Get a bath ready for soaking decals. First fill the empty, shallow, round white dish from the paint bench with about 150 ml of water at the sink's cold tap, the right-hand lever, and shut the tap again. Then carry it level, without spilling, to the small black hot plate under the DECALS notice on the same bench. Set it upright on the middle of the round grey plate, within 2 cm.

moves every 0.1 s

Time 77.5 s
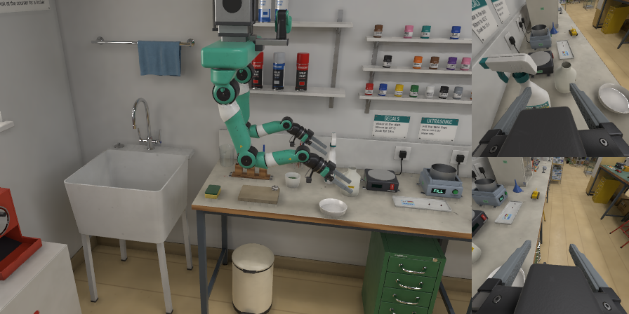C523 R622691618582554483480500402080e512665640 L618691720583554483480500402080e508668743

L500500500500500500493
L501505494499500501500
L502513484497501504480
L504524471496502507500
L505533459494502510482
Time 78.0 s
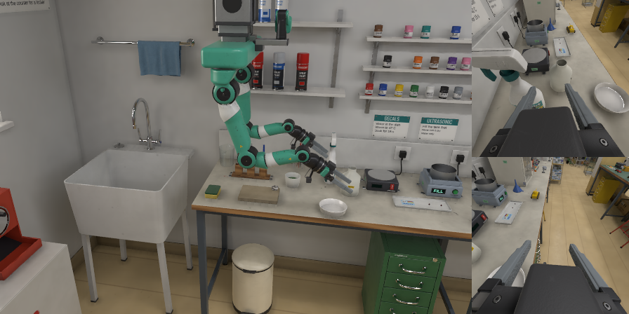C523 R622691618582554483480500402080e512665640 L619696714580557480479496402053e510668742

L503539450493503511500
L499541445493503512487
L495541444494503513500
L491540443494502514494
L487539443495502514500
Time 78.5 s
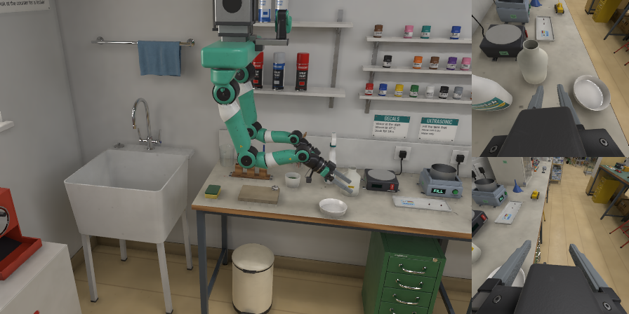C523 R622691618582554483480500402080e512665640 L618713691568568472478483404028e521667737

L482538444496502514500
L481533450497502512500
L482527459498502510500
L487518472499501507500
L493509485499501504500
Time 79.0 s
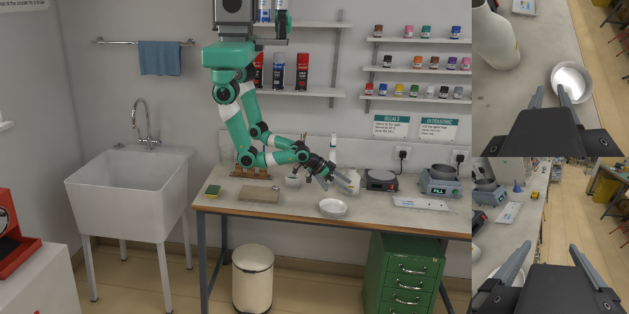C523 R622691618582554483480500402080e512665640 L611725674557576469479477405028e528665728

L497503494
L499501498
hold
hold
L506510498
L513520495
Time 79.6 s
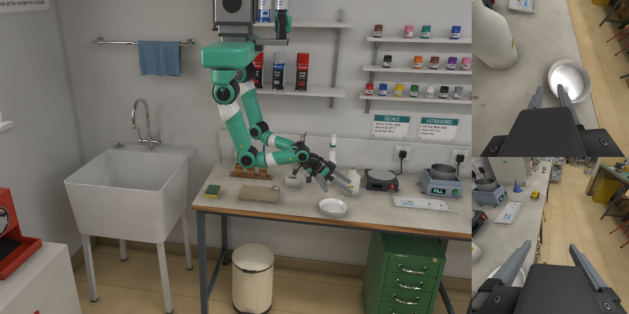C523 R622691618582554483480500402080e512665640 L611726673556577468479476405028e529664727

L518527493500499499500
L519527491
L517525491
L515521492
L510513495
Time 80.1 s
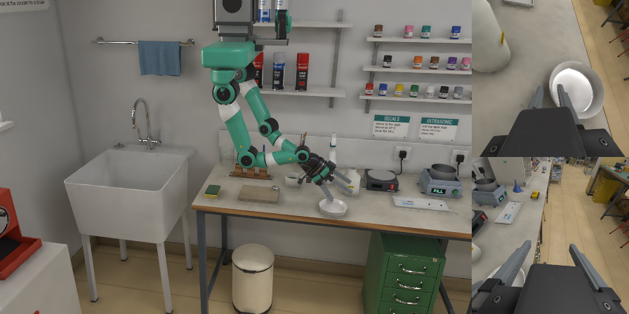C523 R622691618582554483480500402080e512665640 L619737669557576469479476405028e542656718

hold
hold
L500501500500500501472
hold
hold
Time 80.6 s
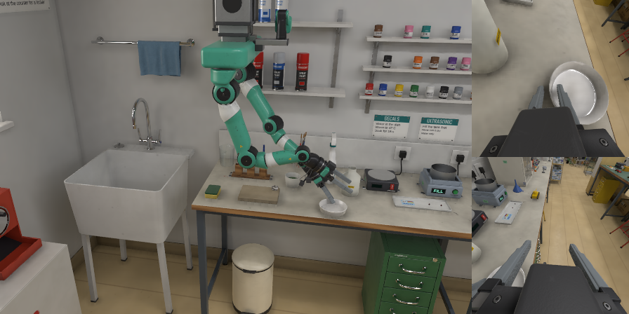C523 R622691618582554483480500402080e512665640 L620738668557576468479476405020e546653716

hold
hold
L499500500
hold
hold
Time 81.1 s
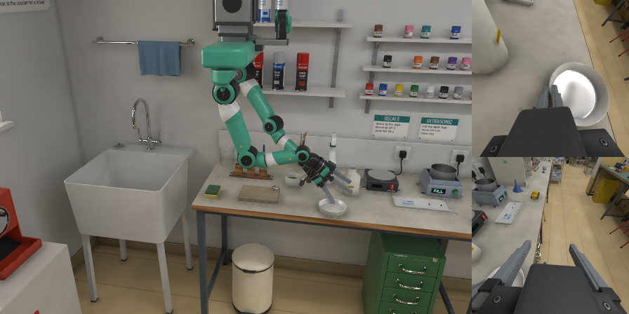C523 R622691618582554483480500402080e512665640 L620738669556576469479476405006e546653716

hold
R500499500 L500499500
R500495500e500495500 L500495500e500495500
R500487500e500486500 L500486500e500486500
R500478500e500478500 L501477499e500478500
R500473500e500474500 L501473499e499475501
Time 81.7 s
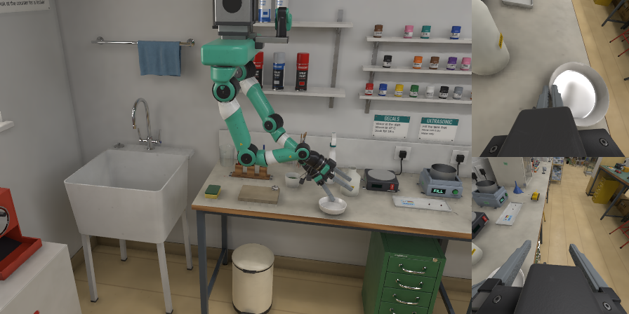C523 R622687618582554483480500402080e512661640 L620734669556576469479476405006e545650716

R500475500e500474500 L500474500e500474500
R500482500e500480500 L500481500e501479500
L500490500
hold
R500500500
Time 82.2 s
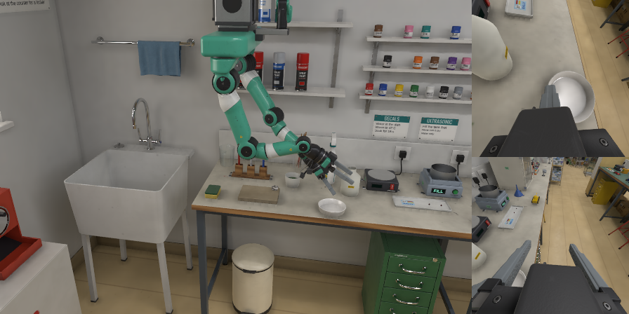C523 R622680618582554483480500402080e512654640 L620727668556576468479476405000e546642716

hold
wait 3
L498500501500500500528
L496500502
hold
hold
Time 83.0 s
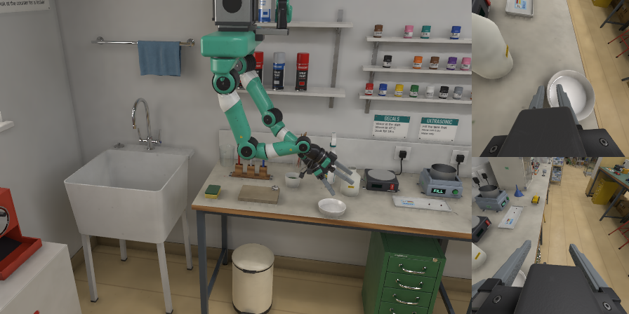C523 R622680618582554483480500402080e512654640 L619727669556576468479476405028e544644717

L499500500
hold
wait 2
R500501500
R500505500e500506500 L500505500e499507501
R500513500e500514500 L500513500e499515501
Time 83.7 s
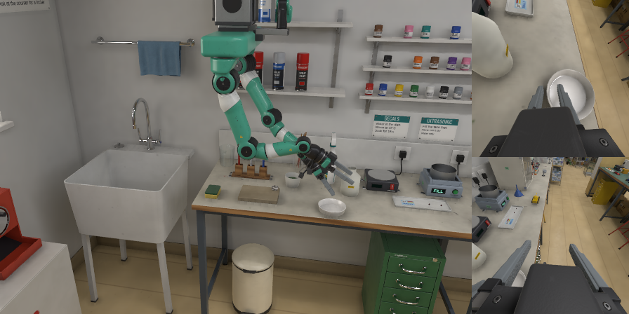C523 R622681618582554483480500402080e512654640 L619728669556576468479476405028e544645717

R500522500e500522500 L500522500e500522500
R500526500e500526500 L500526500e500526500
R500524500e500525500 L501524500e499526501
R500517500e500519500 L500518500e499520501
L500509500
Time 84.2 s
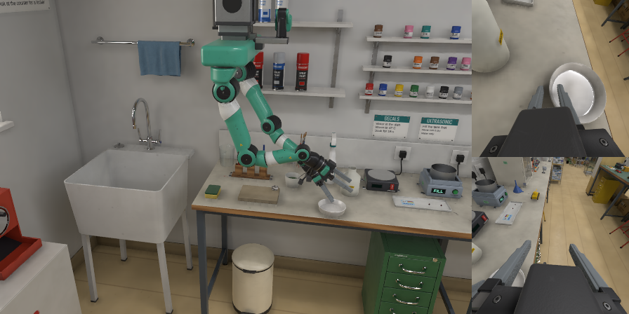C523 R622690618582554483480500402080e512664640 L619737669556576469479476405028e543654718

R500503500
hold
hold
L500501500500501499472
hold
hold
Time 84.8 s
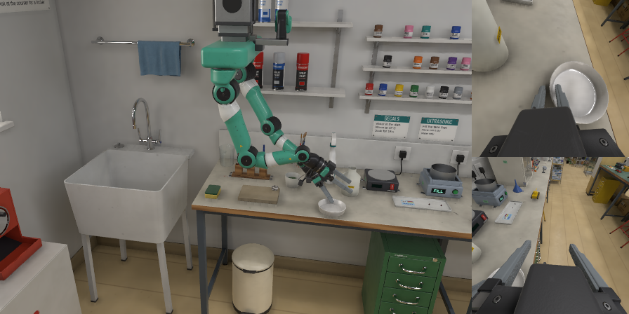C523 R622691618582554483480500402080e512664640 L619738669557576468479476405013e543655718

hold
hold
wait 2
R500498500 L500498500e500497500
R500491500e500491500 L500491500e500491500
R500482500e500482500 L500482500e499483500
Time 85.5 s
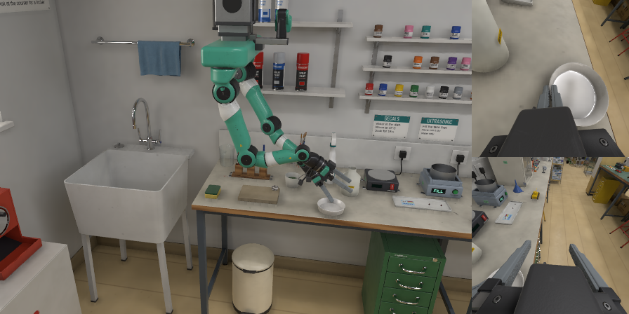C523 R622689618582554483480500402080e512664640 L619737669557576468478477405004e543654718

R500475500e500476500 L500474499e498477501
R500474500e500473500 L500473500e499474500
R500479500e500477500 L499478500e500476500
R500487500 L500487500e501484499
L500494500
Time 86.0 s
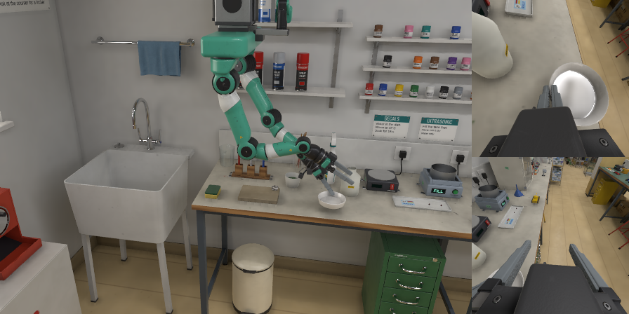C523 R622680618582554483480500402080e512654640 L618728669557576468478476405004e543645718

hold
hold
hold
R490507497500500501500 L491498502500502500500
R478515494500499503500 L480497504500504500500
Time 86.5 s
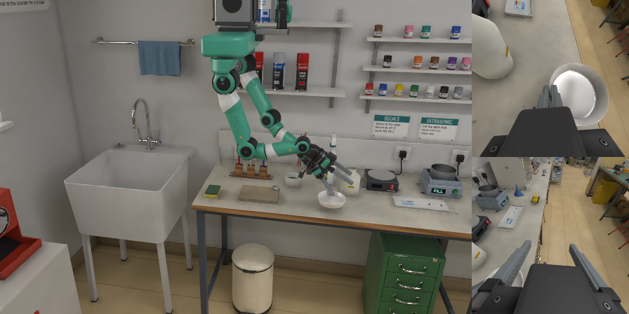C523 R620681617582555483480500402080e511654640 L617727669556576468477477405004e542645718

R462526491499498505500 L465495507500507500500
R452532489499498507500 L455492508499510500500
R444535489499497507500 L448490510499512500500
R440535491500497507500 L444489510499513500500
R437533495500497507500 L443490511499513500500
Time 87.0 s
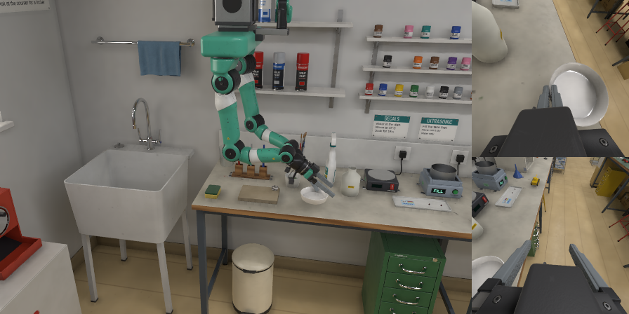C523 R599694613577562486484497401080e496657642 L598724673551576460463477410004e523656732

R436530499500497506500 L443490511499513499500
R435526505500497506500 L443490511499513499500
R434522509501497505500 L443490511500512500500
R434517515502497504500 L444490511500512500500
R435513519502497503500 L444490511500513500500
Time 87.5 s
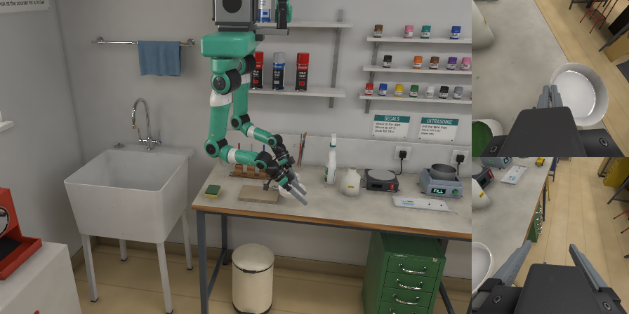C523 R571704616573568490489498401080e476656652 L574720678543576451448477418004e505658746

R437507525 L444490511500513500500
R441502528501498501500 L447491511499512500500
R450499528501498500500 L455492509499510500500
R462497523 L466494507499508500500
R478497515501499499500 L479496504
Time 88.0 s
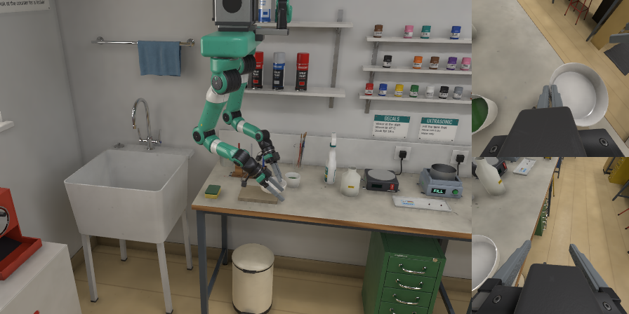C523 R550705626573568493492499400080e462648670 L555717682536576445436477426004e493654759

R490498508
hold
hold
hold
B497500503
B488499513
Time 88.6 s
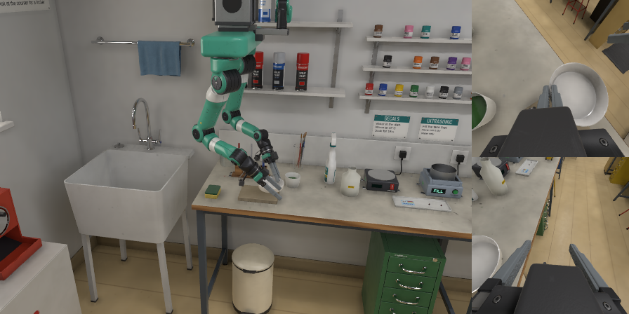C523 R548704628573568494492500400080e460647673 L553716683535576445435477428004e492654761

B476497528
B463495542
B453493553
R498500500 B445492562
B440491569
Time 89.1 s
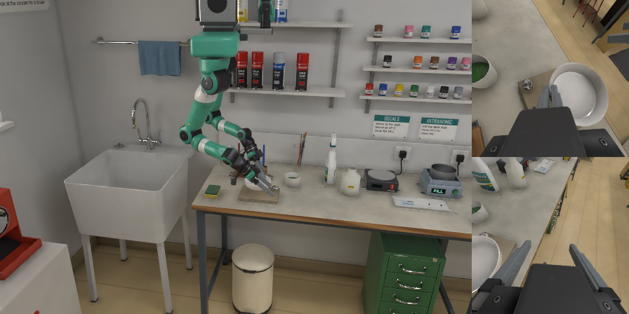C523 R537704638573568506509500400080e444647667 L533716692543576451448477418004e460654759

B437490572
B438490571
B441491568
B447492561
B455493552
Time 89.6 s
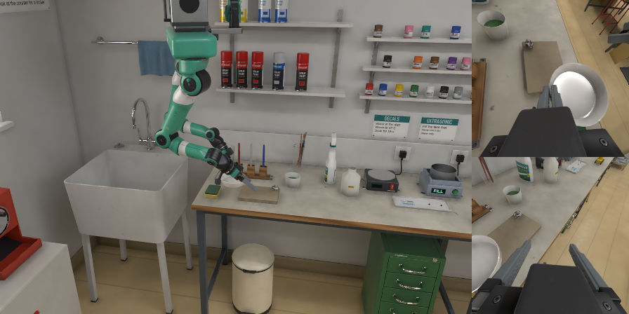C523 R517705649569568524534500406080e419647654 L499716701554576464471477407004e412654747

B465495540
B477497527
B489499513
B494503509
B490509517
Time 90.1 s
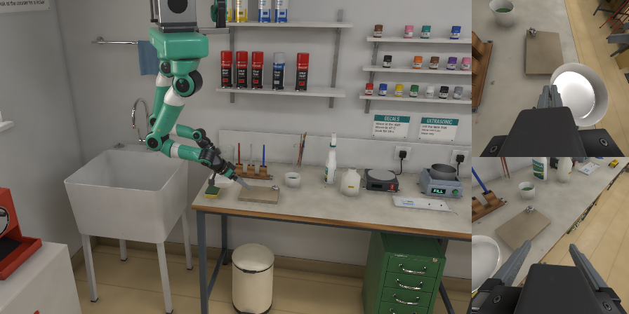C523 R510704652566568531543500410080e412647648 L487716702558576469479477405004e395654740

L499500500500500501500 B480517532
B470523546
B462528557
B456532566
B452534571
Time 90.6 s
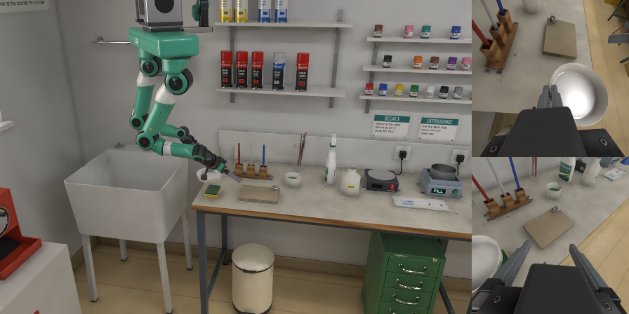C523 R494704672560568542558500419080e399647651 L463716717562576480497477403004e367654738

B451535573
B453533571
B457531566
B462527558
B469523548
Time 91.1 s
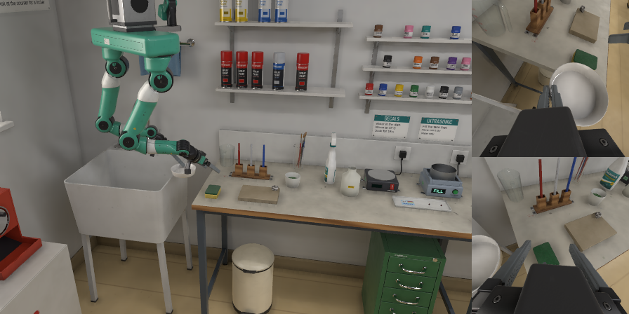C523 R466705695547568556577500436080e380647650 L425716730565576496522477405004e327654726

B478517535
B488510520
B496505509
B499508511
B498519524
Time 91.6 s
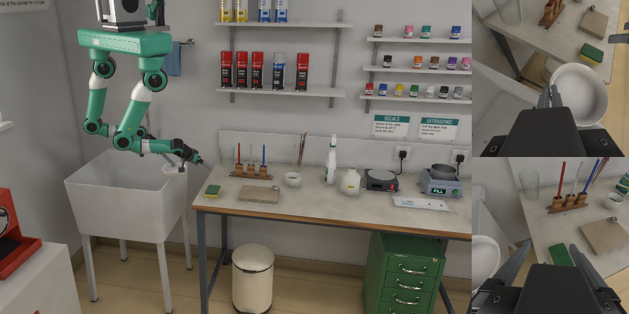C523 R457704701543568560582500442080e374647650 L413716733565576502529477407004e315654722

B496532539
B494543552
B492551562
B490557569
B489560573
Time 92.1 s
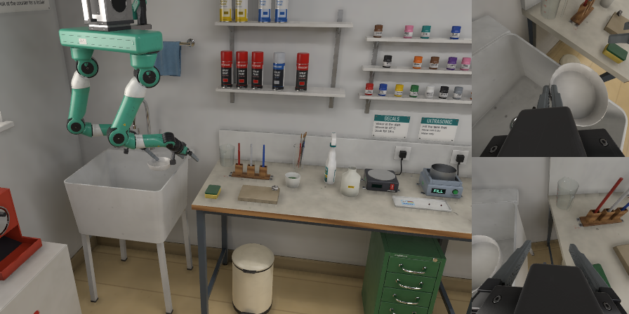C523 R434704730530568567592500460080e363647662 L384716752563576514547477415004e290654721

B489560574
B490557571
B491552565
B493545556
B495535544
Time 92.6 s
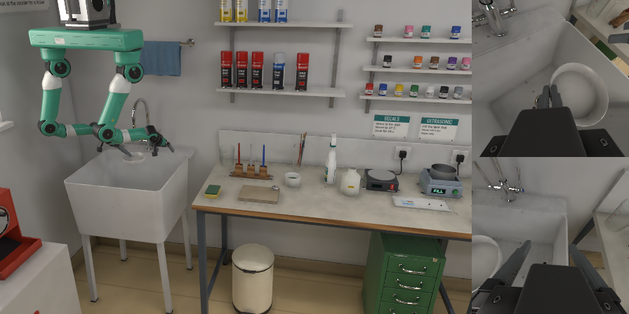C523 R396705757512568572599500484080e344647674 L342716767558576530567477429004e260654713

B496525531
B498513517
hold
hold
hold
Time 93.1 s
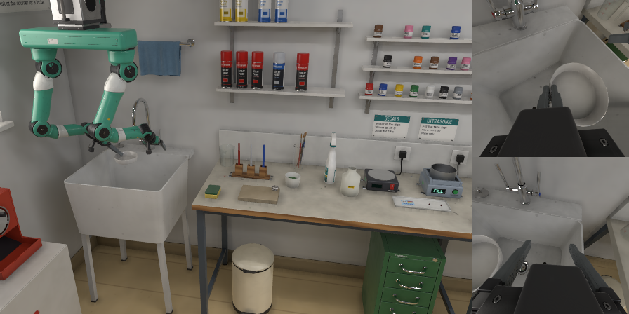C523 R387704762508568573599500490080e340647677 L332716769556576533571477434004e253654710

hold
hold
R502504510499499501493 L501500503500499500500
R505508522499498502480 L502500506
R508513538498497503500 L503500511500498500500
R508515550497497504477 L504500514500497499500
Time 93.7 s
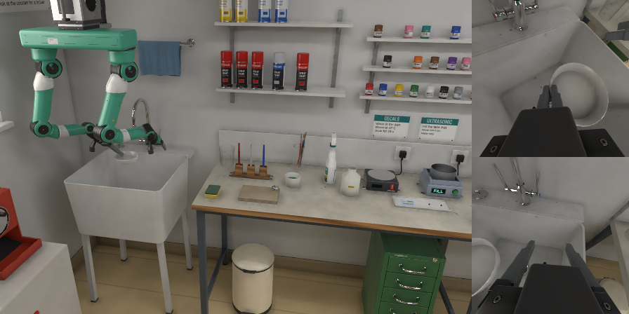C523 R388707768505569572600502492060e347650679 L333716770555576534572477434004e254654711

R504513558497497504500 L505500516500496499500
R499508562498497504491 L505500518499495499500
R493503563498498503500 L506500521499495500500
R489499564499498503497 L506501523500494500500
R483494562499498503500 L507501525500494500500
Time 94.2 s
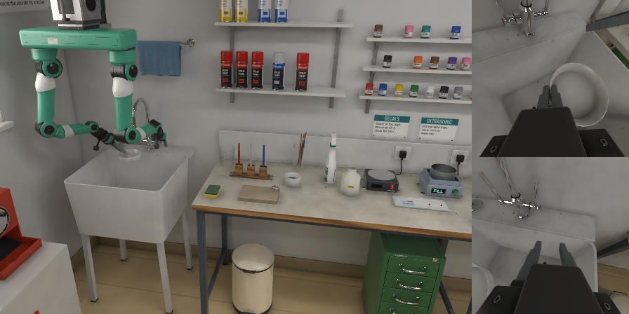C523 R388711791499571570600506495037e365657695 L335717777553576537576476439004e259656714

R479491560500498503500 L507501525500494499500
R476489558500499503500 L507501524499494499500
R477489555500499503497 L506500523500494499500
R483492548498499502500 L506500521500495500500
R490496539497499501500 L505500519500496500500
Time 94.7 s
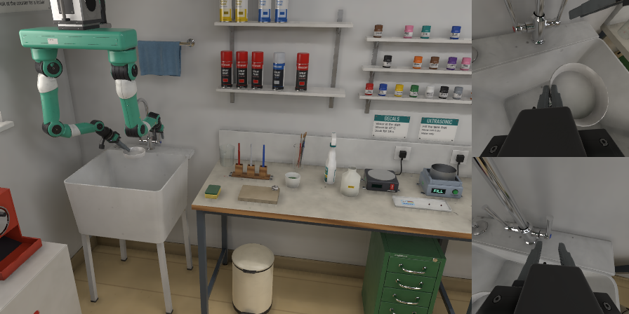C523 R379707816495572570599510497034e371657716 L338717787550576541581476446004e266657720

R496500531496499500500 L505500517500496499500
R499502526496500500500 L504500514
R500503523496500500500 L503500510500498499500
R501503520496500500500 L502500507499498500500
R501502513 L501500504
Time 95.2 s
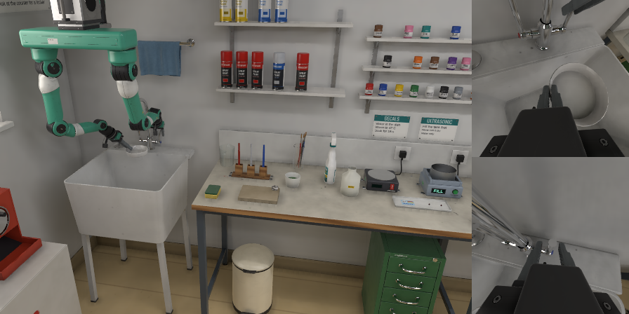C523 R378708829494576565599510497034e373653730 L339717794549576544583476450004e269658723

hold
hold
R500500501500500500466
hold
hold
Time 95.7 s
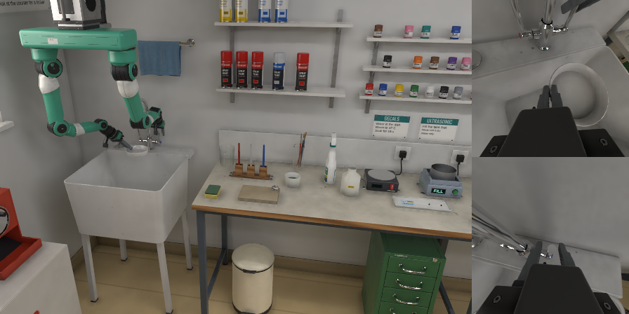C523 R378708831494576564599510497034e373652732 L339718794548576544584476451004e269658724

hold
hold
hold
hold
hold
R498500495503500498500
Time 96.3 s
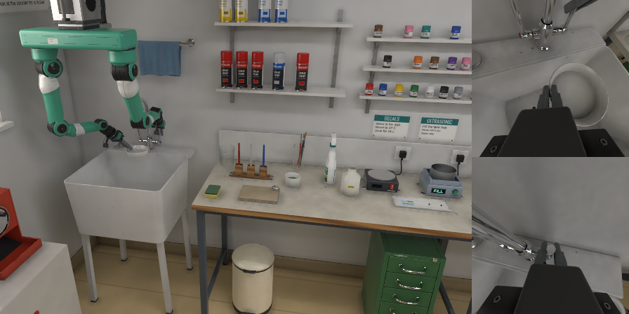C523 R378708831494576564599511497013e373652732 L340718794548576544583476451004e269658724

R497500491506500497500
R497501487509500497500
R496502484510500497500
R495503482509499497500
R495505481509499497500 L500500499
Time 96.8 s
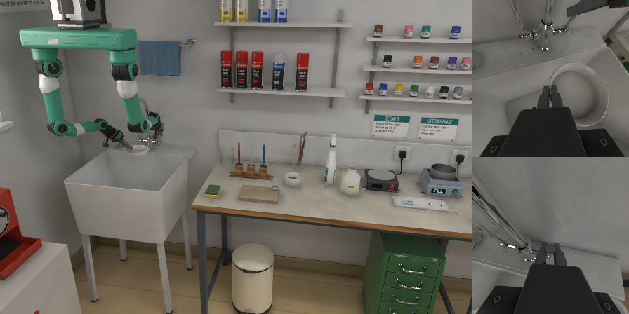C523 R378708828497567574600508497013e371655723 L340717795548576544583476451004e269658724

R495507481508499498500
R495509481508500498500
R495510482507499499500
R495511482506499499500
R495511485
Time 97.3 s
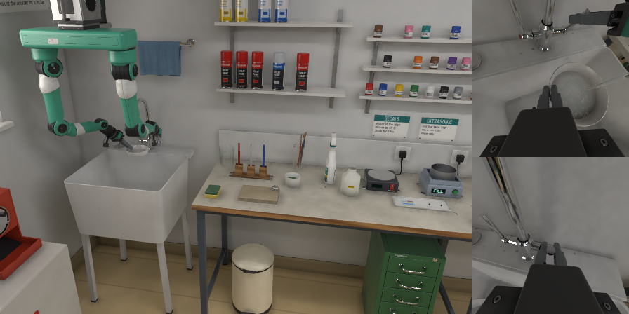C523 R377708824500554584600503498013e370657714 L340717795548576544583476451004e270658724

R496510487
hold
hold
hold
hold
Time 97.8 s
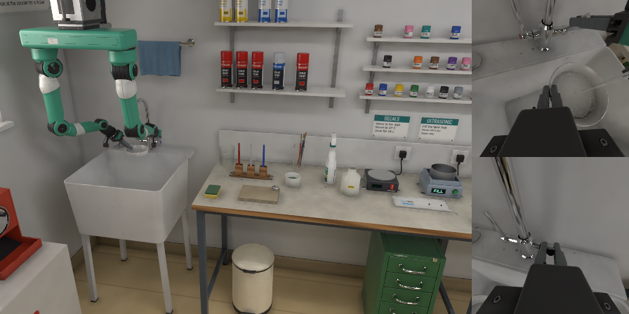C523 R377709823501552586600502498013e370657713 L340717795548576544583476451004e270658724

hold
hold
R497507492497499503500
hold
hold
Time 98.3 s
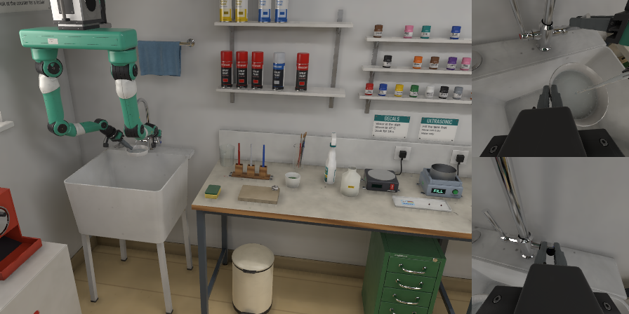C523 R377709823501552586600502498013e370657712 L340717795548576544584476451004e270658724

hold
hold
hold
hold
hold
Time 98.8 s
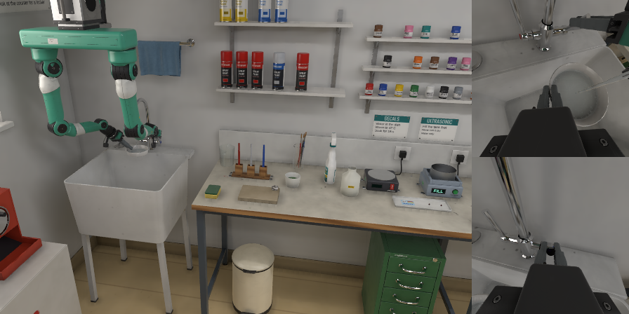C523 R377709823501552586600502498013e370657712 L340717795548576544584476451004e270658724

hold
hold
hold
hold
hold
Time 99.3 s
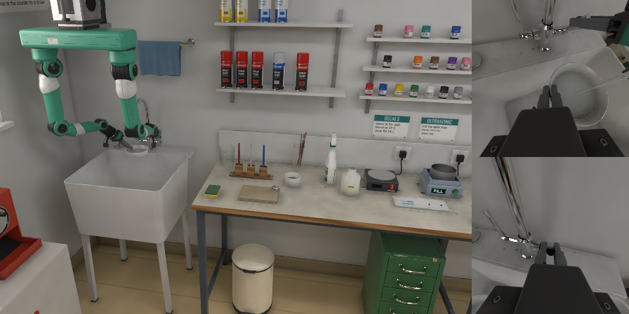C523 R377709823501552586600502498013e370657712 L340717795548576544584476451004e270658724

hold
hold
hold
hold
hold
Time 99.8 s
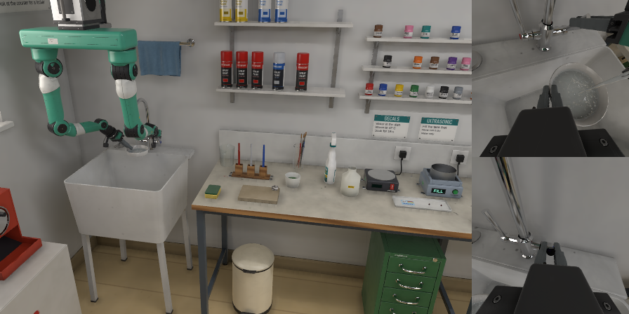C523 R377709823501552586600502498013e370657712 L340717795548576544584476451004e270658724

L500500498500500499500
hold
hold
hold
hold
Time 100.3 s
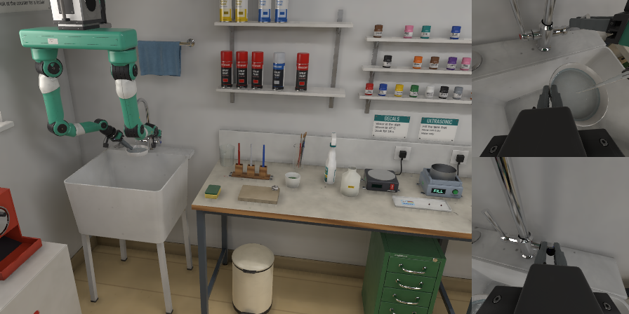C523 R377709823501552586600502498013e370657712 L340717795548576544583476450004e269658724

hold
hold
hold
hold
hold
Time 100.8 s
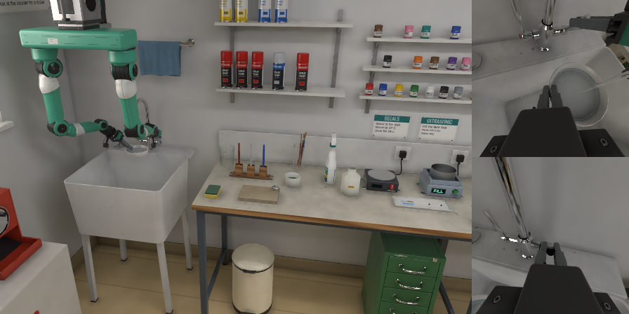C523 R377709823501552586600502498013e370657712 L340718795548576544583476450004e269658724

hold
hold
hold
hold
hold
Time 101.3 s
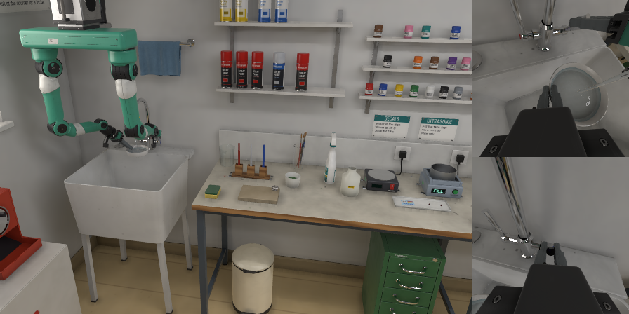C523 R377709823501552586600502498013e370657712 L340718795548576544583476450004e269658724

hold
hold
hold
hold
hold
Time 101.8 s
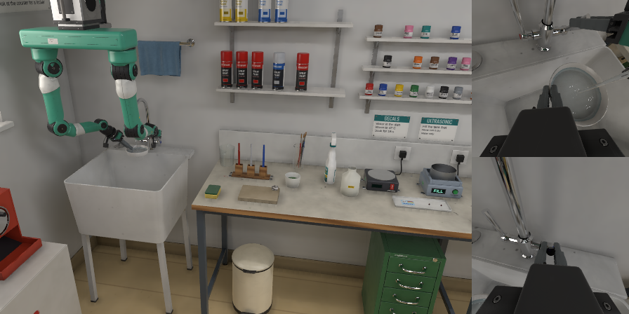C523 R377709823501552586600502498013e370657712 L340718795548576544583476450004e269658724

R497506493
R497504496494498503500
R498502499490499504500
R499500503488499505500
R500497507487499506500
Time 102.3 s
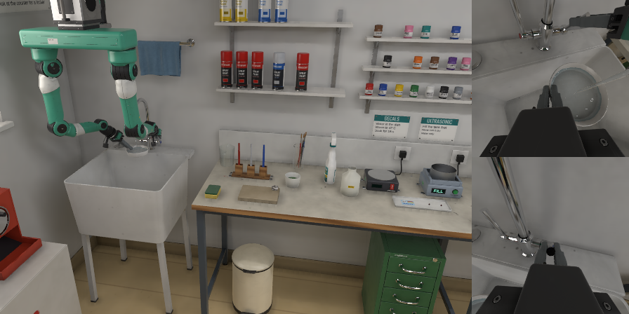C523 R377709823501558582600503497013e370657714 L340718795548576544583476450004e269658724

R500496510488499506500
R501495513489499505500
R501495516490498505500
R502495518491498505500
R502496519493499505500
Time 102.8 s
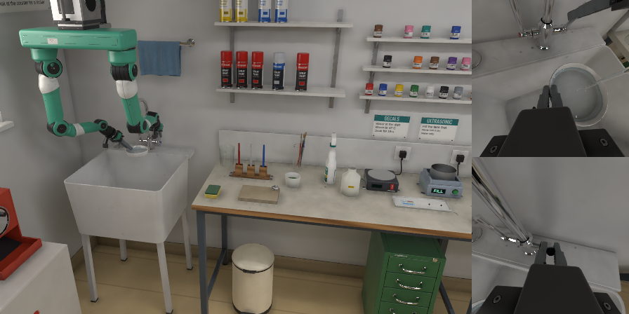C523 R377708826497573569600507497013e371655724 L340718794548576544583476451004e269658724

R502497518494500504500
R502498517
R502499516
R502499513501500500500
R502500512
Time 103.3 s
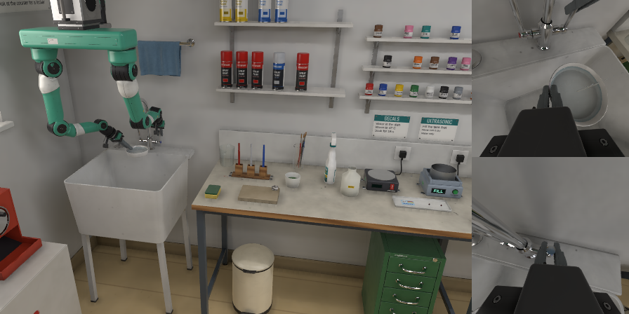C523 R378708830494577563599511497013e373652732 L340718794548576544583476451004e269658724

R502500511
R502500511
hold
hold
hold
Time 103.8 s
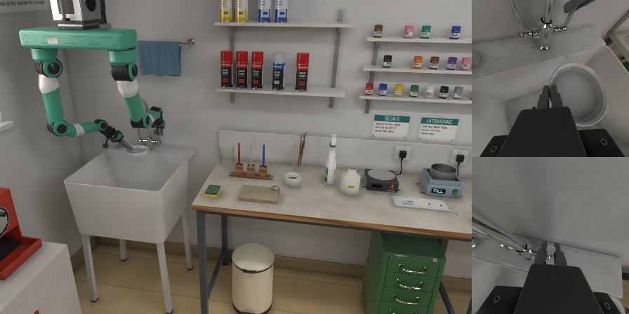C523 R378708831493577563599511497013e373651733 L340718794548576544583476451004e269658724

R500499502500500500500
hold
hold
hold
R500500501
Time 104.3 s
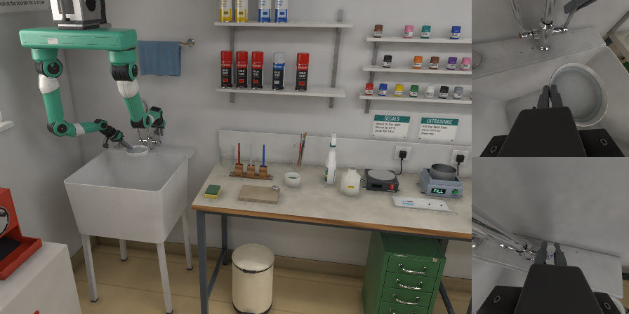C523 R378708831493577563599511497013e373652733 L340718794548576544583476451004e269658724

hold
hold
hold
hold
hold
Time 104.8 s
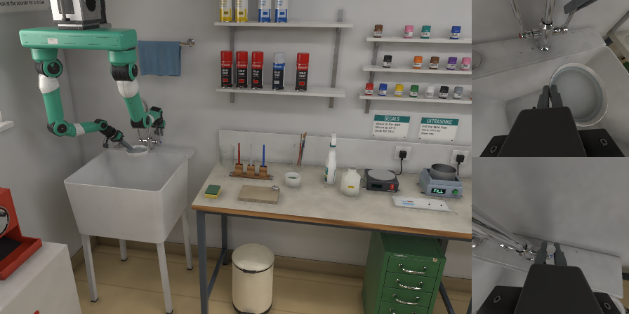C523 R378708831493577563599511497013e373652733 L340718795548576544583476451004e269658724

hold
R500500500
hold
R500500500500500500521 L500499500
hold
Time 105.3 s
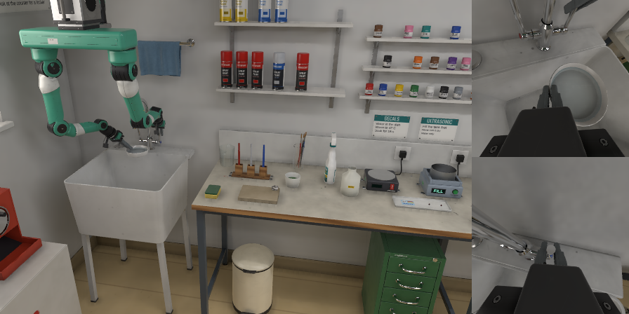C523 R378708831493577563599511497013e373652733 L340718795548576544583476451004e269658724

hold
hold
R500499496501500499500 L500499498
R501498487503500498500 L499499495500501500500
R503499472504500498505 L498499491500503500500
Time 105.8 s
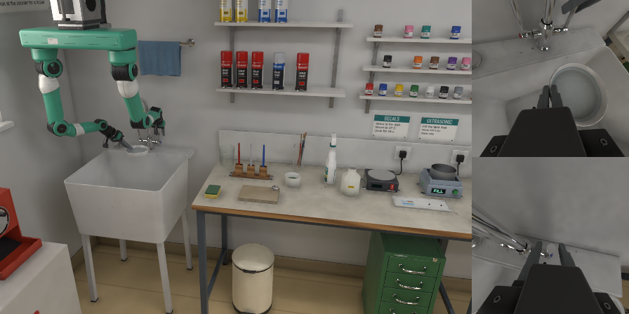C523 R378708830494576564599511497034e373653731 L339718794548576544583476450004e269658723

R507501455504500498500 L497499486500504499500
R513505443503501498515 L496498482500505499500
R519509436502501498500 L494498478500505499500
R522510434502501498512 L492498474500506499500
R522509433502501498500 L491498470500507499500
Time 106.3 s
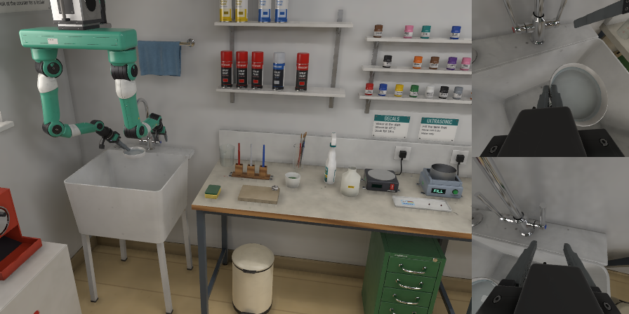C523 R384710807497574567600508497061e370658708 L337717787551576540580476444004e264657719

R518506432502502497511 L491497469500508500500
R513501431502503497500 L491497470500508500500
R507495430503503496506 L492498473500507500500
R501489431504504496500 L493499476499506499500
R496485438504504496500 L494499480499505499500
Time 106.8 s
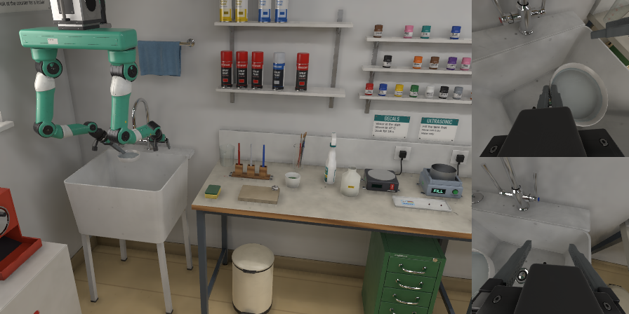C523 R389709778502571570600504494078e356654684 L334717774555576535573476436004e257655712

R493483449504504496500 L496498485499504499500
R494486464503503497500 L497498489
R496492480502502498500
L500499497500501500500
hold
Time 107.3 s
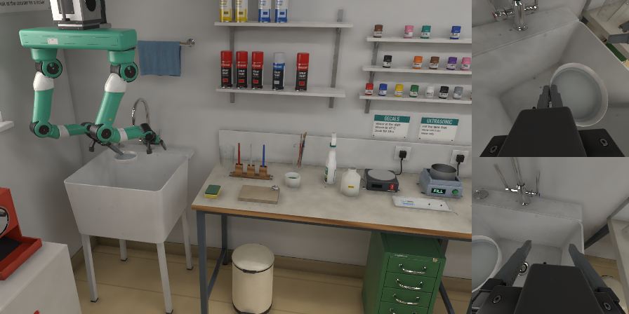C523 R387705764507568573599500490078e342647676 L332716770556576532571476434004e254654710

hold
hold
hold
hold
B500498500
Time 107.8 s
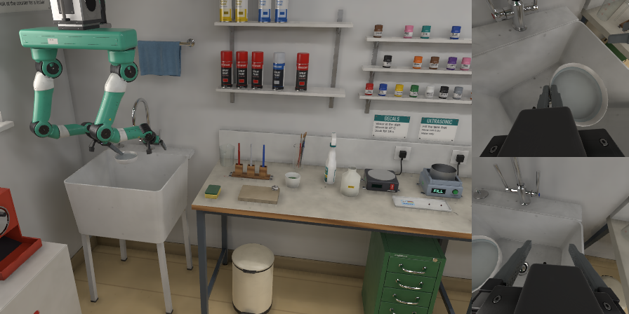C523 R387705764508568573599500490078e342647676 L332716770556576532570476433004e254654710

B500495500
B499491500
B498488500
B498484500
B498480500
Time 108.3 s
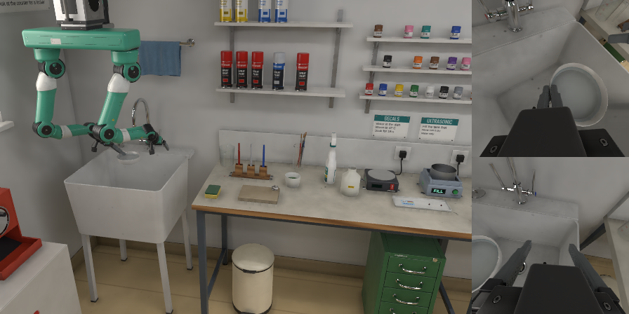C523 R392705762508568573599500490078e347647674 L337716768556576532571476433004e259654708

B497476500
B496473500
B496470500
B496466500
B495462500
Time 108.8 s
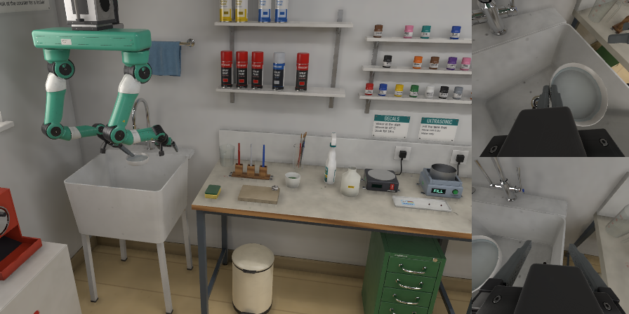C523 R406705757508568573599500490078e361647669 L352716763556576532570476433004e274654703

B495459500
B495457500
B494454500
B493450500
B493447500
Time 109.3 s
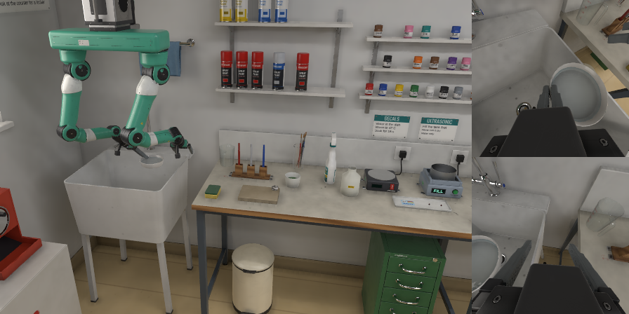C523 R429705748508568573599500490078e384647661 L375716755556576532570476433004e297654694

B494445500
B493442500
B492440500
B492438500
B492436500
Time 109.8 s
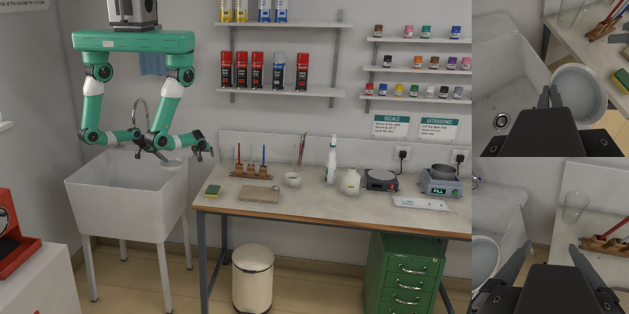C523 R459705737508568573599500490078e414647650 L405716744556576532571476433004e327654684

B492433500
B492431500
B491430500
B491429500
B491428500
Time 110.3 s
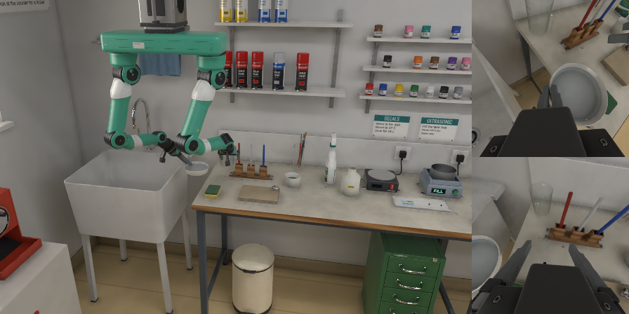C523 R495705724508568573599500490078e449647637 L440716731556576532570476433004e362654671

B491427500
B491426500
B491425500
B490424500
B490424500
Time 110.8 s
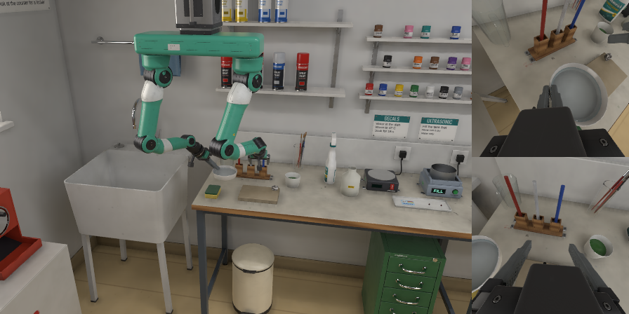C523 R533705711508568573599500490078e488647623 L478716717556576532570476433004e400654657

B490424500
B491424500
B491424500
B491424500
B491425500
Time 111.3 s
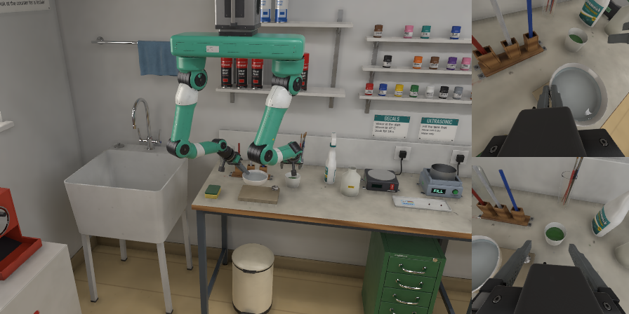C523 R572705697508568573599500490078e527647609 L518716703556576532570476433004e440654643

B491426500
B491427500
B491428500
B491430501
B491431501
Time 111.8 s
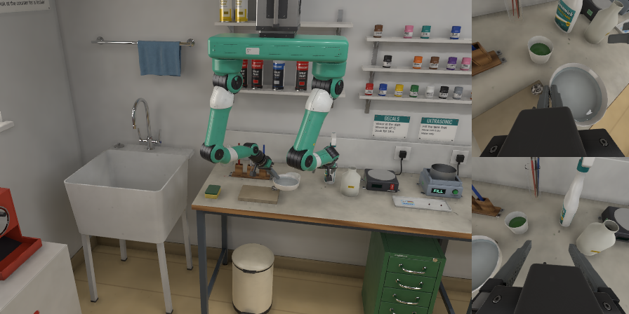C523 R609705683508568573599500490078e564647596 L555716689556576532571476433004e477654629

B491433500
B492435499
B492437500
B492438500
B493441500
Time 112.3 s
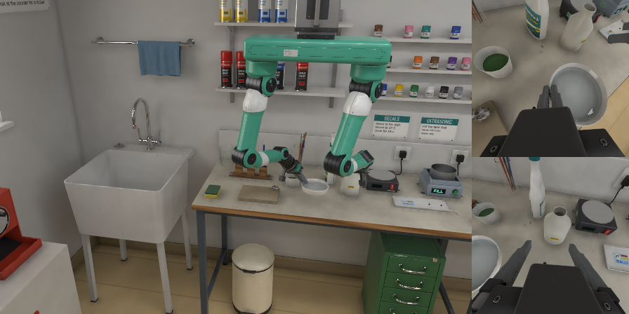C523 R639705672507568573599500490078e597647583 L585716678556576532571476433004e510654617

B493443500
B493446500
B493449500
B494452500
B495455500
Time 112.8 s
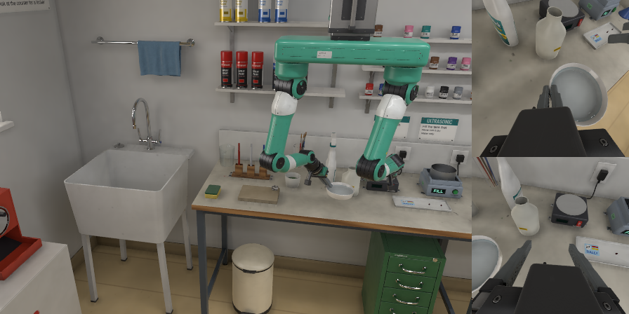C523 R670705661507568573599500490078e625647573 L615716667556576532571476433004e537654607

B495458500
B495461500
B495464500
B496467500
B497471500
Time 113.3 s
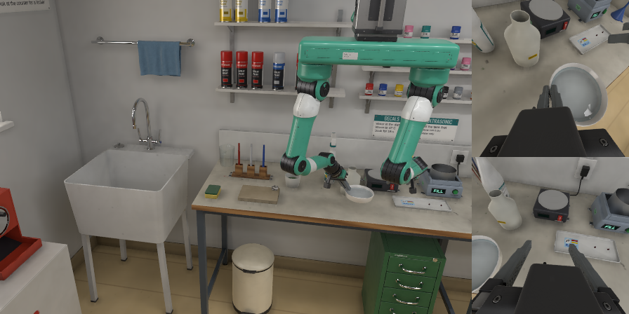C523 R689705654507568573599500490078e644647566 L635716660556576532571476433004e557654600

B497475500
B497479500
B498482500
B498485500
B499489500
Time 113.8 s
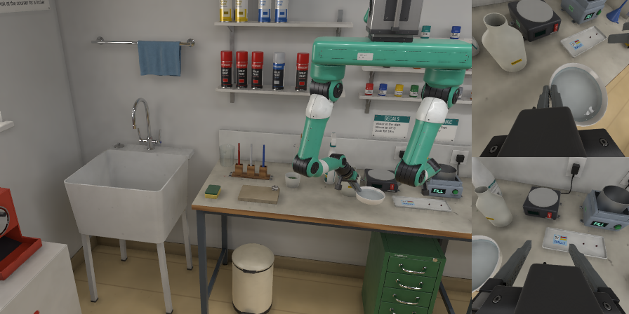C523 R700705650507568573599500490078e655647563 L646716657556576532571476433004e568654596

B499493500
hold
B501494500
B503483500
R502499500 B505468500
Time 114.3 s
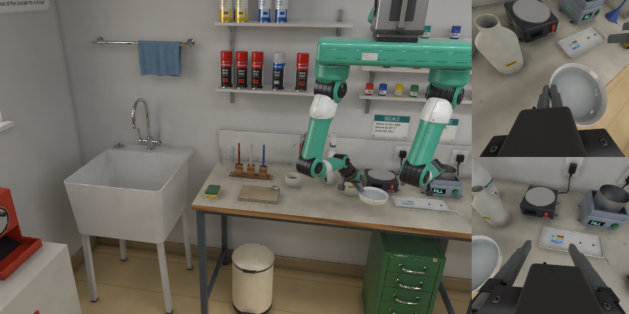C523 R703705650507568573599500490078e659647562 L648716656556576532571476433004e572654595

B506455500
B508446500
B509441501
B509441501
B508444500
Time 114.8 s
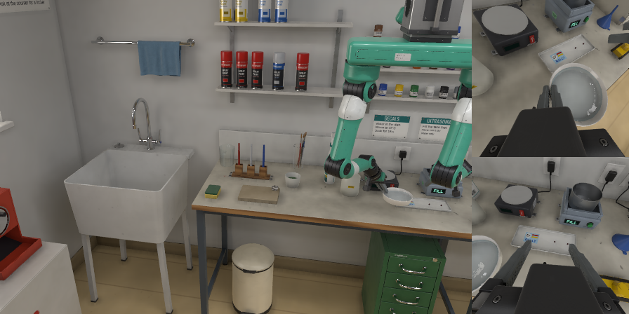C523 R733704647507568573599500490078e688647560 L679716654556576533571476433004e601654593

B507452500
B506463500
B504476500
hold
hold
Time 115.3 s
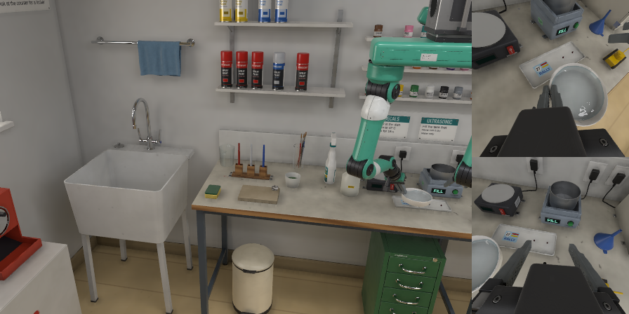C523 R751704646507568573599500490078e706647559 L697716652556576533571476433004e619654592

hold
hold
hold
hold
L500499500
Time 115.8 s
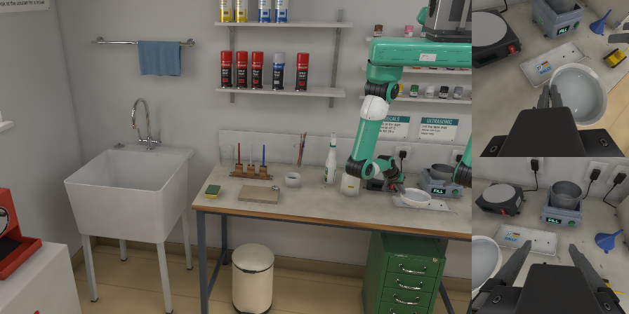C523 R750704646507568573599500490078e705647559 L696716652556576533571476433004e618654592

hold
hold
hold
hold
hold
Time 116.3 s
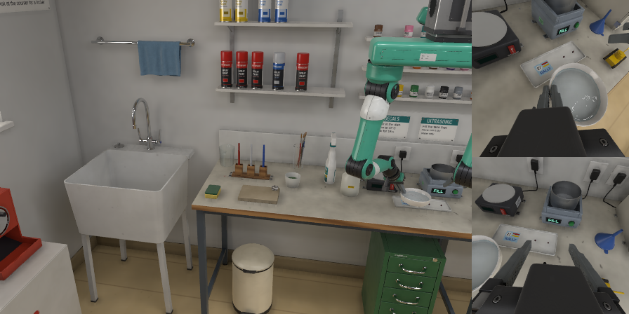C523 R750704646507568573599500490078e705647559 L696716652556576533571476433004e618654592

hold
hold
hold
hold
hold
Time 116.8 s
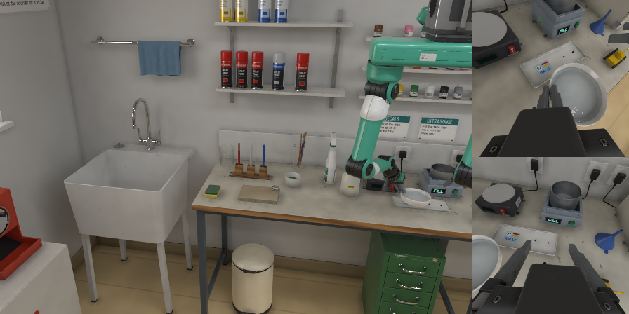C523 R750704646507568573599500490078e705647559 L696716652556576533571476433004e618654592

hold
hold
hold
hold
hold
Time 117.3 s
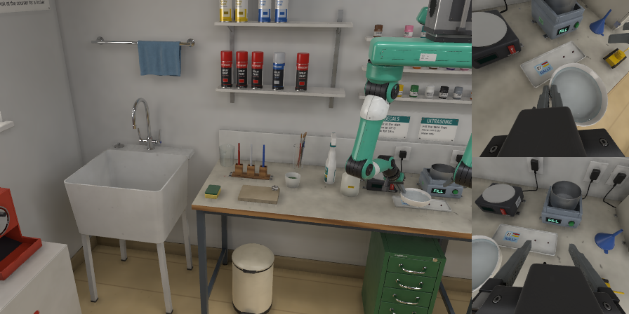C523 R750704646507568573599500490078e705647559 L696716652556576533571476433004e618654592

hold
hold
hold
hold
hold
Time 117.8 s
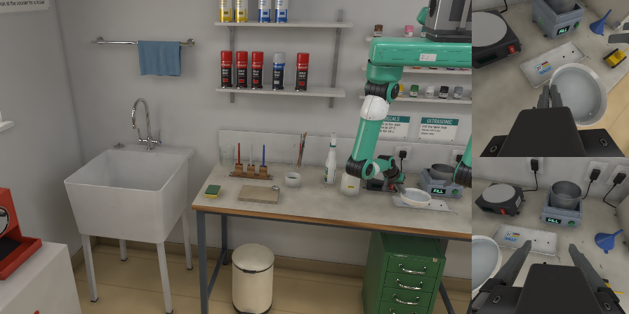C523 R750704646507568573599500490078e705647559 L696716652556576533571476433004e618654592

hold
hold
hold
hold
hold
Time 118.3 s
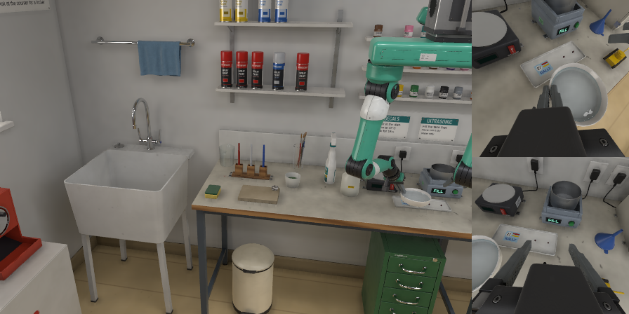C523 R750704646507568573599500490078e705647559 L696716652556576533571476433004e618654592

hold
hold
hold
L499499505500499499500
L498499510500498499500
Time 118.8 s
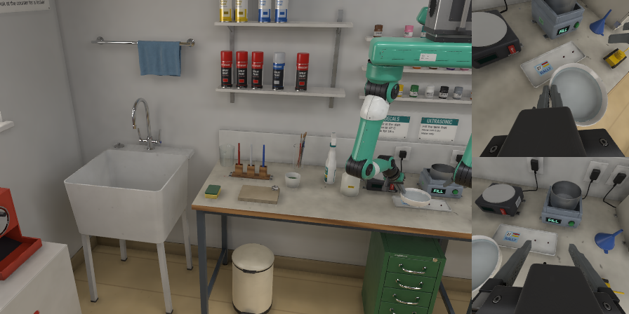C523 R750704646507568573599500490078e705647559 L696716653556576533571476433004e618654592

L496499519500496499500
L495499527499494500500
L493500537499492500500
L492499545500490500500
L490499550500489500500
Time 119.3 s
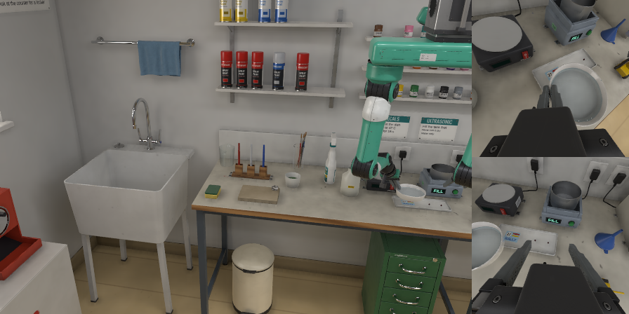C523 R750704646507568573599500490078e705647559 L694716665553576537576476440004e625656594

L489499553500488500500
L488499555500488499500
L488499556500488499500
L488499556500488499500
L489499556500487500500
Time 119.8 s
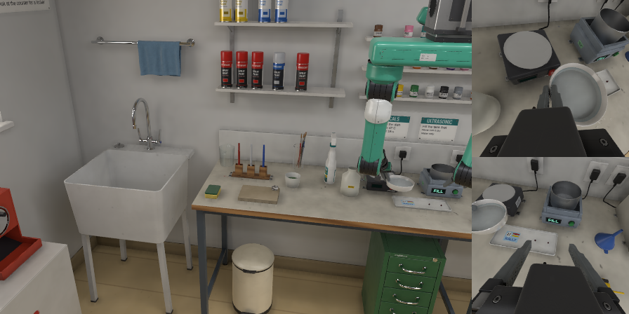C523 R750704646507568573599500490078e705647559 L689716688547576546585476453004e634658606

L489499556500487500500
L489498556500488500500
L488498555500488499500
L488498554500488499500
L489498550500489499500
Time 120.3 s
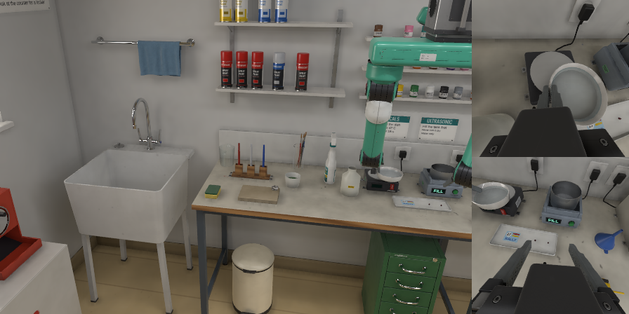C523 R750704646507568573599500490078e705647559 L684716711538576553592476469004e640656622

L491499545500490500500
L493503534500493500500
L495508524500495499500
L497511513
L499511507
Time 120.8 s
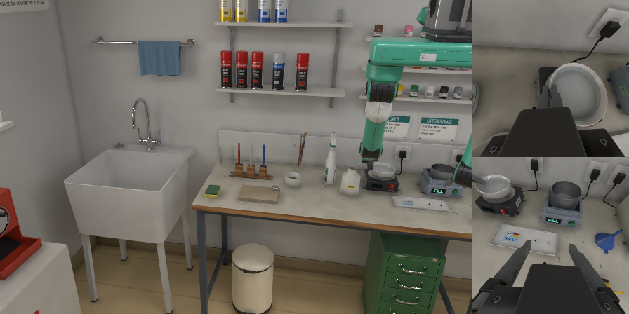C523 R750704646507568573599500490078e705647559 L681719725532576557595476479004e643652635

L500510503
L500508502
hold
L500502500
hold
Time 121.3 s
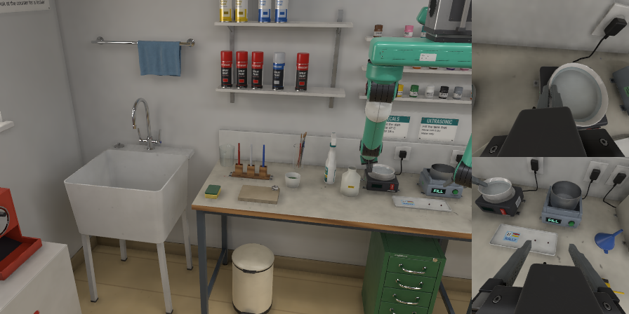C523 R750704646507568573599500490078e705647559 L681721726533575557595475479004e644651637

hold
hold
hold
hold
hold
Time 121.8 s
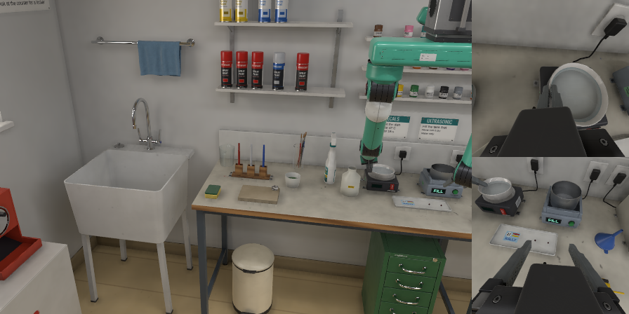C523 R750704646507568573599500490078e705647559 L681721726533575557595475479004e644651637

hold
hold
hold
hold
L500499500
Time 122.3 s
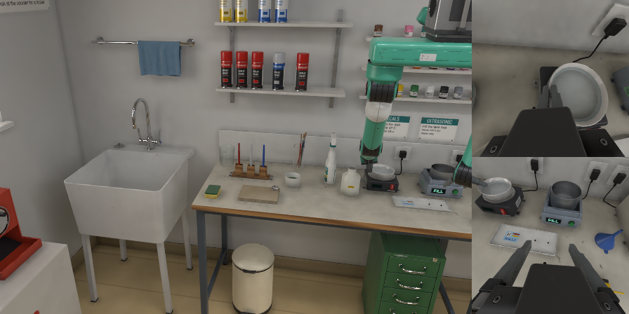C523 R750704646507568573599500490078e705647559 L681721726533575557595475479004e644651637

hold
hold
hold
L500500500500500500522
hold
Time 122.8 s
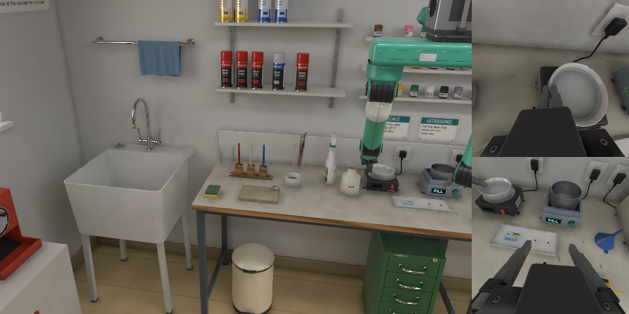C523 R750704646507568573599500490078e705647559 L681721726532576557595475479004e644651637

hold
hold
hold
hold
L500500499
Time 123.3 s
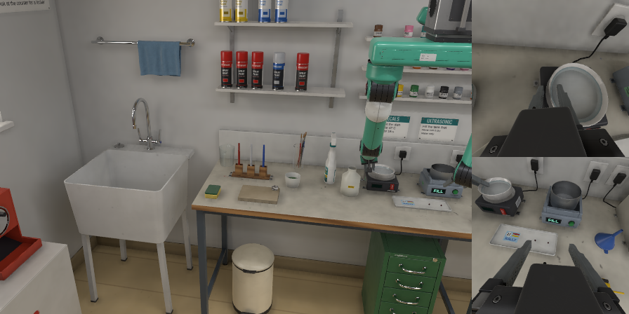C523 R750704646507568573599500490078e705647559 L681721726532575557595475479026e644651637

L497494494
L493486487500499501506
L487476476502499502500
L484469467505500504518
L482465458509501505500
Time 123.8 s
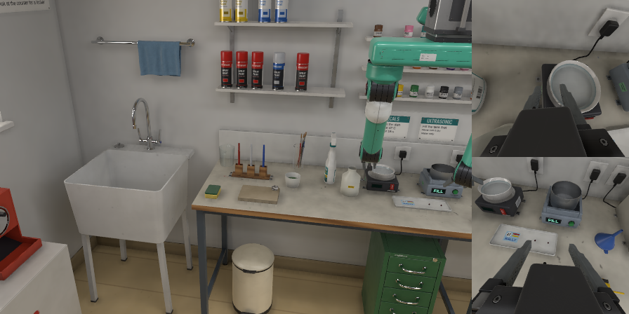C523 R750704646507568573599500490078e705647559 L677715720530575559595478479044e641655627

L481463452512502506506
L483467454512502506500
L486473461511502506500
L491482475
L495491487504501502500
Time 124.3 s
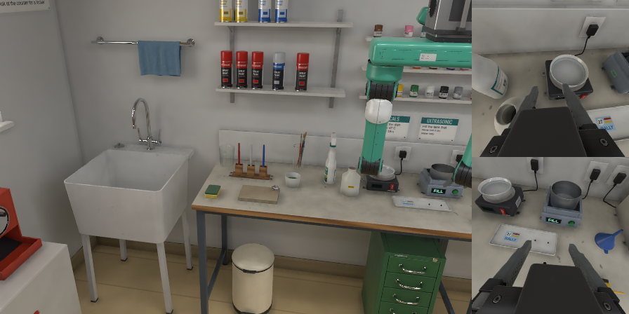C523 R750704646507568573599500490078e705647559 L671702702526568569596489474050e633658603

hold
L500499499
hold
hold
hold
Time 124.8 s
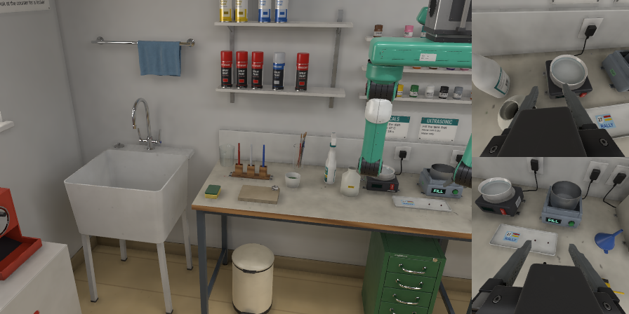C523 R750704646507568573599500490078e705647559 L670701701526567569596490474050e632657602

hold
hold
hold
hold
hold
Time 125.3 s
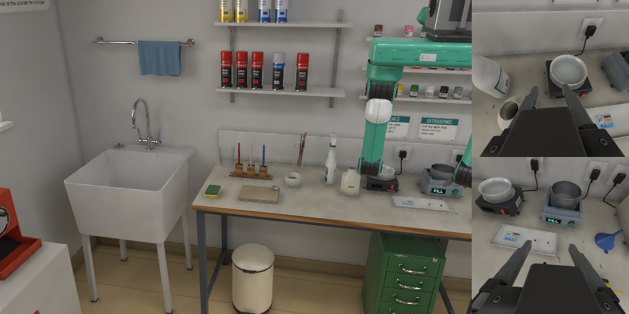C523 R750704646507568573599500490078e705647559 L670701701526567569596490474050e632657602

hold
hold
hold
hold
hold
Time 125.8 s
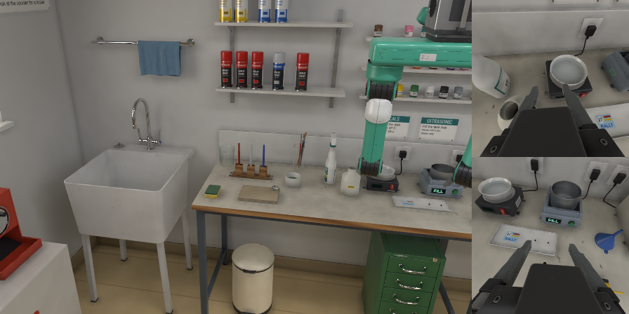C523 R750704646507568573599500490078e705647559 L670701701526567569596490474050e632657602

hold
hold
hold
hold
hold
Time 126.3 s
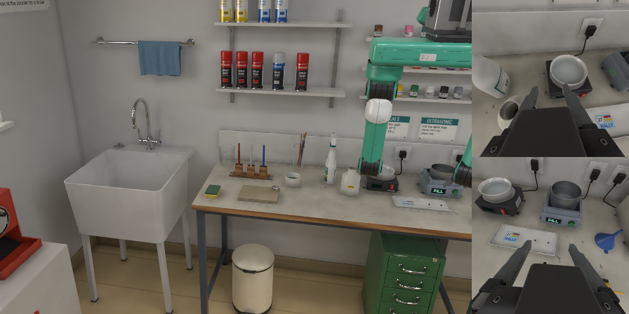C523 R750704646507568573599500490078e705647559 L670701701526567569596490474050e632657602

done
